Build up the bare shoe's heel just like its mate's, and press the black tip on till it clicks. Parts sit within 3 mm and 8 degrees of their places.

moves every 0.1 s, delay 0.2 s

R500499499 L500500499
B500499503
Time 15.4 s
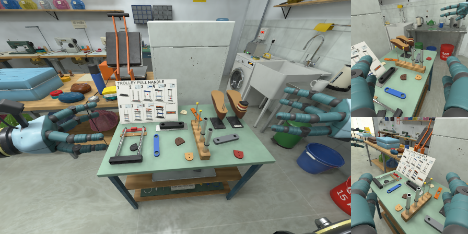C540 R571544314425517564563492577112t519434631i519566631m481566631r481434631e604606251 L447554309583517553552509415111t519566631i519434631m481434631r481566631e393604233 E489540

B499496510
R500500498 B499491521
R501500498 L501499498 B499486532
B498482542
B498478550
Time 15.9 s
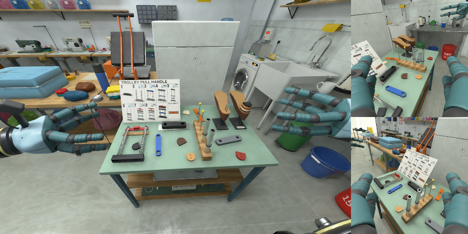C540 R571544314425517564563492577112t519434631i519566631m481566631r481434631e605606250 L447554309583517553552509415111t519566631i519434631m481434631r481566631e394604234 E489540

B498474559
B498471566
B498469573
B498467577
B498465581
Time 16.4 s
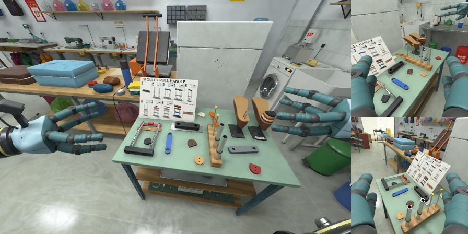C540 R571544314425517564563492577112t519434631i519566631m481566631r481434631e604606249 L447554309583517553552509415111t519566631i519434631m481434631r481566631e392604236 E489540

B498464583
B498464583
B498465582
B498465580
B498467577
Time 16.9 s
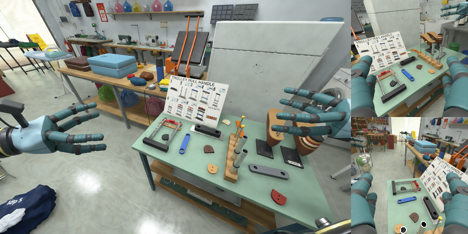C540 R571544314425517564563492577112t519434631i519566631m481566631r481434631e603606248 L447554309583517553552509415111t519566631i519434631m481434631r481566631e392604236 E489540

B497469572
B498472566
B498475559
B498479550
B498483541
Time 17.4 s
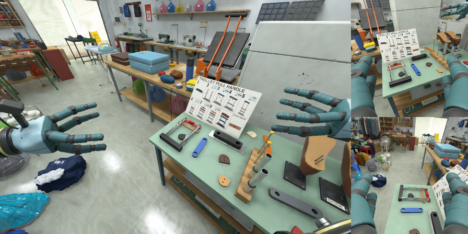C540 R571544314425517564563492577112t519434631i519566631m481566631r481434631e604606251 L447554309583518553552509415111t519566631i519434631m481434631r481566631e393604233 E489540

B499487531
B499491520
B499495509
hold
hold
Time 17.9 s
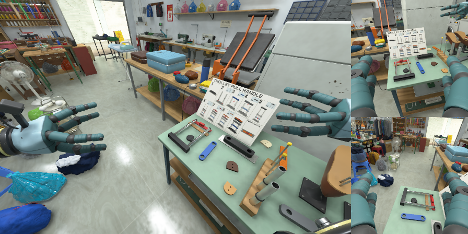C540 R571544314425517564563492577112t519434631i519566631m481566631r481434631e604606251 L447554309583518553552509415111t519566631i519434631m481434631r481566631e393604233 E489540

hold
hold
L500499499
hold
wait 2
E495500
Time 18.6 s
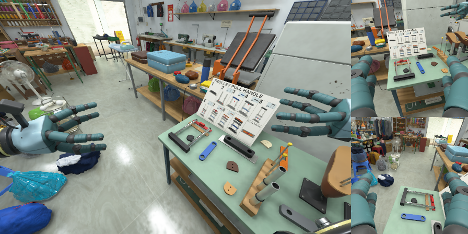C540 R571544314425517564563492577112t519434631i519566631m481566631r481434631e605606251 L447554309583518553552509415111t519566631i519434631m481434631r481566631e393604233 E489540

E474500
E442500
E409500
E386500
E380500
E394500
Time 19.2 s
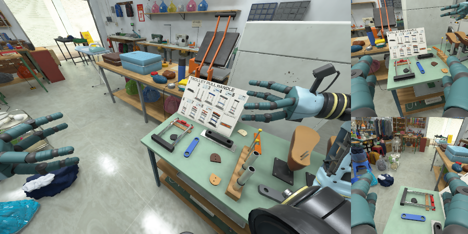C540 R555544325414517549548492587112t519434631i519566631m481566631r481434631e599606270 L433554298572518567567509426111t519566631i519434631m481434631r481566631e395604214 E479540

E425500
hold
hold
hold
hold
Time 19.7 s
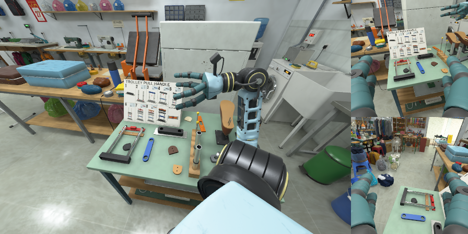C540 R502544340401517501500492600112t519434631i519566631m481566631r481434631e568606313 L409554257530518594594509468111t519566631i519434631m481434631r481566631e416604165 E450540

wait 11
R501500500t500501500i500499500m500499500r500501500
R500502503500502498500t500512500i500488500m500488500r500512500
R500505508500506495500
R499510518499512489500t500511500i500489500m500489500r500511500
R498516528498517484500t500510499i500490499m500490499r500510499
R496521536497522479500t500511498i500490500m500490500r500510500
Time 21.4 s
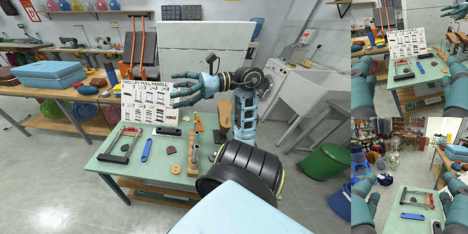C540 R501545341402519502500492600098t519443632i519558632m481558632r481442632e567605314 L409554256529518594595509469111t519566631i519434631m481434631r481566631e417604164 E449540

R496525540495526477500t500511494i500489496m500489496r500511496
R496528540493529476500t500508493i500489489m500489489r500511489
R496530539492531478500t500506491i500495494m500495494r500505494
R496532535490533480500t500502497i500497497m500497497r500503497
R497533532490535482500t500507498i500490500m500490500r500510500
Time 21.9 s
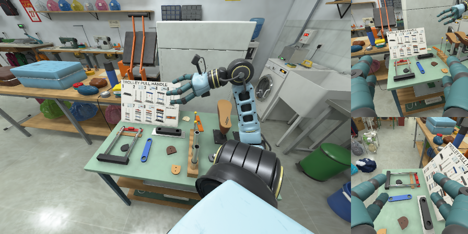C540 R499554355415545527527494596068t519459627i519543628m481543628r481457628e575596317 L409554256529517594595509469111t519566631i519434631m481434631r481566631e417604164 E449540

R497534527489537484500t500500498i500498496m500498496r500502496
R498536522489538487500t500505499i500492499m500492499r500508499
R498537516489539490500t500508498i500487497m500487497r500513497
R499539510489539493500t500498499i500503497m500503497r500497497
R499539505490540495500i500506497m500506497r500494497
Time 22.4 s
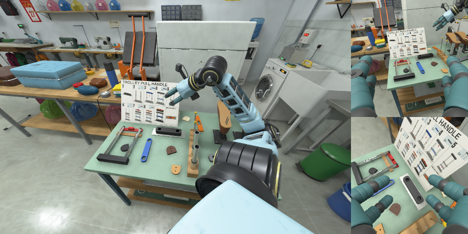C540 R498569369448569551567495574056t519464621i519535623m481535623r481465623e580582323 L409554256529517594595509469111t519566631i519434631m481434631r481566631e417604164 E449540

R499540501491540497500
R500540497493541499500
R500541494494541500500r500498500
R500541490495541501500
R500541488495541501500
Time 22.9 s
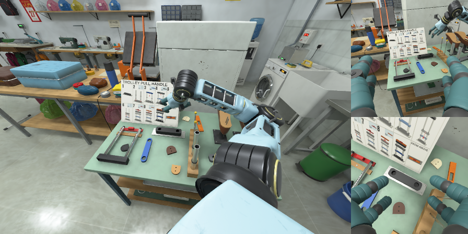C540 R498583372481579558594497534058t519462620i519537620m481537620r481463620e578568331 L409554256529518594595509469111t519566631i519434631m481434631r481566631e417604163 E449540

R500541486495541502500e465448521
R500541485496541502500e458456520
R499541484496541503500e454464517
R498541482496540503500e451471515
R498541481497540503500e450475512
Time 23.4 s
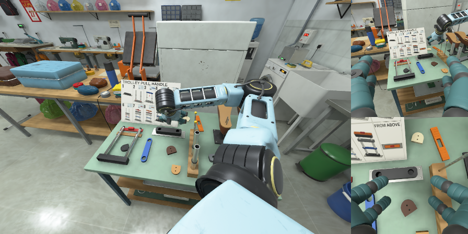C540 R499602368517583553596498472060t519462620i519538620m481538620r481462620e566548340 L409554256529518594595509469111t519566631i519434631m481434631r481566631e417604163 E449540

R498541480497540504500e450477508
R498541480498539504500e453484506
R497539481498537504500e457489504
R498534483498532503500e463493502
R498529486498526503500e469496501
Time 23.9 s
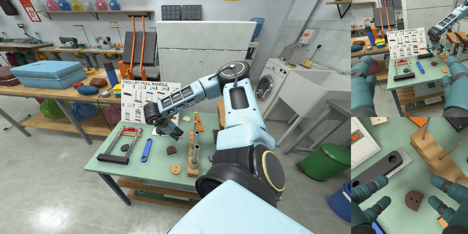C540 R499619360538586534567499426060t519462620i519538620m481538620r481462620e546538344 L409554256529518594595509469111t519566631i519434631m481434631r481566631e417604163 E449540

R499522490499518503500e478498500
R499516493499512502500e487502501
hold
R500504498500503501500
hold
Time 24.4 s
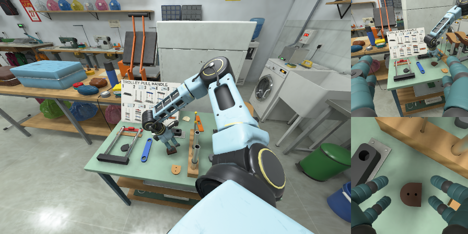C540 R498631354544588518537500407060t519462620i519538620m481538620r481462620e534536345 L409554256529518594595509469111t519566631i519434631m481434631r481566631e418604163 E449540

hold
R501500499
hold
R501502499500500499500
R502507499501501498500
R504514500
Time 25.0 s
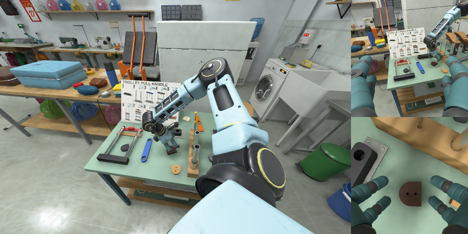C540 R498632354544588517535500406060t519462620i519538620m481538620r481462620e534537345 L409554256529517594595509469111t519566631i519434631m481434631r481566631e418604163 E449540

R505521500500502499500
R506524500500502501500
R505522500499501502500
R503518500e491503500
R502513500e490500499
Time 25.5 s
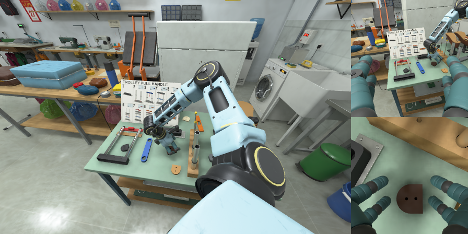C540 R499639354546587516533500406060t519462620i519538620m481538620r481462620e531539346 L409554256529518594595509469111t519566631i519434631m481434631r481566631e418604163 E449540

Re491499499
R500503499
hold
hold
hold
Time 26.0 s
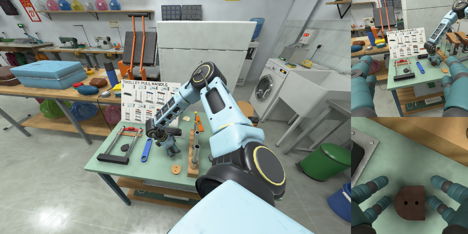C540 R499644354545588515533500406060t519462620i519538620m481538620r481462620e528540346 L409554256529517594595509469111t519566631i519434631m481434631r481566631e418604163 E449540

hold
Rt500512490i500487490m500487490r500513490
hold
R501500500t500511490i500489490m500489490r500511490
Rt500508496i500492495m500502501r500498501
Rt500501500i500499500m500500499r500500499
Rt500503498i500495498m500493497r500507497
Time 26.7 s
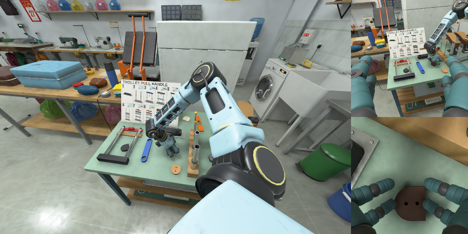C540 R499644354544588515533500406037t519474611i519526612m481527612r481473612e528540346 L409554256529517594595509469111t519566631i519434631m481434631r481566631e418604163 E449540

Rt500507495i500489493m500483490r500517490
Rt500513491i500482487m500478485r500522485
Ri500484488m500478484r500522484
Ri500491494
Rt500504495i500498499
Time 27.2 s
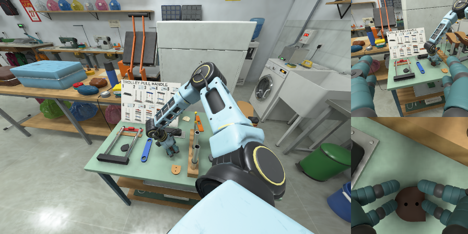C540 R499644354545588515533500406017t519482607i519515605m481526611r481474611e528540346 L409554256529517594595509469111t519566631i519434631m481434631r481566631e418604163 E449540

Rt500501497i500502502m500480487r500520487
R501500499t500499498i500504503m500482488r500518488
R501501499t500498499i500505504m500484490r500516490
R501500499i500505503m500485491r500515491
R501498499t500500498i500502501m500484490r500516490
R501494500t500502497i500499499m500482489r500518489
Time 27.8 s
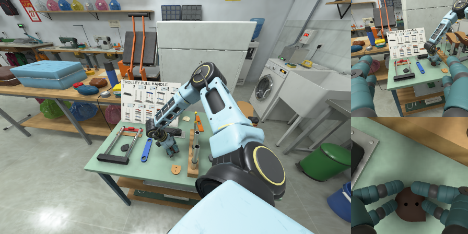C540 R499644354545588515533500406009t519485606i519510603m481526611r481474611e528540346 L409554256529517594595509469111t519566631i519434631m481434631r481566631e418604163 E449540

R500489500t500504496i500496497m500481487r500520487
R500484499t500505495i500495496m500480486r500521486
R501481499
R501481499t500502497i500499500m500480487r500520487
R501484500t500501497i500502502m500482488r500519488
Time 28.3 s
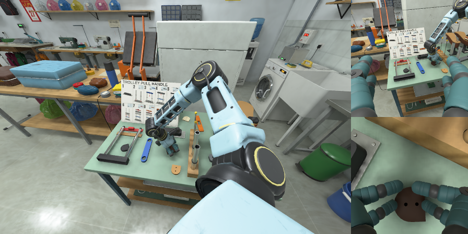C540 R499641354544588515533500406009t519485606i519510603m481526611r481474611e529538346 L409554256529517594595509469111t519566631i519434631m481434631r481566631e418604163 E449540

R501488499t500500498i500504503m500483489r500517489
R500491500t500499498m500484490r500516490
hold
R500497500t500501498i500501500r500517490
Rt500503496i500498498m500482488r500519488
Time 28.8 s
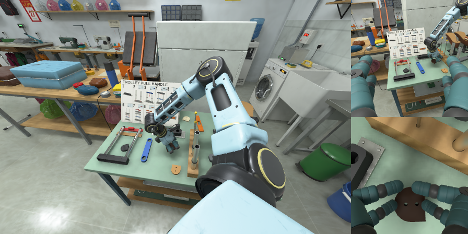C540 R499636354544588515533500406010t519485606i519510603m481526611r481474611e532535345 L409554256529517594595509469111t519566631i519434631m481434631r481566631e418604163 E449540

Rt500504495i500496497m500480486r500520486
R501499499t500504496r500521486
Ri500498499r500520486
R501498499t500502497i500501501m500482488r500519488
R502493501500498500500t500500498i500503503m500483489r500518489
R503485502500494500500i500504503m500484490r500517490
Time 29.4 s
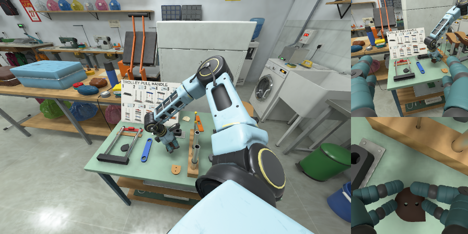C540 R499635354545588515533500406008t519485606i519509602m481526611r481474611e532535345 L409554256529517594595509469111t519566631i519434631m481434631r481566631e418604163 E449540

R505471506500487500500t500500498r500516490
R508458509501480499500t500500498m500485490
R511447513501474499500i500501500m500485491r500515491
R513440514501469499500i500501500
R515437515501467498500
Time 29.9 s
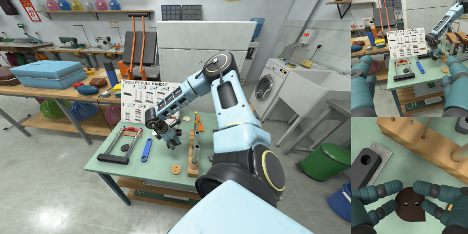C540 R501627356542588520544500410012t519484607i519512604m481526611r481474611e538532343 L409554256529517594595509469111t519566631i519434631m481434631r481566631e418604163 E449540

R517438515501465498500
R520441515502464498500t500501498m500486491
R522444515502463499500e562507469
R525450513502462498500e557493458
R530455512501461498500m500486492e552478443
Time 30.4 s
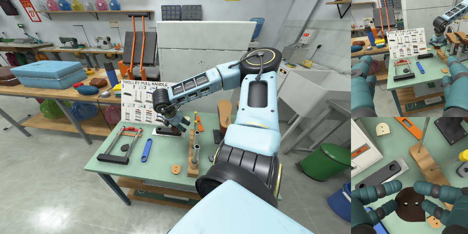C540 R506603363529588538579500438014t519483607i519513604m481526611r481474611e562529336 L409554256529517594595509469111t519566631i519434631m481434631r481566631e417604163 E449540

R536462511501461498500
R541469510501461499500
R546477509501461500500
R550484508501461500500e544520431
R552491507501461500500e540538440
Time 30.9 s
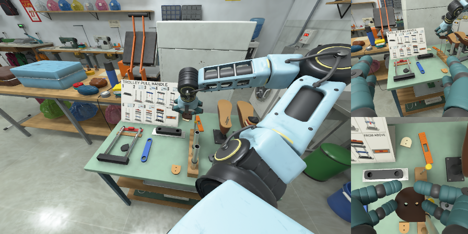C540 R517585369507587549599499488014t519483607i519513604m481526610r481474611e584523314 L409554256530517594595509469111t519566631i519434631m481434631r481566631e417604164 E449540

R554497506500461500500e535553452
R555503505500461500500e526552459
R556506504500461499500e517545469
R557510503500461499500e511539478
R558512502500461499500
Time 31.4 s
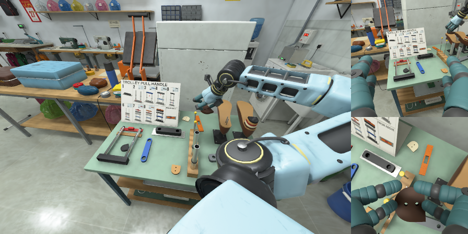C540 R537582372480587545591500541014t519483607i519513604m481526610r481474611e599537290 L409554256529517594595509469111t519566631i519434631m481434631r481566631e417604164 E449540

R559514501499462499500
R560516501499463498500
R558516500500464498500
R555516500500466497500
R547515500500470497500
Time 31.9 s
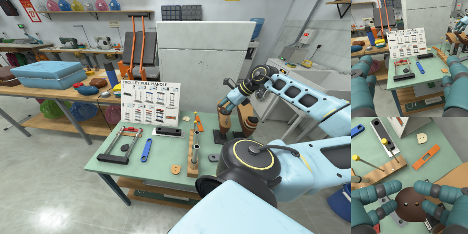C540 R560587373459587528558501581014t519483607i519513604m481526610r481474611e602550284 L409554256529517594595509469111t519566631i519434631m481434631r481566631e417604164 E449540

R538514500500476497500
R526511500500482498500
R516509499500488498500
R508505499
hold
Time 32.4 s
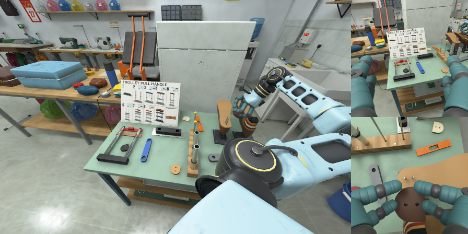C540 R577593372453588512525500597014t519483607i519513604m481526610r481474611e601554291 L409554256529518594595509469111t519566631i519434631m481434631r481566631e417604164 E449540

hold
hold
hold
hold
R500499499
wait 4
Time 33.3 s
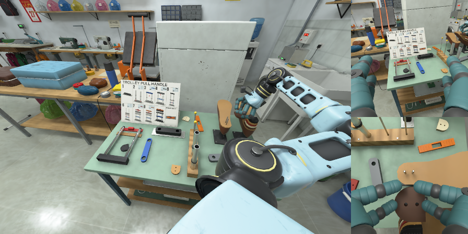C540 R580595372454588508517500599014t519483607i519513604m481526610r481474611e601554292 L409554256529518594595509469111t519566631i519434631m481434631r481566631e417604164 E449540

R497499499
R493499499500500501500
R486500500500500502500
R479501500500500503500
R473502501
R471504501500499501500
R474505502500499499500
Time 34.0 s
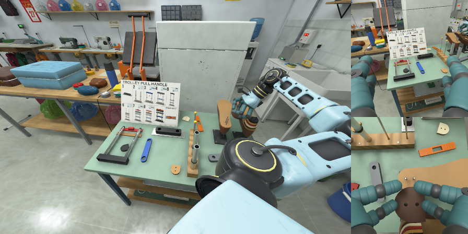C540 R576595373452587508517500599014t519483607i519513604m481526610r481474611e601554292 L409554256529518594595509469111t519566631i519434631m481434631r481566631e417604164 E449540

R478506501500500498500e499502506
R485505501500500498500
R491505500
hold
hold
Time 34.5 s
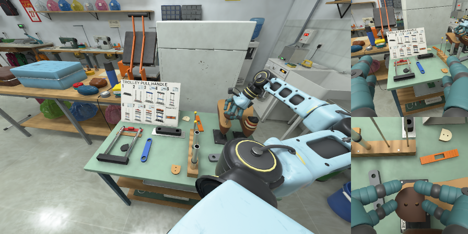C540 R567597373453588508517500599014t519483607i519513604m481526610r481474611e601554293 L409554256529518594595509469111t519566631i519434631m481434631r481566631e417604164 E449540

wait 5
R499500500
R499501500
R499503500
R500504499
R500505499
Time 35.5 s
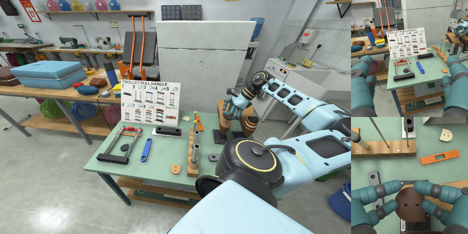C540 R566598374453588508517500599014t519483607i519513604m481526610r481474611e601555294 L409554256529518594595509469111t519566631i519434631m481434631r481566631e417604164 E449540

R500505499
R500506499
R500506499
R500507499
R500506499
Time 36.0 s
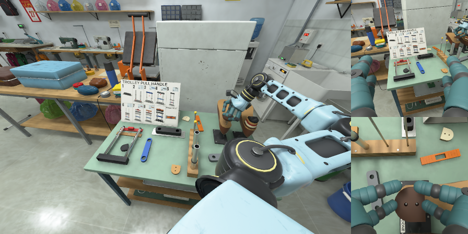C540 R566600374453588508517500599014t519483607i519513604m481526610r481474611e601555294 L409554256529518594595509469111t519566631i519434631m481434631r481566631e417604164 E449540

R500506499
R500506499
R500506499
R500506499
R500506499
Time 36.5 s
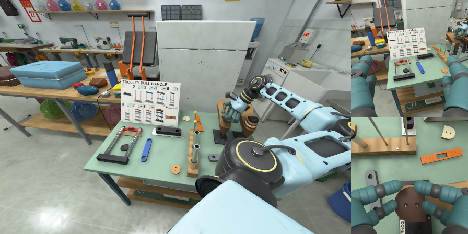C540 R566603374453588508517500599014t519483607i519513604m481526610r481474611e601555294 L409554256529518594595509469111t519566631i519434631m481434631r481566631e417604164 E449540

R500506499
R500506499
R500506499
R500506499
R500506499
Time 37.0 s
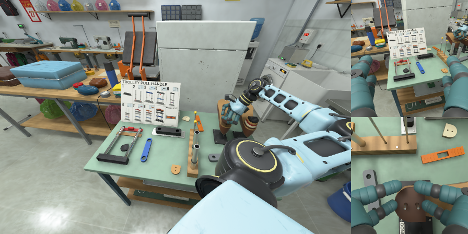C540 R566606374453588508516500599014t519483607i519513604m481526610r481474611e601556294 L409554256529518594595509469111t519566631i519434631m481434631r481566631e417604164 E449540

R500506499
R500507499
R500506499
R500504499
R500502499
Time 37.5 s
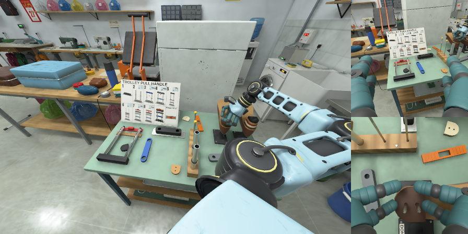C540 R566608374453588508517500599014t519483607i519513604m481526610r481474611e601556294 L409554256529518594595509469111t519566631i519434631m481434631r481566631e417604164 E449540

hold
hold
Rr500514492
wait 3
R500498499i500501500
R500497499t500496504i500506506m500492499r500508499
Rt500487510i500517513m500503506r500497506
Rt500482512i500523515m500511510r500489509
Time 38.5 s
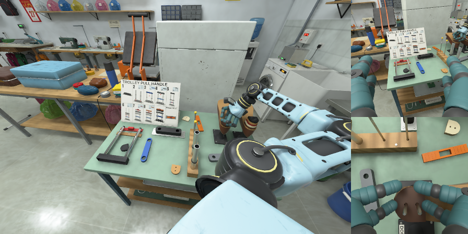C540 R566610374454588507517500599014t519483607i519513605m481526610r481474611e601557294 L409554256529518594595509469111t519566631i519434631m481434631r481566631e417604164 E449540

Rt500483510i500520511m500514509r500486509
Rm500513507r500486507
Rt500495502m500507503r500493503
R500500500r500499500
R498497501m500506501
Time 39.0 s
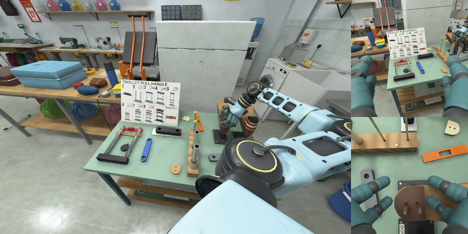C540 R566609374454588508517500599056t519464620i519536620m481535620r481463621e601556294 L409554256529517594595509469111t519566631i519434631m481434631r481566631e417604164 E449540

R496491503500501500500
R484484509500502501500
R467480517500503502500m500501500e496499519
R451483530501504504500m500498499e491500533
R442490543501506505500e484503544
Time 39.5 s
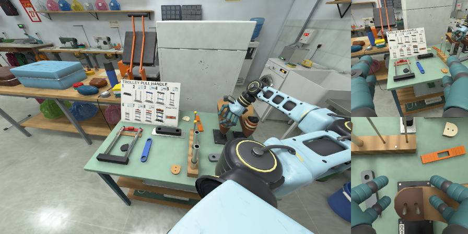C540 R564607374454588508518500598060t519462620i519538620m481541621r481462621e601556294 L409554256529518594595509469111t519566631i519434631m481434631r481566631e417604164 E449540

R441501553502507505500
R445514560502509505500
R450527562502510505500m500499500
R454537560502511504500
R457545557502511503500
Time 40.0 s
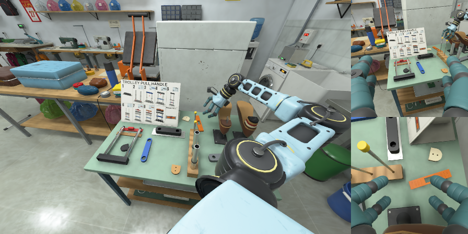C540 R544604392450585512525501597060t519462620i519538620m481539620r481462621e594556312 L409554256529518594595509469111t519566631i519434631m481434631r481566631e417604163 E449540

R461549552503511502500
R466548545503510502500
R472544537503509501500
R480536527
R488527517502505500500
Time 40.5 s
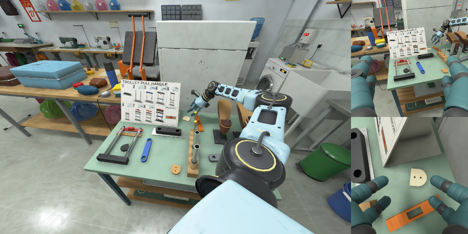C540 R526621414448583520538502593060t519462620i519538620m481538620r481462621e577558332 L409554256529518594595509469111t519566631i519434631m481434631r481566631e417604163 E449540

R494517509
R498508504
hold
hold
hold
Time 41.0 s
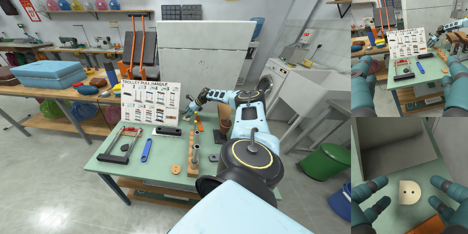C540 R520632422448582524544501590060t519462620i519538620m481538620r481462621e567560339 L409554256529518594595509469111t519566631i519434631m481434631r481566631e417604163 E449540

R499504499
R497510500500501500500
R493517501500502500500
R491522503
R492522503501502500500
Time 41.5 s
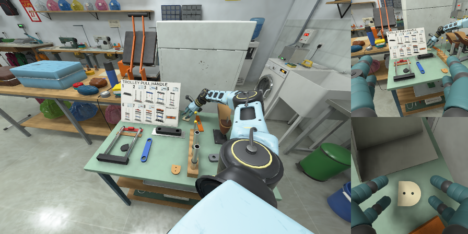C540 R520634423449582525544500590060t519462620i519538620m481538620r481462621e566560340 L409554256529518594595509469111t519566631i519434631m481434631r481566631e417604163 E449540

R494519502
R497514501
R499509500
hold
hold
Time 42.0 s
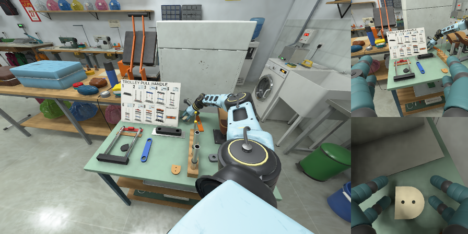C540 R517642424449582527546500589060t519462620i519538620m481538620r481462621e561563342 L409554256529518594595509469111t519566631i519434631m481434631r481566631e417604163 E449540

hold
hold
Rt500512489i500488489m500487489r500513489
hold
R500500499500500500500t500511490i500489490
Rt500509496i500491495m500501501r500499501
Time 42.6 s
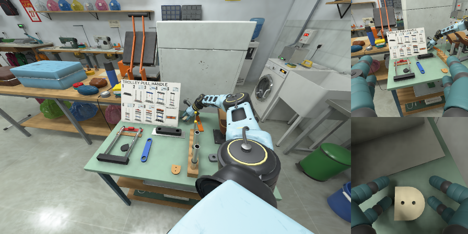C540 R517643424449582527546500589048t519468616i519532617m481533617r481467617e560564342 L409554256529518594595509469111t519566631i519434631m481434631r481566631e417604163 E449540

Rt500504499i500491498
Rt500505500i500496499
Rt500501500i500499499m500497499r500503499
Rt500502499i500498498m500492496r500508496
Rt500502498i500497498m500491495r500509495
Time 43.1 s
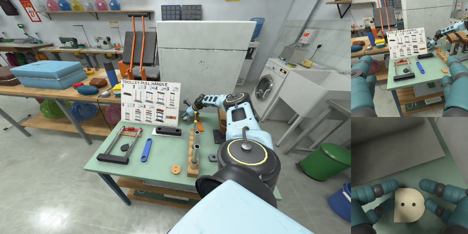C540 R517643424449582527546500589025t519479609i519520609m481531615r481469615e560564342 L409554256529518594595509469111t519566631i519434631m481434631r481566631e417604163 E449540

hold
Ri500497499
Rt500502500i500497499m500495498r500505498
Rt500502500i500497499m500494497r500505497
Ri500497499r500506497
Rt500502499m500493496r500507496
Rt500502499i500497498m500492496r500508496
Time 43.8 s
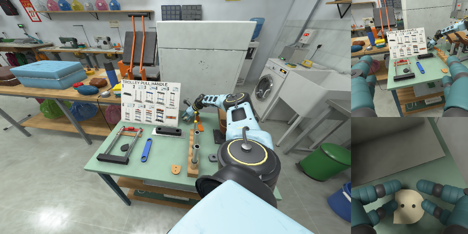C540 R517643424449582526546500589019t519482607i519517607m481525611r481475611e560564342 L409554256529518594595509469111t519566631i519434631m481434631r481566631e417604163 E449540

Rm500491496r500509496
Rt500502499i500497498
Rm500490495r500510495
Ri500498499m500489495r500511495
Rt500501499i500498499m500488494r500512494
Rt500502499i500498499
Rt500502498i500498499m500487493r500513493
Rt500502498i500498499m500486493r500514493
Rt500502498i500498499m500486492r500515492
Ri500498499m500485492
hold
R501500499t500500499i500500501m500486493r500514493
Ri500502501m500487493r500513493
R501498499t500499499m500488494r500512494
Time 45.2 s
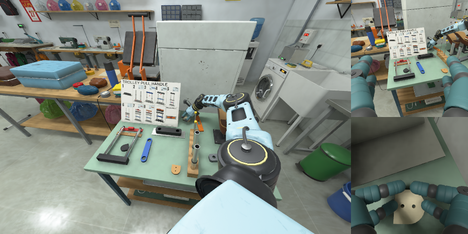C540 R517643424449582526546500589005t519487606i519509603m481525611r481475611e560564342 L409554256529518594595509469111t519566631i519434631m481434631r481566631e417604163 E449540

R500495499i500502501m500489494r500511494
R500491499t500500499
R501487498t500501499i500500499m500487494r500513494
R502485497t500502498i500499499m500486493r500514493
R503485496i500498499
R504486496t500502498m500486492r500514492
R505486497i500499500r500514493
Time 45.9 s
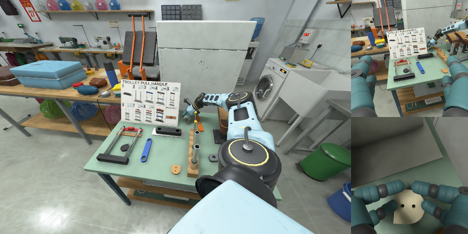C540 R518640424449582527546500589008t519486606i519510603m481525611r481475611e562563341 L409554256529518594595509469111t519566631i519434631m481434631r481566631e417604163 E449540

R505487498i500501500m500487493r500513493
R504488498t500500499i500501501
R503490498i500502501m500488494r500512494
hold
Rt500500499
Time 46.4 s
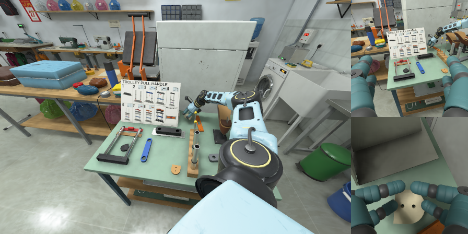C540 R519636423449582527546500589006t519487606i519509603m481525611r481475611e566561340 L409554256529518594595509469111t519566631i519434631m481434631r481566631e417604163 E449540

hold
R500498499t500501499i500499500r500513494
Rt500501498i500499499m500487493r500513493
Rm500486493r500514493
hold
Rm500487493r500513493
R501497498500502500500
R503493496500505500500
R508487493500512500500i500500501
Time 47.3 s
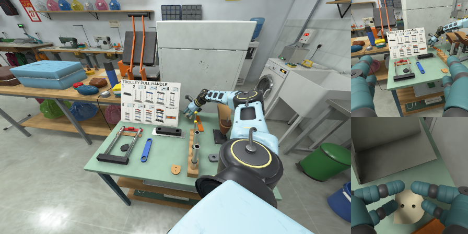C540 R520634423449582526546500589007t519486606i519509603m481525611r481475611e567560340 L409554256529518594595509469111t519566631i519434631m481434631r481566631e417604163 E449540

R514480489500521499500t500501499
R519475485500530499500
R523470482500536500500e539495468
R525468481500540500500e534496468
R526468481500542500500r500512494e528497471
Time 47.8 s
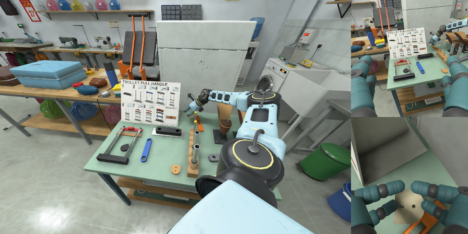C540 R524629420456583535563500578007t519487606i519510604m481525611r481475611e575558334 L409554256529518594595509469111t519566631i519434631m481434631r481566631e417604163 E449540

R527468480500543500500m500488494e523497475
R527470480500543500500i500501500
R528471479501543500500t500500499
R528473478500543500500
R528475476500543500500
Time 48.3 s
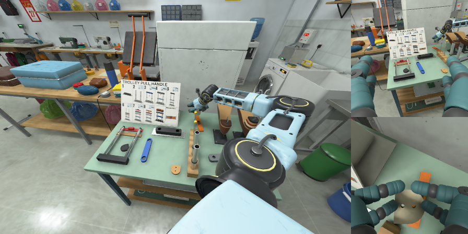C540 R535616412485583554596500527007t519487606i519510604m481525611r481475611e587557323 L409554256529518594595509469111t519566631i519434631m481434631r481566631e417604163 E449540

R528477475499543500500t500501499
R527478474499543500500i500499500e502500499
R526480473499543499500e498501503
R525482472499543499500e497502505
R524483471499543499500e495501507
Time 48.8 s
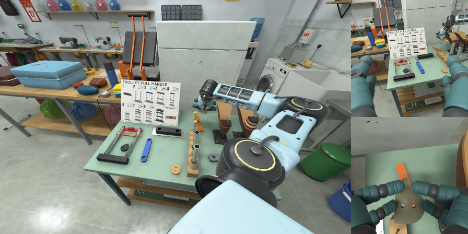C540 R547606403517583553595501469007t519487606i519510604m481525611r481475611e590555318 L409554256529518594595509469111t519566631i519434631m481434631r481566631e417604163 E449540

R523485469499543499500e494501508
R521486468499544499500
R520488468499544499500t500500499i500501500
R519488467499544499500
R518490467499543499500
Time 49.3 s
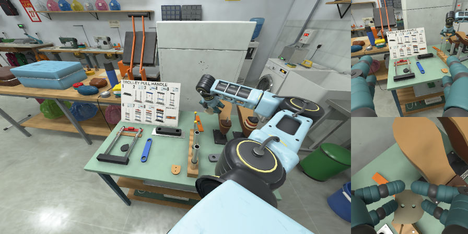C540 R557600391544583535562501421007t519487606i519509604m481525611r481475611e589556320 L409554256529518594595509469111t519566631i519434631m481434631r481566631e417604163 E449540

R516491467499541499500e495488506 Le500501500
R514493470498538499500i500499500e496478503
R512495474498533499500e496473502
R510497479498525499500e497479501
R508500485499518499500e498485500
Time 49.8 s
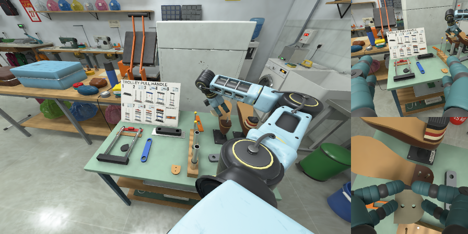C540 R564596378556582506510501400008t519486606i519510604m481525611r481475611e588553322 L409554256529517594595509469111t519566631i519434631m481434631r481566631e417604163 E449540

R506501490499511500500e500492499
Re499495500
hold
hold
hold
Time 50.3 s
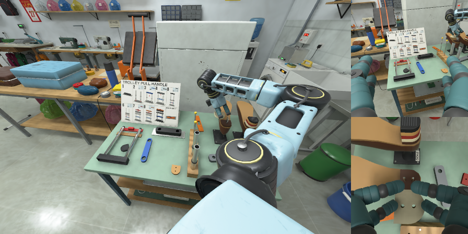C540 R566596373557582494489500401007t519486606i519509604m481525611r481475611e587547321 L409554256529518594595509469111t519566631i519434631m481434631r481566631e417604163 E449540

hold
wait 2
R504499498
R509498498
R518498496e506486488
R526498495e507480484
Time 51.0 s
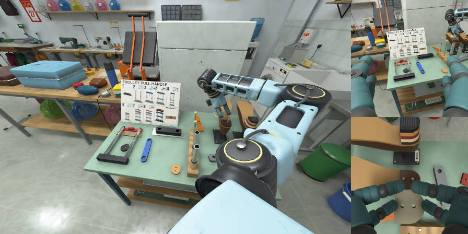C540 R567596373557582493489500401007t519486606i519509604m481525611r481475611e587546321 L409554256529518594595509469111t519566631i519434631m481434631r481566631e417604163 E449540

R528500495e506477483
R526502496e504478485
R519504497e501482490
R512505498e500488494
Re499493498
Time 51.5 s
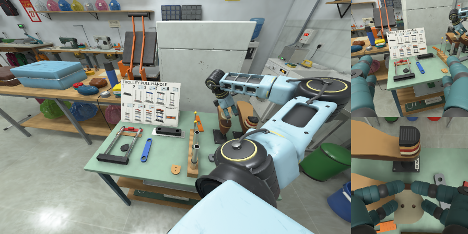C540 R576596372557582493489500401007t519486606i519509604m481525611r481475611e590540316 L409554256529517594595509469111t519566631i519434631m481434631r481566631e417604164 E449540

hold
R501500499
hold
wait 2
R500500499
R500502499
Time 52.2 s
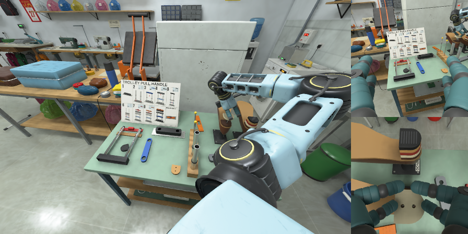C540 R578598372557582493489500401007t519486606i519509604m481525611r481475611e590536314 L409554256529518594595509469111t519566631i519434631m481434631r481566631e417604164 E449540

R500503499
R501504499
R501504499
R501505498
R500506498
R500506498
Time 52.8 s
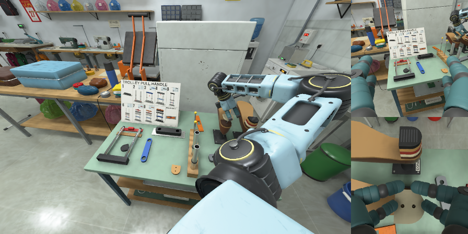C540 R578599372557582493489500401007t519486606i519509604m481525611r481475611e590537315 L409554256529518594595509469111t519566631i519434631m481434631r481566631e417604164 E449540

R500506499
R500506499
R500506499
R500506499
R501506499
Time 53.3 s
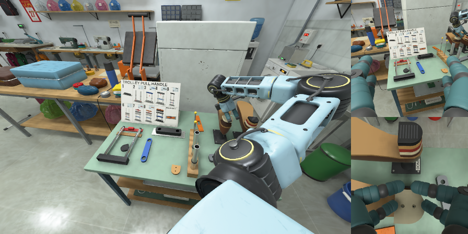C540 R578602372557582493489500401007t519486606i519509604m481525611r481475611e589537315 L409554256529518594595509469111t519566631i519434631m481434631r481566631e417604164 E449540

R501506499
R501506499
R500506499
R500506499
R500506498
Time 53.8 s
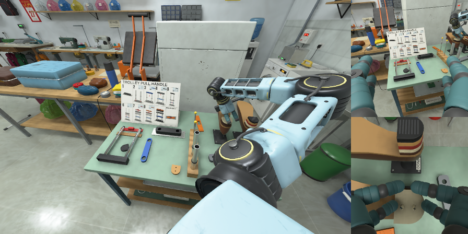C540 R579605372557582493489500401007t519486606i519509604m481525611r481475611e589537316 L409554256529518594595509469111t519566631i519434631m481434631r481566631e417604164 E449540

R500505498
hold
R500501499
hold
hold
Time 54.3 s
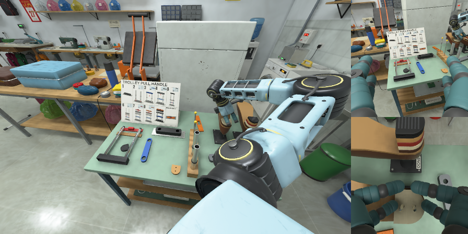C540 R578607372557582493489500401007t519486606i519509604m481525611r481475611e589538316 L409554256529518594595509469111t519566631i519434631m481434631r481566631e417604164 E449540

hold
Rt500499501i500502502m500489496r500511496
Rt500491507i500512509m500498502r500502502
R501499499t500482511i500522513m500509508r500491508
R501499499500500499500t500479511i500525513m500513509r500487509
Rt500483508i500520509m500515509r500485509
R501501499m500512505r500487506
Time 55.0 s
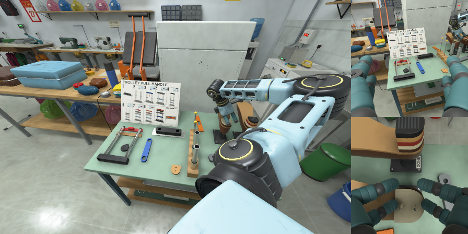C540 R578607372557582494489500401031t519475615i519522613m481527614r481473614e589538317 L409554256529517594595509469111t519566631i519434631m481434631r481566631e417604164 E449540

Rm500504502r500495502
Rr500500499
Rm500498499r500502499
R500498499
R500494499
R499486499
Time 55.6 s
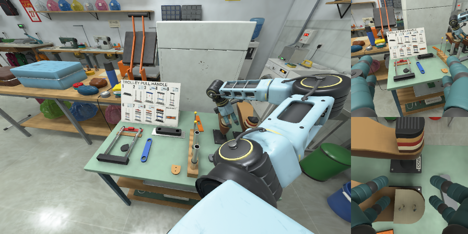C540 R578607372557582493489500401059t519462620i519537620m481539621r481461621e589538317 L409554256529518594595509469111t519566631i519434631m481434631r481566631e417604164 E449540

R499472499
R499458499
R501448499e499479489
R502444498e494469488
R502448498e490465489
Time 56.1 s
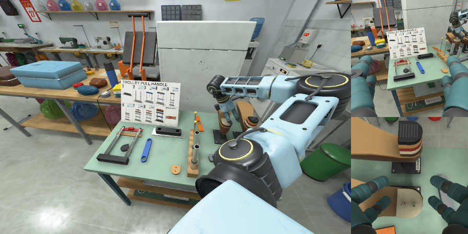C540 R578600372557582493489500401060t519462620i519537620m481538620r481461621e589536315 L409554256529518594595509469111t519566631i519434631m481434631r481566631e417604163 E449540

R501456498e490469490
R501468499e491476493
R501479499e493482495
R501488499
hold
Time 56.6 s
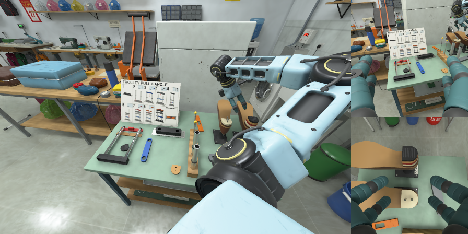C540 R578581372557582494489500401060t519462620i519537620m481538620r481461621e586525311 L409554256529517594595509469111t519566631i519434631m481434631r481566631e417604164 E449540

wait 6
R501500499
hold
hold
R500497499 L500498499
R500491498e500491499 L500491499e499492500
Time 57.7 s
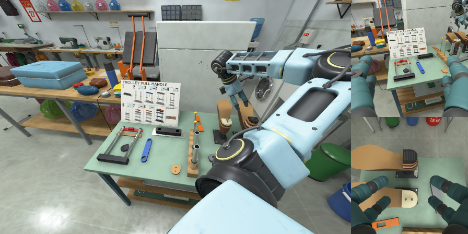C540 R579578372557582493489500401060t519462620i519537620m481538620r481461621e585522310 L409554256529518594595509469111t519566631i519434631m481434631r481566631e417605164 E449540

R500482498e500482499 L500482498e500483500
R501473498e500474499 L501473498e499474500
R501466499e500471499 L501467498e497469500
R501466499e500470499 L501467499e497469500
R500468499e500471499 L501468499e498470500
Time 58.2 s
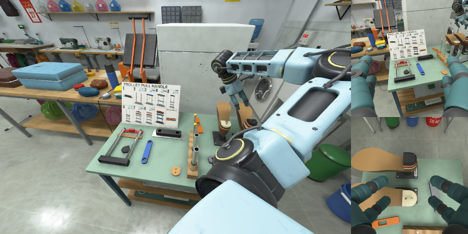C540 R579578372557582493489500401060t519462620i519537620m481538620r481461621e585522310 L409554256529518594595509469111t519566631i519434631m481434631r481566631e417604164 E449540

R500471499e500471500 L500471499e500471500
R500474499e500472500 L500474498e502473500
R501480499e500475501 L500480498e505478499
hold
hold
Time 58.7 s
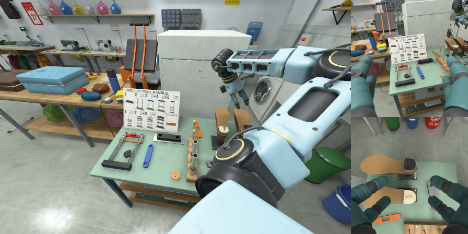C540 R579577372557582493489500401060t519462620i519537620m481538620r481461621e585523310 L409553256529518594595509469111t519566631i519434631m481434631r481566631e416605164 E449540

L501499499
hold
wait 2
B501502499
B506507495
B514517488
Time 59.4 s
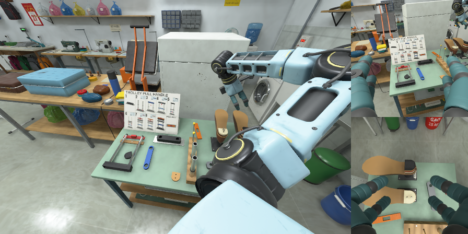C540 R579578372557582493489500401060t519462620i519537620m481538620r481461621e585522310 L409554256529518594595509469111t519566631i519434631m481434631r481566631e417604163 E449540

R497498498 B523527480
B531536473
R494497498 B537543468
B542547465
B544549464
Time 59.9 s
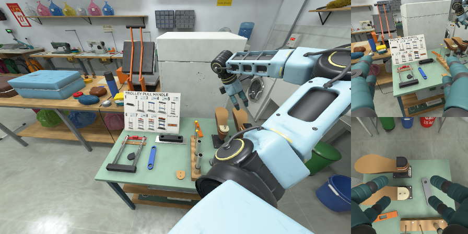C540 R578578372557582494489500401060t519462620i519537620m481538620r481461621e586522311 L408554256529517594595509469111t519566631i519434631m481434631r481566631e420605163 E449540

B544549463
B541548464
B537543468
B532537473
B525529479
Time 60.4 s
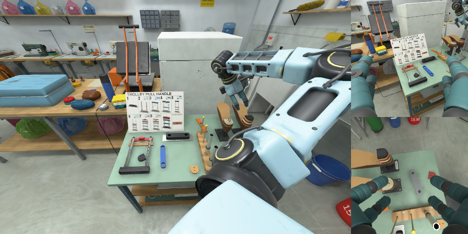C540 R579578372557582493489500401060t519462620i519537620m481538620r481461621e586522310 L409554256529518594595509469111t519566631i519434631m481434631r481566631e418604163 E449540

B516520485
B508509493
hold
hold
hold
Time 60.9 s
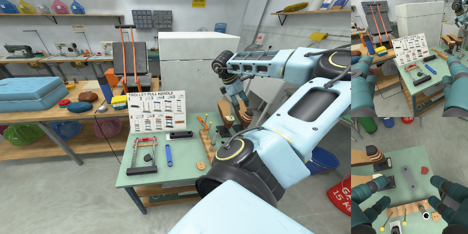C540 R579578372558582494489500401060t519462620i519537620m481538620r481461621e587522310 L410555256530517594595509469111t519566631i519434631m481434631r481566631e419604164 E449540

hold
hold
hold
hold
hold
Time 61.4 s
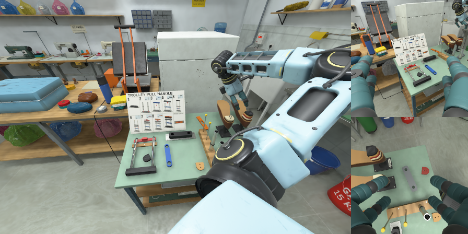C540 R579578372557582493489500401060t519462620i519537620m481538620r481461621e585522310 L409554256529518594595509469111t519566631i519434631m481434631r481566631e417604163 E449540

hold
hold
hold
R503505496
R506513493500501500500
R513527487
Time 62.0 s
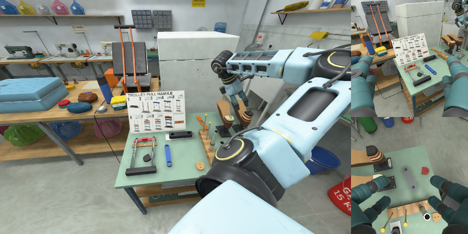C540 R579578372557582493489500401060t519462620i519537620m481538620r481461621e585522310 L409554256529518594595509469111t519566631i519434631m481434631r481566631e417604163 E449540

R519541482500502500500
R525553476500503500500
R528562472500504501500
R530566470500504501500
R530568469500504501500e507508496
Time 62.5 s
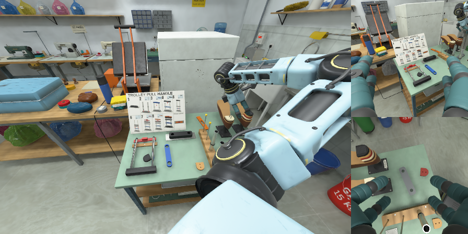C540 R584590367558581492487500401060t519462620i519537620m481538620r481461621e587522307 L409554256529518594595509469111t519566631i519434631m481434631r481566631e417604163 E449540

R530568469500504501500e506511501
R530568470501504501500e504513506
R530568470501504500500e503515510
R529567470500503500500
R528564471500503500500
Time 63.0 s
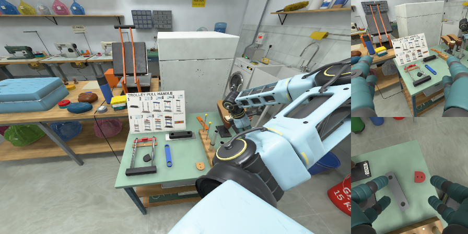C540 R596617356556582489481500402060t519462620i519538620m481538620r481461621e589526307 L409554256529518594595509469111t519566631i519434631m481434631r481566631e417604164 E449540

R527560473500503501500
R523552477
R518543481501502500500
R512531487
R507521492500501500500
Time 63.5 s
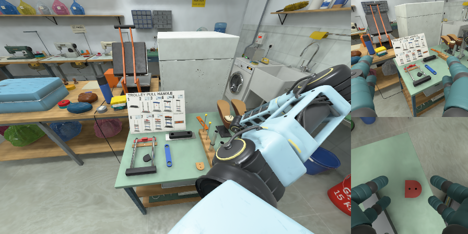C540 R606641346556582486477500403060t519462620i519538620m481538620r481461621e589534314 L409554256529518594595509469111t519566631i519434631m481434631r481566631e417604163 E449540

R503511496
hold
hold
hold
hold
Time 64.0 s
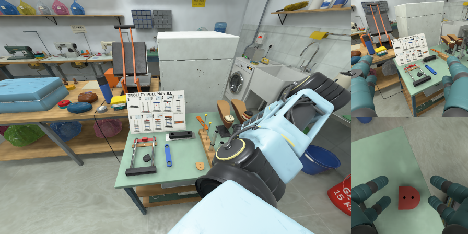C540 R611652342556582485475500403060t519462620i519538620m481538620r481461621e588538318 L409554256529518594595509469111t519566631i519434631m481434631r481566631e417604163 E449540

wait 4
R500504499
R501509499
R502517499
R503522500
R502523500501500500500
R502520500
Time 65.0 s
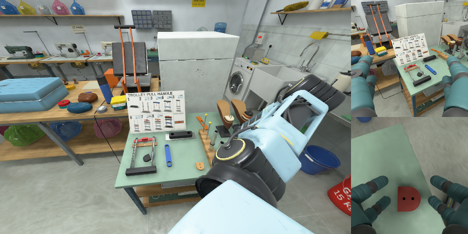C540 R611656342555582485475500403060t519462620i519538620m481538620r481461621e587540320 L409554256529518594595509469111t519566631i519434631m481434631r481566631e417604164 E449540

R501514499
R500509499
R500505499
hold
hold
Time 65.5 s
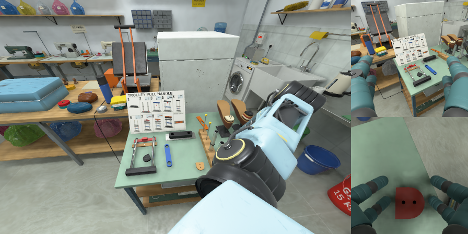C540 R612663342556582486475500403060t519462620i519538620m481538620r481461620e585546324 L409554256529518594595509469111t519566631i519434631m481434631r481566631e417604163 E449540

Rr500501500
hold
Rm500501501
Rt500513490i500488490m500488490r500513490
hold
Rt500511490i500489490m500488490r500512490
Rt500508495i500491495m500499499r500501499
Rt500508498i500491498m500502502r500498502
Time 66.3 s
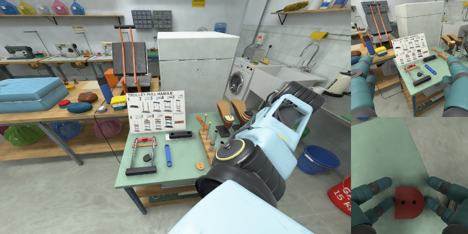C540 R612663342555582486475500403048t519468616i519532617m481533617r481467617e585546324 L409554256529517594595509469111t519566631i519434631m481434631r481566631e417604164 E449540

Rt500501499i500496499m500495498r500505498
Rt500498500
Rt500500498i500499497m500491494r500509494
Rt500502499
Rt500503499i500498498
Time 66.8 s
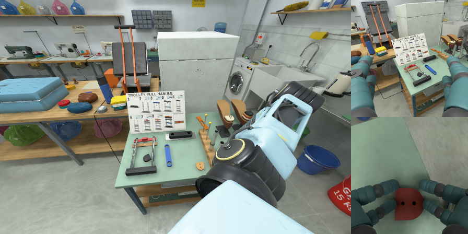C540 R612663342555582486475500403026t519478609i519520609m481527612r481473612e585546324 L409554256529518594595509469111t519566631i519434631m481434631r481566631e417604164 E449540

Rt500502499i500498499m500494497r500506497
Ri500498499m500493496r500507496
Rt500502499i500498499m500492496r500508496
Ri500498499
Rt500502499i500497499m500491496r500509496
Ri500497499m500490495r500510495
Rt500502499i500497499m500489495r500511495
Rt500502498m500489494r500511494
Ri500498498m500488493r500512493
Rt500502498i500498498m500487493r500513493
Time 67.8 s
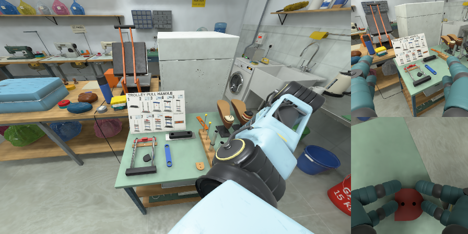C540 R612663342555582486475500403015t519483607i519514605m481525610r481475610e585546324 L409554256529518594595509469111t519566631i519434631m481434631r481566631e417604164 E449540

hold
Rt500503497i500498499m500486492r500514492
Ri500498499m500485491r500515491
Rt500503497i500498499
Ri500498499m500484491r500516491
Rt500503497i500498499m500483490r500517490
Ri500498499
Ri500498499m500482489r500518489
Rt500503496m500482488r500518488
Rm500481488r500519488
Rt500502497m500482489r500518489
Ri500501501m500483490r500517490
Rt500500497i500502501m500484490r500516490
Rt500500498m500484491r500516491
R500499499i500502501m500485491r500515491
R500496499t500502497i500500501m500484490r500516490
R500492499t500503496i500498499m500482489r500518489e504495494
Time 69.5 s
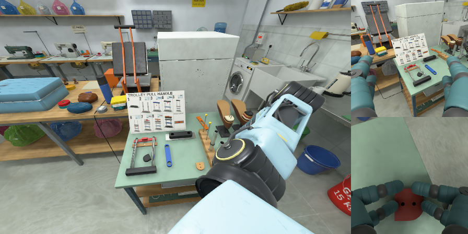C540 R612663342555582486475500403009t519485606i519510603m481525610r481475610e585546324 L409554256529518594595509469111t519566631i519434631m481434631r481566631e417604164 E449540

R500488499e506493491
R500484499
R501482499t500502497
R501482499i500501500m500483489r500517489
R501484499t500501497i500501501m500483490r500517490
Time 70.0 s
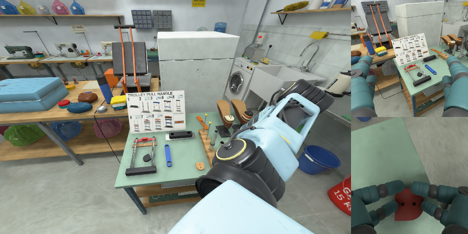C540 R611659342555582486475500403007t519486606i519509602m481525610r481475610e587544322 L409554256529518594595509469111t519566631i519434631m481434631r481566631e417604163 E449540

R500487499i500502501m500484490r500516490
R500491499t500501498m500484491r500516491
R500494499
Rt500502497i500499500m500483490r500517490
Ri500499499m500483489r500517489
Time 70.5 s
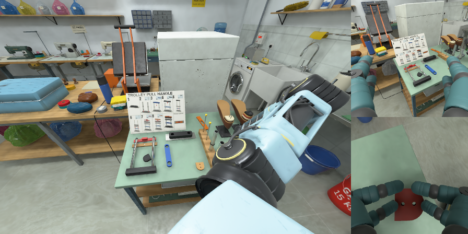C540 R611654342555582486475500403009t519485606i519510603m481525610r481475610e588540318 L409554256529518594595509469111t519566631i519434631m481434631r481566631e417604163 E449540

hold
hold
R498494504t500501498i500501501m500484491r500516491
R494487510500499500500m500485491r500515491
R487476523500496500500t500500498i500502502m500485492r500515492
R481466535500493500500m500486492r500514492
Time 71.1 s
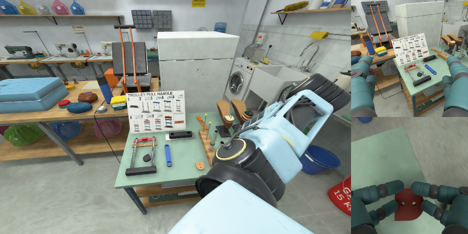C540 R611653342555582486475500403008t519486606i519510602m481525610r481475610e588539318 L409554256529518594595509469111t519566631i519434631m481434631r481566631e417604163 E449540

R475458547500491500500i500502501
R472453554500490500500
R470451558500490499500t500501498e499501502
R469451561500490499500m500487493r500513493
R469453563500489499500
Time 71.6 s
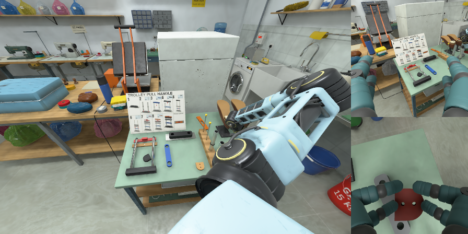C540 R603638359556582491485500401012t519484607i519512604m481525610r481475610e588536316 L409554256529518594595509469111t519566631i519434631m481434631r481566631e417604164 E449540

R471455565501489500500
R473461565501489500500
R476467565501490500500
R481476558500491500500
R487484550501493500500
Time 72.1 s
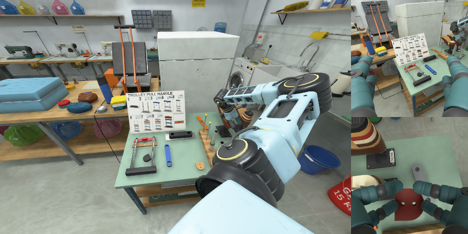C540 R591621385557582499499500400012t519484607i519512604m481525610r481475610e586539321 L409554256529518594595509469111t519566631i519434631m481434631r481566631e417604163 E449540

R493492536501494500500
R498498524
R500500512
hold
hold
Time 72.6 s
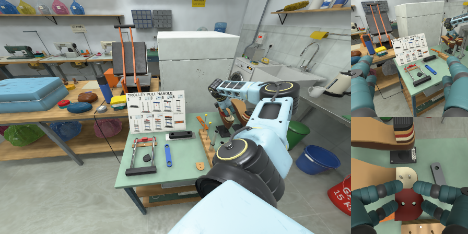C540 R587616402557582504508500400012t519484607i519512604m481525610r481475610e580548330 L409554256529518594595509469111t519566631i519434631m481434631r481566631e417604163 E449540

hold
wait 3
R504498499
R509497499
R518497500
R526497501
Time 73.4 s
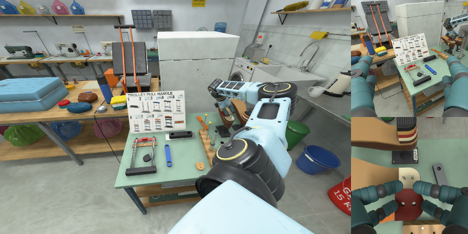C540 R587616403557582505508500400012t519484607i519512604m481525610r481475610e579549331 L409554256529518594595509469111t519566631i519434631m481434631r481566631e417604163 E449540

R528500502
R526503502
R519505502
R512505501
R506503500
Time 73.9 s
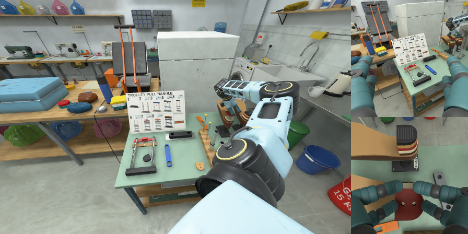C540 R596616404557582505508500400012t519484607i519512604m481525610r481475610e580548330 L409554256529518594595509469111t519566631i519434631m481434631r481566631e417604163 E449540

hold
R501500498
hold
hold
hold
hold
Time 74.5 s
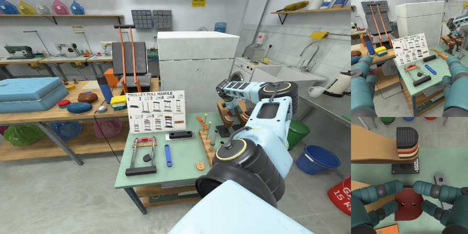C540 R599618404557582505508500400012t519484607i519512604m481525610r481475610e579548330 L409554256529518594595509469111t519566631i519434631m481434631r481566631e417604163 E449540

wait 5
R500499498
R500500498
R501501498500499500500
R501502498
R500503498
R500504498
R500505499
R500505499
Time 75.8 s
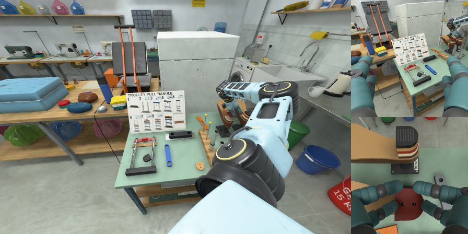C540 R599619404557582505509500400012t519484607i519512604m481525610r481475610e580548330 L409554256529518594595509469111t519566631i519434631m481434631r481566631e417604163 E449540

R501506499
R500505498
R500505498
R500505498
R501505499
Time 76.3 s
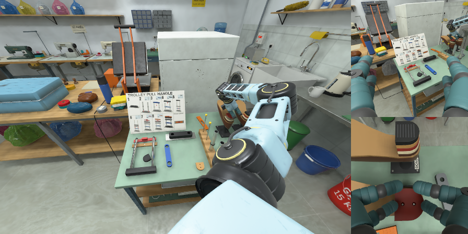C540 R599621404557582505509500400012t519484607i519512604m481525610r481475610e579549330 L409554256529518594595509469111t519566631i519434631m481434631r481566631e417604163 E449540

R501506499
R500505498
R500505498
hold
hold
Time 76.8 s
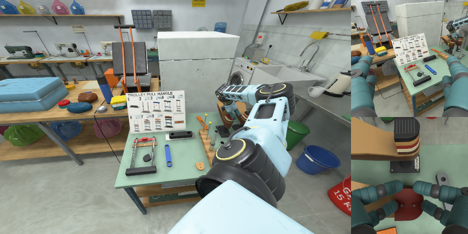C540 R599624404557582505509500400012t519484607i519512604m481525610r481475610e579550331 L409554256529518594595509469111t519566631i519434631m481434631r481566631e417604163 E449540

hold
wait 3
Rt500500499
Rt500495504i500506506m500493499r500507499
Rt500486510i500518513m500505507r500496507
Rt500482511i500524515m500513510r500488510
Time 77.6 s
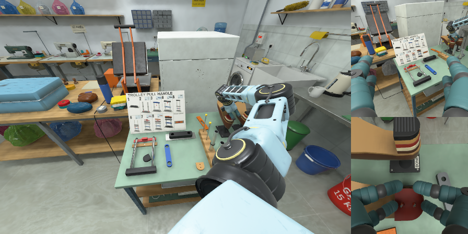C540 R599624404557582505509500400012t519484607i519512604m481525610r481475610e579550331 L409554256529518594595509469111t519566631i519434631m481434631r481566631e417604163 E449540

Rt500482510i500521512m500515510r500486510
Rm500514507r500485508
Rm500506503
Rm500501501r500498501
R498495498r500501499
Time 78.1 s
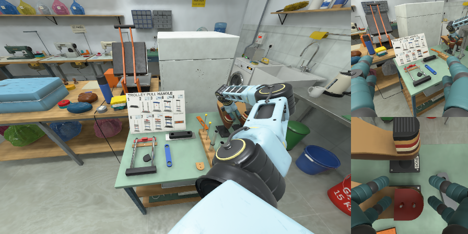C540 R599624404557582505509500400058t519463620i519536620m481539621r481461621e578550331 L409554256529518594595509469111t519566631i519434631m481434631r481566631e417604163 E449540

R495490497r500502499
R485483494
R471476488
R455471482500499501500e508489491
R443469475500498501500e508490491
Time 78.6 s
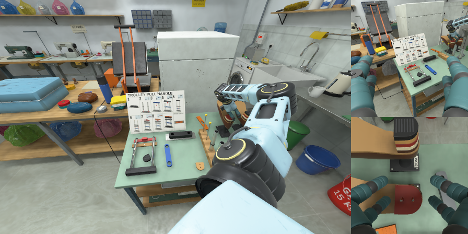C540 R596621403557582505509500400060t519462621i519538621m481539621r481461621e579549330 L409554256529518594595509469111t519566631i519434631m481434631r481566631e417604163 E449540

R437469469
R435472463
R435476458499499501500
R436482453
R439489448
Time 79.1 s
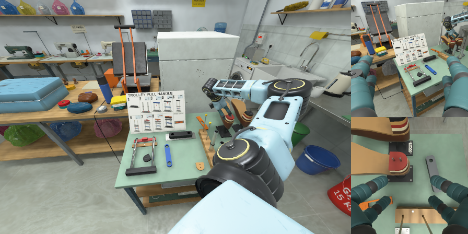C540 R576611394556582507511501401060t519462621i519538621m481539621r481461621e582545327 L409554256529518594595509469111t519566631i519434631m481434631r481566631e417605163 E449540

R442498444499500501500
R447509441
R452521440499501501500
R460534440
R470546443499502500500
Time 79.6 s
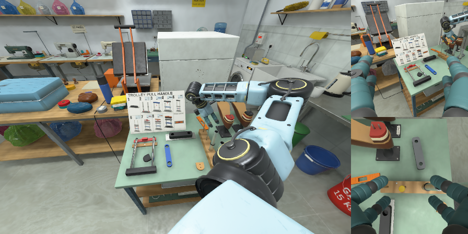C540 R550608372556583508513501401060t519462621i519538621m481539621r481461621e582544327 L409554256529518594595509469111t519566631i519434631m481434631r481566631e417604163 E449540

R480556446499503501500
R489563450499503501500
R497564454499503502500
R503563459499503502500
R506557465
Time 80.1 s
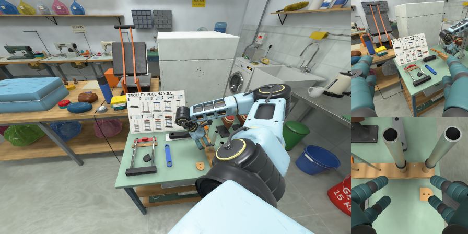C540 R540629351556583506510501401060t519462621i519538621m481539621r481461621e577551332 L409554256529518594595509469111t519566631i519434631m481434631r481566631e417604163 E449540

R507549472499502502500
R507538479
R505526486
R503516492
R502508496500500501500
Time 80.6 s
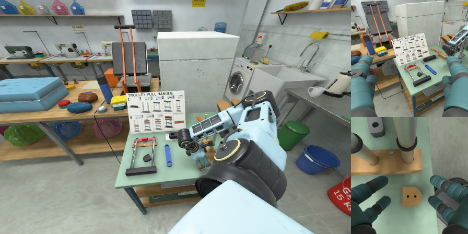C540 R542649339555583504507500400060t519462621i519538621m481539621r481461621e574559335 L409554256529518594595509469111t519566631i519434631m481434631r481566631e417604163 E449540

hold
hold
hold
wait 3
R500499500
hold
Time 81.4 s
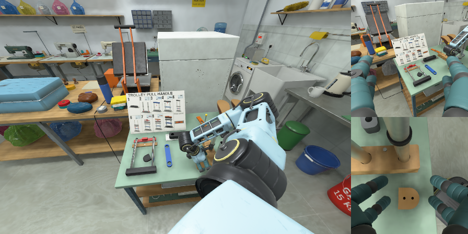C540 R542653338554584504507500400060t519462621i519538621m481539621r481461621e573560335 L409554256529518594595509469111t519566631i519434631m481434631r481566631e417605163 E449540

hold
R501505500
R501510500
R501518500
R501522500
R501523500
R501521500
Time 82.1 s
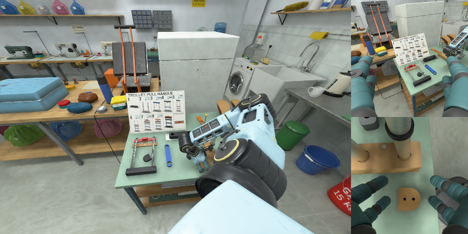C540 R542656338554584504507500400060t519462621i519538621m481539621r481461621e573562336 L409554256529518594595509469111t519566631i519434631m481434631r481566631e417604163 E449540

R501515499
R501510499
hold
R500502499
Rm500500499r500501500
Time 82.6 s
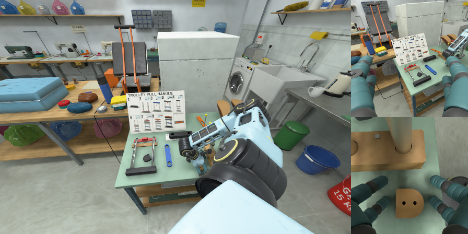C540 R543663338554584504507500400060t519462621i519538621m481539621r481461621e571567336 L409554256529518594595509469111t519566631i519434631m481434631r481566631e417604163 E449540

hold
hold
Rt500513489i500488489m500487489r500513489
Rm500487490
Rt500511490i500489490m500488491r500512490
Rt500508496i500492494m500491495r500509495
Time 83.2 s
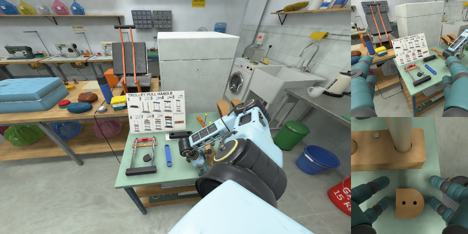C540 R543663339554584504507500400048t519468616i519532617m481533616r481467617e571567337 L409555256529517594595509469111t519566631i519434631m481434631r481566631e417604164 E449540

Rt500509499i500491498m500501502r500498502
Rt500505500i500491499
Rt500505500i500495500m500504503
Rt500501499i500499499m500498498r500503498
Rt500502498i500498498m500494496r500507496
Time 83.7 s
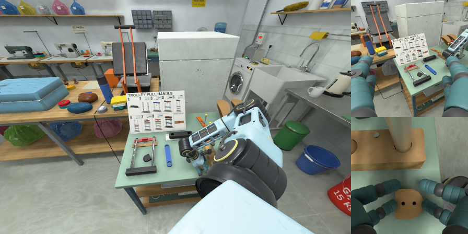C540 R543663338554584504507500400022t519481609i519519609m481526612r481473612e571567337 L409554256529517594595509469111t519566631i519434631m481434631r481566631e417605164 E449540

hold
Rt500502499i500497498m500495497r500505497
Rt500502499i500497498m500495497r500505497
Rt500502499i500497498m500494496r500506496
Rt500502499m500493496r500507496
Ri500498499
Rt500502499i500498499m500492496r500508496
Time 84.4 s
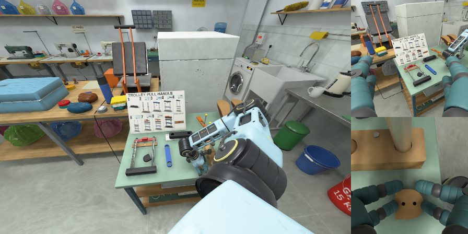C540 R543664338554584504507500400013t519485607i519514606m481524610r481476610e571567336 L409554256529518594595509469111t519566631i519434631m481434631r481566631e417605163 E449540

Ri500497499m500491495r500509495
Rr500510495
Rt500501499i500498498m500490494
Rt500502499i500498499m500489494r500511494
Ri500498499m500488494r500512494
Ri500498499m500488493r500512493
Rt500502499i500498499m500487493r500513493
Ri500498499m500486492r500514492
R500499499m500487492r500513492
R500497499t500500499i500501500m500488493r500512493
R500493499t500499500i500502501m500489494r500511494
R501488500t500494504i500508506m500491499r500509499
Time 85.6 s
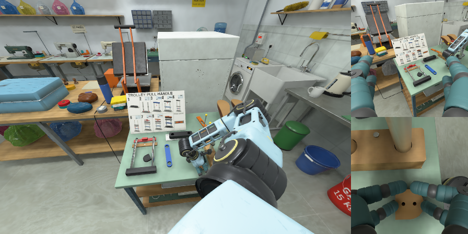C540 R543664338554584504507500400003t519489605i519508603m481524610r481476610e571567336 L409554256529518594595509469111t519566631i519434631m481434631r481566631e417605163 E449540

R501484500m500489499r500511499
R501482500m500488499r500512499
R501482499m500487496r500513496
R501484499m500485494r500515494
R501487499m500484492r500516492
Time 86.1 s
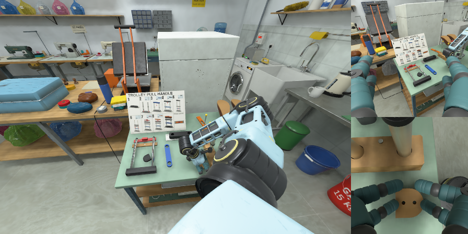C540 R542659338554584504507500400015t519484609i519515608m481524613r481476613e572564336 L409554256529517594595509469111t519566631i519434631m481434631r481566631e417605163 E449540

R500491500i500501500m500483491r500517491
R500494500m500482490r500518490
Rm500481488r500519488
Rm500480487r500520487
Rm500479486r500521486
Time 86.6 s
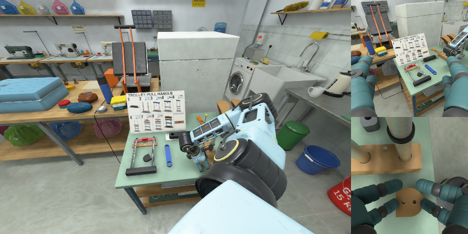C540 R543654339554584504507500400017t519484609i519516609m481524614r481476614e573561336 L409554256529517594595509469111t519566631i519434631m481434631r481566631e417605163 E449540

Rm500478485r500522485
Rm500477483r500523483
Rm500477482r500523482
Rm500476480r500524480
Rm500475479r500525479
Rm500475478r500526478
Rm500474477r500526477
R500495501m500473476r500527476
R498488503
R496473511500499499500m500472476r500528476
R494457519500499498500m500472475r500528475
R494442527501498498500m500471475r500529475
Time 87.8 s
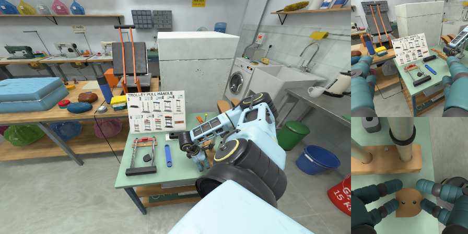C540 R542653339554584504507500400017t519484609i519517609m481524613r481476613e573560335 L409554256529518594595509469111t519566631i519434631m481434631r481566631e417605163 E449540

R495433533501499498500r500529474e511479492
R501428538500499498500m500470474r500530474e513480489
R508427540500499498500e513480487
R518430543e515477484
R528436545500499499500e516478482
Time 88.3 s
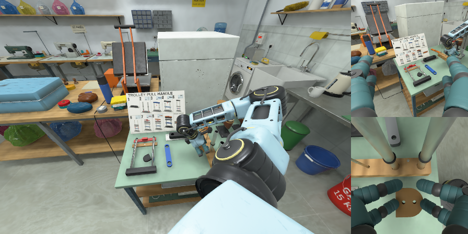C540 R540631350556583505509500400017t519484609i519517609m481524613r481476613e577552333 L409554256529517594595509469111t519566631i519434631m481434631r481566631e417604163 E449540

R539445549500499500500
R549455551
R558469552501500500500
R564481552501500500500
R567494551501501500500
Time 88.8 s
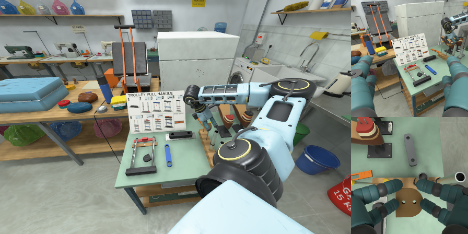C540 R551607369555583505510499400017t519484609i519517609m481524613r481476613e583543326 L409554256529517594595509469111t519566631i519434631m481434631r481566631e417605163 E449540

R568505550e502501498
R566514547501500500500
R563519544501500500500
R557522538
R550522532502500500500
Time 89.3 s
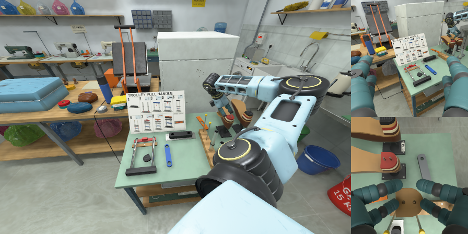C540 R576605389554584504508499400017t519484609i519517609m481524613r481476613e585541323 L409554256529517594595509469111t519566631i519434631m481434631r481566631e417605163 E449540

R540521525
R531520519
R521516513501499500500
R514513508
R507508503
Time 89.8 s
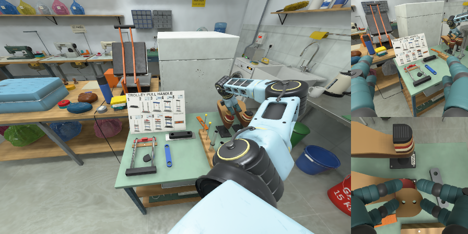C540 R594613401554584504508499400017t519484609i519517609m481524613r481476613e581546328 L409554256529518594595509469111t519566631i519434631m481434631r481566631e417605163 E449540

R503504500
R501501499
hold
hold
hold
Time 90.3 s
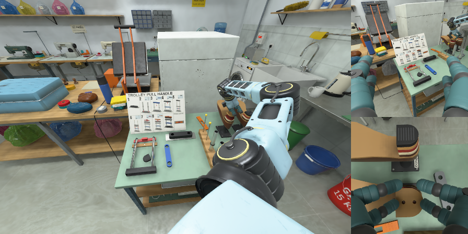C540 R599617404554584504508500400017t519484609i519517609m481524613r481476613e580548329 L409555256529518594595509469111t519566631i519434631m481434631r481566631e417605163 E449540

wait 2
R500500499
R500501499500501500500
R500503499
R500503499
R500504498
R501504498
R501505498
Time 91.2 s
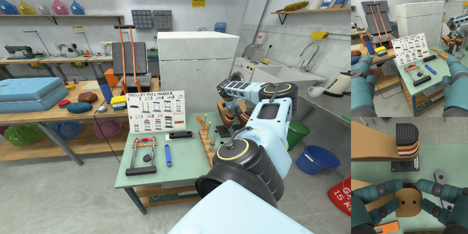C540 R599618405554584504508500400017t519484609i519517609m481524613r481476613e580549330 L409555256529518594595509469111t519566631i519434631m481434631r481566631e417605163 E449540

R500505499
R500504499
R500504499
R500504499
R500504499
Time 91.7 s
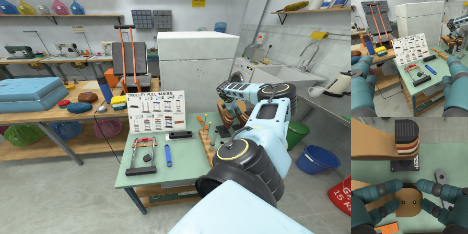C540 R599621404554584504508500400017t519484609i519517609m481524613r481476613e579550330 L409555256529518594595509469111t519566631i519434631m481434631r481566631e417605163 E449540

hold
hold
hold
hold
hold
hold
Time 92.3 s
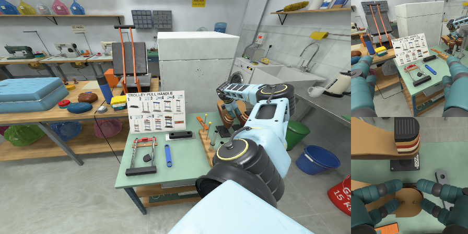C540 R599622405554584504508500400017t519484609i519517609m481524613r481476613e579550331 L409555256529518594595509469111t519566631i519434631m481434631r481566631e417605163 E449540

Rt500486505i500514506m500478486r500522486
R500499498t500480510i500522511m500483497r500517497
Rt500482509m500485499r500515499
Rt500489506m500487501r500513501
Rm500490501r500510501
R502502500i500502501m500493501r500508501
Rm500497502r500505501
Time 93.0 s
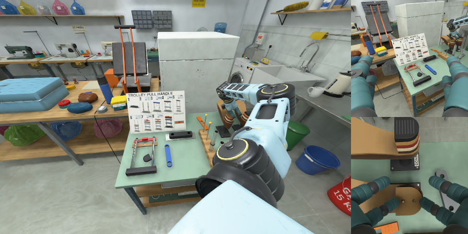C540 R598621405553584504508500400054t519465619i519535619m481523616r481476617e579550331 L409555256529517594595509469111t519566631i519434631m481434631r481566631e418605164 E449540

Rm500500501r500503501
Rm500503501r500500501
Rm500506501r500497501
Rm500509502r500493501
Rm500511502r500490502
Rm500512501r500487502
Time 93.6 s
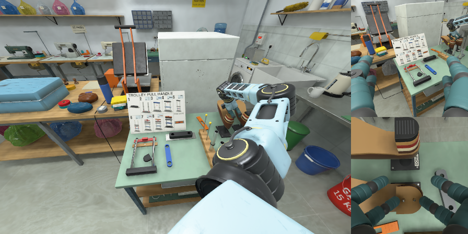C540 R598621405553585504508500400060t519462620i519539620m481523619r481477619e580550331 L409555256529517594595509469111t519566631i519434631m481434631r481566631e418605164 E449540

Rm500509500r500486503
R501500499r500490501
Rr500495500
Rr500498499
Rr500500499
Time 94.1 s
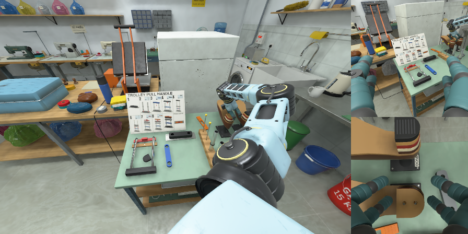C540 R599622405553584504508500400060t519462620i519539620m481537621r481463621e579550330 L409554256529518594595509469111t519566631i519434631m481434631r481566631e417604163 E449540

hold
hold
R495494498t500501500i500498500m500498500r500502500
R487487497500499500500t500505499i500491499m500492499r500508499
R470480495500497500500t500503499i500498500m500498500r500502500
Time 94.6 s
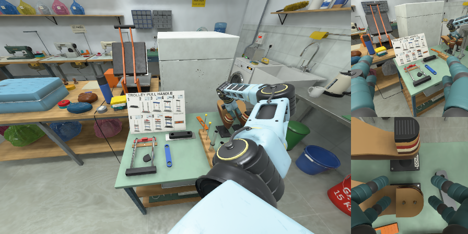C540 R599622404554584504508500400060t519462620i519539620m481538621r481462620e579550330 L409554256529518594595509469111t519566631i519434631m481434631r481566631e417605163 E449540

R452476493500495500500t500505499i500492498m500492498r500508498
R436476491500493500500t500508498i500487496m500487496r500513496
R425478489500492500500t500499499i500501499m500501499r500499499
R419483487500491501500t500502498i500496498m500497498r500503498
R416489486500491501500t500497499i500505499m500505499r500495499
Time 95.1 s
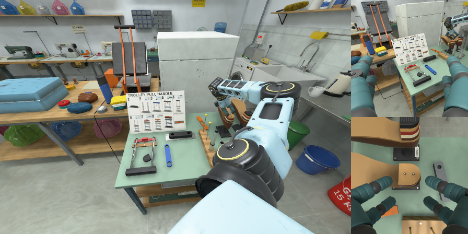C540 R583614403554584507513500401042t519470619i519528618m481528618r481472618e580548330 L409555256529518594595509469111t519566631i519434631m481434631r481566631e417605163 E449540

R416496483500490501500t500503498i500496497m500496497r500505497
R416503482500490501500t500499499i500502499m500503499r500498499
R417510480500490502500t500504497i500495497m500495497r500505497
R418517478499490502500t500499499i500503499m500503499r500496499
R420523475499490502500t500499499i500503499
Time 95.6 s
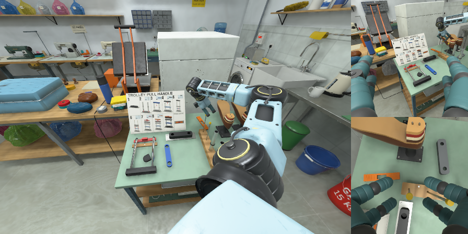C540 R553611398552584514525500403042t519470617i519528616m481528617r481472616e575553334 L409555256529518594595509469111t519566631i519434631m481434631r481566631e417605163 E449540

R422528473499490502500
R425532472499491502500r500498500e460532514
R427534470499491502500
R428535469500491502500
R429535467500492502500
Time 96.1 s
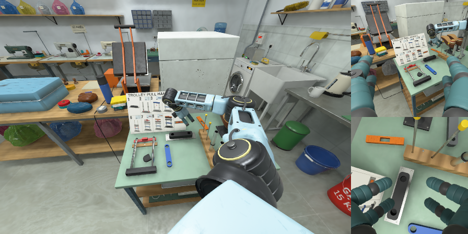C540 R518622388547586520539500408046t519469615i519531615m481531615r481469615e561566341 L409554256529518594595509469111t519566631i519434631m481434631r481566631e417604163 E449540

R430536465500492501500
R430535463500493500500
R430534460501493499500e438524495
R431533458502494498500e435515492
R434530458503494497500e433510488
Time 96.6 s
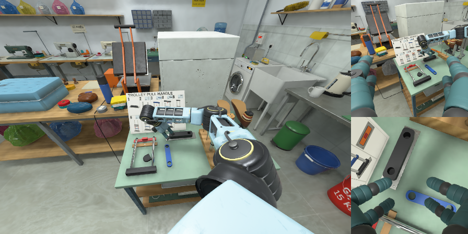C540 R489637375545586525549499413047t519469615i519531615m481531615r481469615e541579344 L409554256529518594595509469111t519566631i519434631m481434631r481566631e417604163 E449540

R438527460503495497500e434510482
R447523464503496497500e441509479
R457520469502497498500e449504480
R470515477
R481511485501498499500
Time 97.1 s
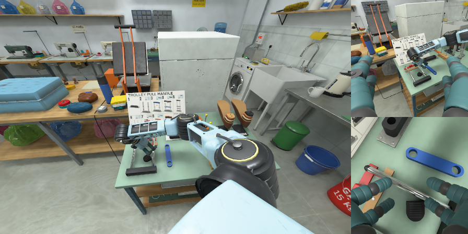C540 R464649359547583530555500416047t519469615i519531615m481531615r481469615e515585338 L409554256529518594595509469111t519566631i519434631m481434631r481566631e418604163 E449540

R490507492501499500500
hold
hold
hold
hold
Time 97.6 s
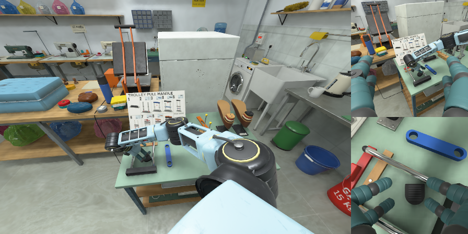C540 R457652354548582533556500417047t519469615i519531615m481531615r481469615e504586334 L409554256529517594595509469111t519566631i519434631m481434631r481566631e418604163 E449540

R503504500
R504509500
R508515499500501500500
R511519498
R512520498
R511518499
R508514500
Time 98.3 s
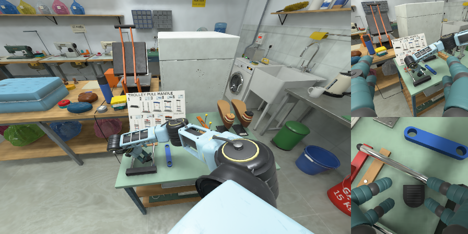C540 R459656354548582532556500417047t519469615i519531615m481531615r481469615e505587333 L409554256529517594595509469111t519566631i519434631m481434631r481566631e418604163 E449540

R506511500
R503507500
R502505500
hold
hold
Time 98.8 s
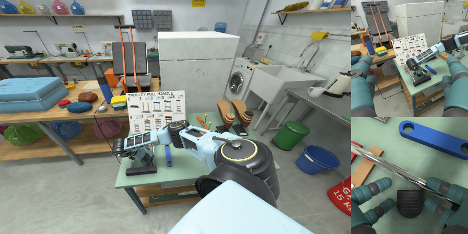C540 R462662354548582532555500417047t519469615i519531615m481531615r481469615e507589332 L409554256529517594595509469111t519566631i519434631m481434631r481566631e418604163 E449540

hold
hold
Rt500510494i500491494m500491494r500509494
hold
Ri500491495r500509495
Rt500507498i500492498m500503501r500498501
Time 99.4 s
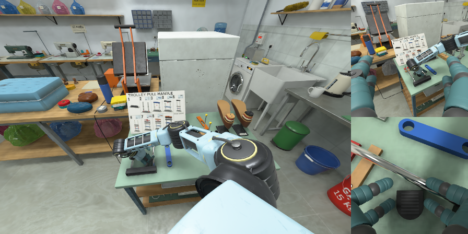C540 R462663354548582532555500417038t519473613i519528613m481528613r481472613e506590332 L409554256529517594595509469111t519566631i519434631m481434631r481566631e418604163 E449540

Rt500506499i500494499
Ri500494499
Rt500501499i500498499m500497498r500502498
Rt500501498i500496497m500492495r500507495
Rt500501498m500491495r500508495
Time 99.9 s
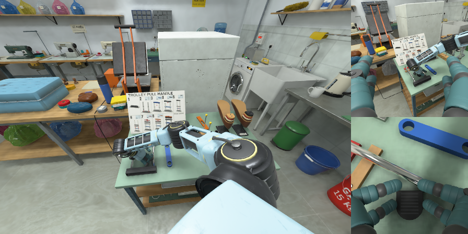C540 R462663354548582532555500417019t519483609i519518609m481528613r481473612e506590332 L409554256529517594595509469111t519566631i519434631m481434631r481566631e418604163 E449540

Rm500495497r500505497
Rt500503500i500496499m500495497r500505497
Rt500503500m500494496r500506497
Ri500497499r500506496
Rt500502499i500497499m500493496r500507496
Rt500502499m500492496r500508496
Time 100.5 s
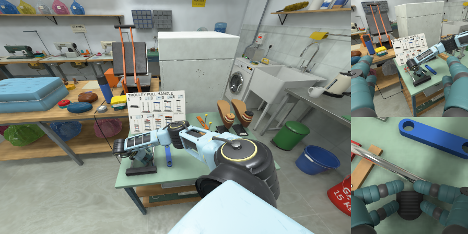C540 R462663354548582532555500417010t519486607i519512606m481523609r481477609e506590332 L409554256529517594595509469111t519566631i519434631m481434631r481566631e418604163 E449540

Ri500498499m500491495r500509495
Ri500498499
Rt500501499i500498498m500490494r500510494
Rt500501499i500498498m500489494r500511494
R501500499t500502499i500498499
R501499499i500498499m500488493r500512493
R501497499
R500494499m500489494r500511494
R499491499t500499500i500501501m500490494r500510494
R498489499t500494504i500509506m500491500r500509500
R497487500m500489500r500511500
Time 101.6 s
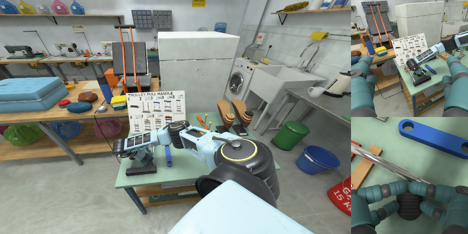C540 R462663354548582532555500417001t519490605i519507603m481523609r481477609e507589332 L409554256529517594595509469111t519566631i519434631m481434631r481566631e418604163 E449540

R496486501m500488499r500512499
R495486502i500503502m500487497r500514497
R495487502m500485494r500515494
R496488502m500484492r500516492
R498489501m500483490r500517490
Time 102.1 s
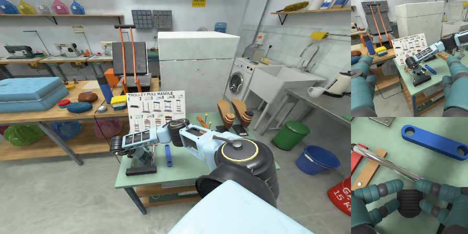C540 R460658354548582532555500417015t519484609i519515609m481523614r481477614e506588333 L409554256529517594595509469111t519566631i519434631m481434631r481566631e418604163 E449540

R499491501m500482489r500518489
R500494500m500481488r500519488
Rm500480486r500519486
Rm500479485r500520485
Rm500479484r500521483
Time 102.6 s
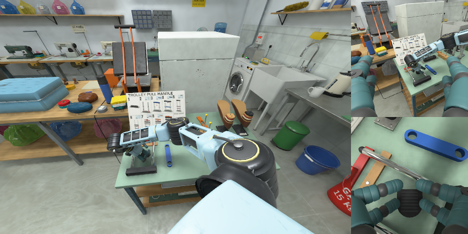C540 R459654355548582532555500417015t519484609i519515609m481523614r481477614e505586334 L409554256529517594595509469111t519566631i519434631m481434631r481566631e418604163 E449540

Rm500478482r500522482
Rm500477481r500523481
Rm500477480r500523480
Rm500476479r500524479
Rm500475478r500524478
Rm500475477r500525477
Rm500474477r500526477
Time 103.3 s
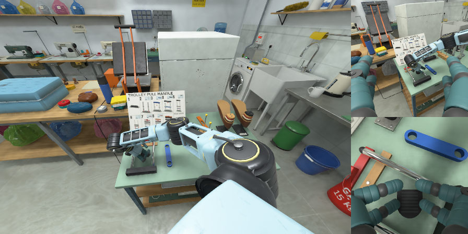C540 R459654355548582532555500417015t519484609i519515609m481523613r481478612e505586334 L409554256529517594595509469111t519566631i519434631m481434631r481566631e418604163 E449540

Rm500473476r500526477
R501499500r500527476
R505494501499499500500m500472475
R512489504499498500500r500528475
R525479509499494501500m500471474
R539469514500491501500r500529474
R552461518500488501500
R561456521500486500500
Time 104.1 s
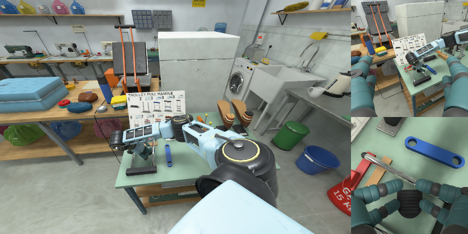C540 R463650356546582533559500419015t519484609i519515609m481523613r481478612e510585336 L409554256529517594595509469111t519566631i519434631m481434631r481566631e418604163 E449540

R566453522499485500500
R568453522499484499500
R570454522499484499500
R570455522500484499500
R571456522500485499500
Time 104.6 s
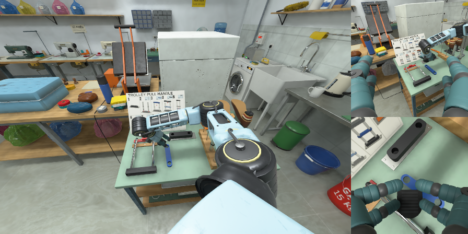C540 R486632365537583541574501433015t519484609i519515609m481523613r481478612e538574345 L409554256529517594595509469111t519566631i519434631m481434631r481566631e418605163 E449540

R572458521500485499500
R573460521500484499500
R574462520500484499500
R575466520500483499500
R576469520500483499500e559466431
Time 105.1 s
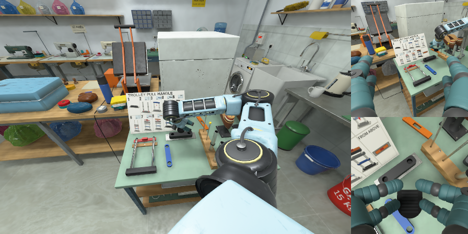C540 R514616374527583548587500451015t519484609i519515609m481523613r481478612e571558337 L409554256529517594595509469111t519566631i519434631m481434631r481566631e417604163 E449540

R578475520501483499500e549472427
R579480520501483500500e539478427
R581488519501483500500e529482431
R582494520501483500500e520487440
R582502519501483499500e514493450
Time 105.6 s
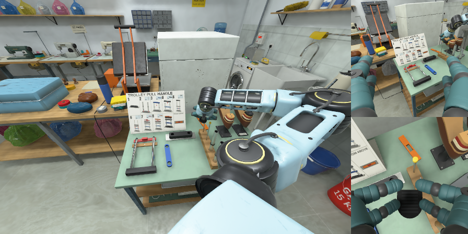C540 R544605383515583553596500473015t519484609i519515609m481523613r481478612e594544311 L409554256529517594595509469111t519566631i519434631m481434631r481566631e417604164 E449540

R581509518501482499500e509498463
R579514517502483499500e506504475
R574517516502484500500e505511485
R564519515502486500500
R552518513501489499500
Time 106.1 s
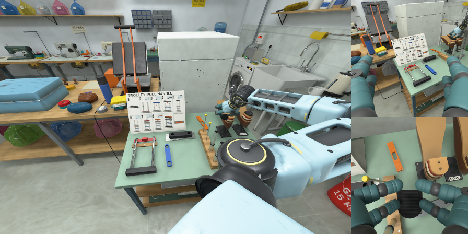C540 R576608391502583556600500497015t519484609i519515609m481523613r481478612e600542292 L409554256529517594595509469111t519566631i519434631m481434631r481566631e417604164 E449540

R537515510501492499500
R523511507501495499500
R512507504
hold
hold
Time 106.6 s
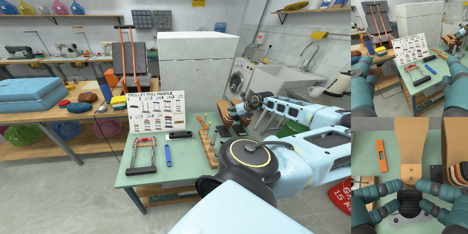C540 R594614396494582557600500510015t519484609i519515609m481523613r481478612e601548291 L409554256529518594595509469111t519566631i519434631m481434631r481566631e417604163 E449540

hold
hold
hold
hold
R499499499
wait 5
R499498501
R499497505
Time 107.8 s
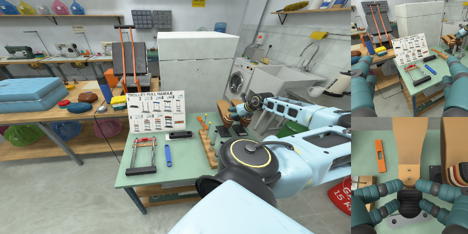C540 R594615396494582557599500510015t519484609i519515609m481523613r481478612e601549292 L409554256529518594595509469111t519566631i519434631m481434631r481566631e417604163 E449540

R498496513
R497496520
R497498525
R496500527500501500500
R497503524
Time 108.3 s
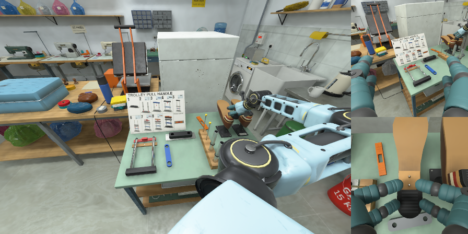C540 R594614401494582557599500510015t519484609i519515609m481523613r481478612e600549295 L409554256529518594595509469111t519566631i519434631m481434631r481566631e417604164 E449540

R497504520
R499505512
R499505507
hold
hold
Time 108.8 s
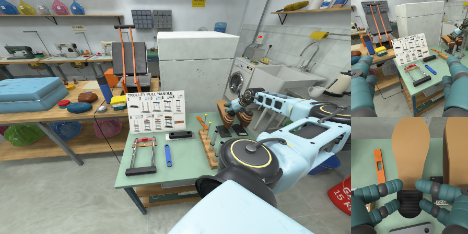C540 R593616409494582557600500509015t519484609i519515609m481523613r481478612e598551304 L409554256529518594595509469111t519566631i519434631m481434631r481566631e417604163 E449540

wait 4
R501499498
hold
hold
hold
Rm500470474
hold
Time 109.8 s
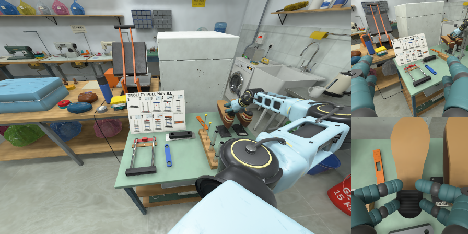C540 R593617410495582557600500509015t519484609i519515609m481523613r481478613e597551305 L409554256529518594595509469111t519566631i519434631m481434631r481566631e417604163 E449540

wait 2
R499500499
R499502499500499500500
R499503499
R500503499
R500503499
R500502499
R500502499
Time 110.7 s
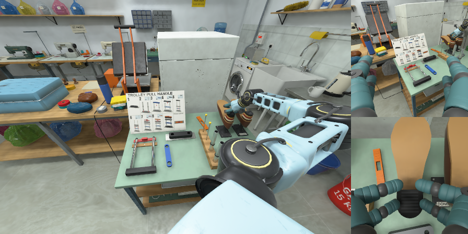C540 R593617410494582557599500510015t519484609i519515609m481523613r481478612e597552305 L409554256529518594595509469111t519566631i519434631m481434631r481566631e417604163 E449540

R500502499
hold
hold
hold
hold
hold
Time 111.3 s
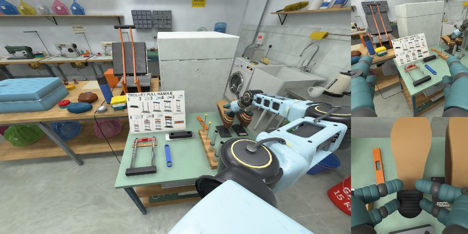C540 R593619410494582557599500510015t519484609i519515609m481523614r481477613e597552305 L409554256529518594595509469111t519566631i519434631m481434631r481566631e417604164 E449540

R500502499
R500503499e501506498
R500505499e500504501
R500506499e500503500
R500507499e500504501
R500509500e500504500
R501510500e500504500
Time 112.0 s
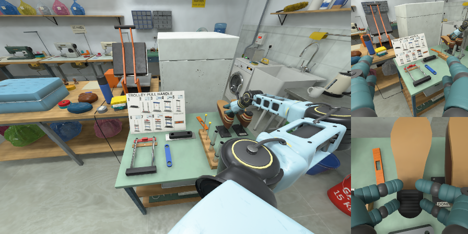C540 R593619410494582557599500510015t519484609i519515609m481524613r481477613e597553306 L409555256529517594595509469111t519566631i519434631m481434631r481566631e417605164 E449540

R501512500e499501501
Re500503500
hold
hold
hold
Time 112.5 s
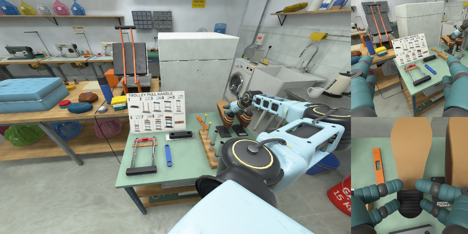C540 R593619411495582557599500510015t519484609i519515609m481524613r481478612e598554307 L409555256529517594595509469111t519566631i519434631m481434631r481566631e418605165 E449540

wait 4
R501513500
R501514500
R501515500
R501515499
hold
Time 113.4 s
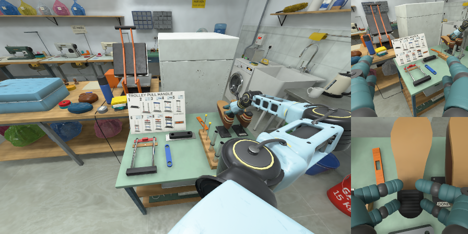C540 R593620411495582557599499510015t519484609i519515609m481524613r481478612e598554307 L409555256529517594595509469111t519566631i519434631m481434631r481566631e418605164 E449540

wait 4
R502513499
R502510499
R502508499
R501505499
R501502499
R501500499
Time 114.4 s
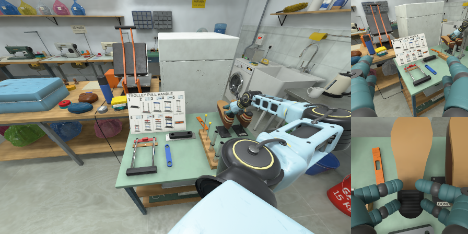C540 R593620411495582556599499510015t519484609i519515609m481525613r481478612e598554307 L409555256529517594595509469111t519566631i519434631m481434631r481566631e418605164 E449540

R501497499
R501495499
hold
R501495499
hold
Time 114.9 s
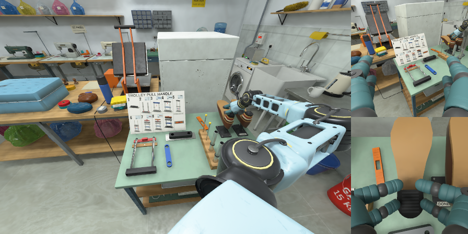C540 R593620410494582556599500510015t519484609i519515609m481524613r481478612e597553305 L409555256529518594595509469111t519566631i519434631m481434631r481566631e417605163 E449540

hold
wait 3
Rt500488502i500512502m500477480r500522481
R500496499t500478511i500523511m500483496r500516497
Rm500485498r500514499
Rt500487508m500487500r500512502
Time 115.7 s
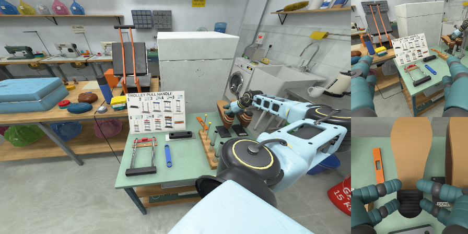C540 R593620409494582557599500511025t519479610i519520610m481524614r481477613e597553304 L409555256529518594595509469111t519566631i519434631m481434631r481566631e417605163 E449540

Rm500490500r500509501
Rm500493500r500506501
Rm500496500r500503501
Rm500499500r500500501
Rm500502500r500497501
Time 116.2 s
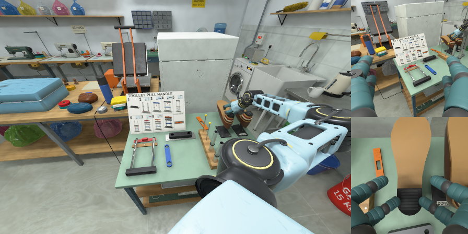C540 R593618410494582557599500510060t519462621i519538620m481523619r481477619e598553305 L409555256529517594595509469111t519566631i519434631m481434631r481566631e417605164 E449540

R500501501m500505501r500494501
Rm500508501r500491501
Rm500511501r500489501
Rm500512501r500489501
R500499499m500509501r500492500
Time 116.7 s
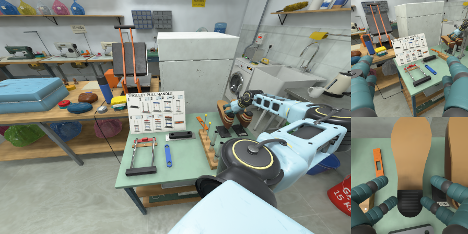C540 R593619410494582557599500510060t519462621i519538620m481527620r481472620e598553305 L409555256529518594595509469111t519566631i519434631m481434631r481566631e418605163 E449540

Rm500506500
hold
hold
R500494497r500499500
R499487494
R495476486
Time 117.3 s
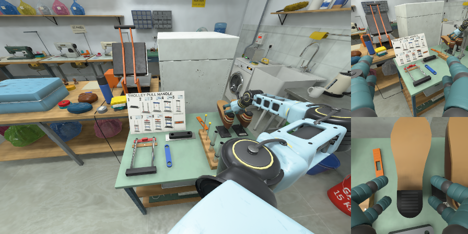C540 R593619410494582557599500510060t519462621i519538620m481538620r481463620e597553305 L409555256529518594595509469111t519566631i519434631m481434631r481566631e417605163 E449540

R490467477
R486462469
R484461465
R484465466
R486471471e503489472
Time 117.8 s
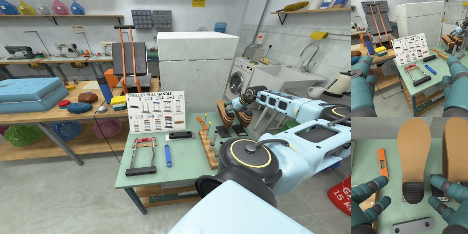C540 R590610404494582557600500510060t519462621i519538620m481538620r481462620e599549298 L409555256529518594595509469111t519566631i519434631m481434631r481566631e417605163 E449540

R489480478
R493487486
R496492492
hold
hold
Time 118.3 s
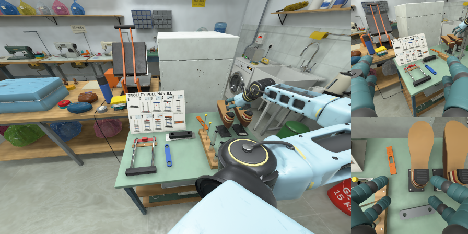C540 R585598394495582557599500510060t519462621i519538620m481538620r481462620e601543288 L409554256529518594595509469111t519566631i519434631m481434631r481566631e417604164 E449540

hold
hold
hold
hold
hold
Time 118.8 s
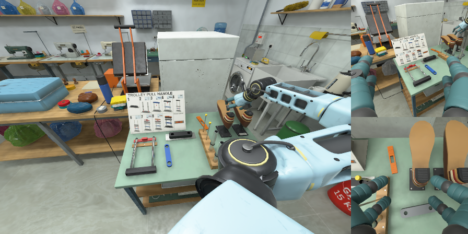C540 R585597393494582557599500510060t519462621i519538620m481538620r481462620e601543287 L409554256529518594595509469111t519566631i519434631m481434631r481566631e417604164 E449540

hold
hold
hold
hold
hold
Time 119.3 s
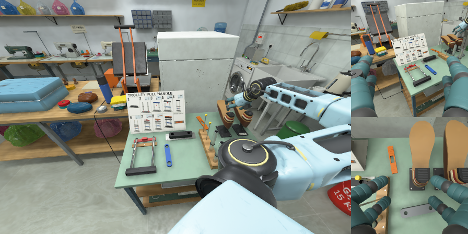C540 R585597393494582557599500510060t519462621i519538620m481538620r481462620e601543287 L409554256529518594595509469111t519566631i519434631m481434631r481566631e417604164 E449540

done
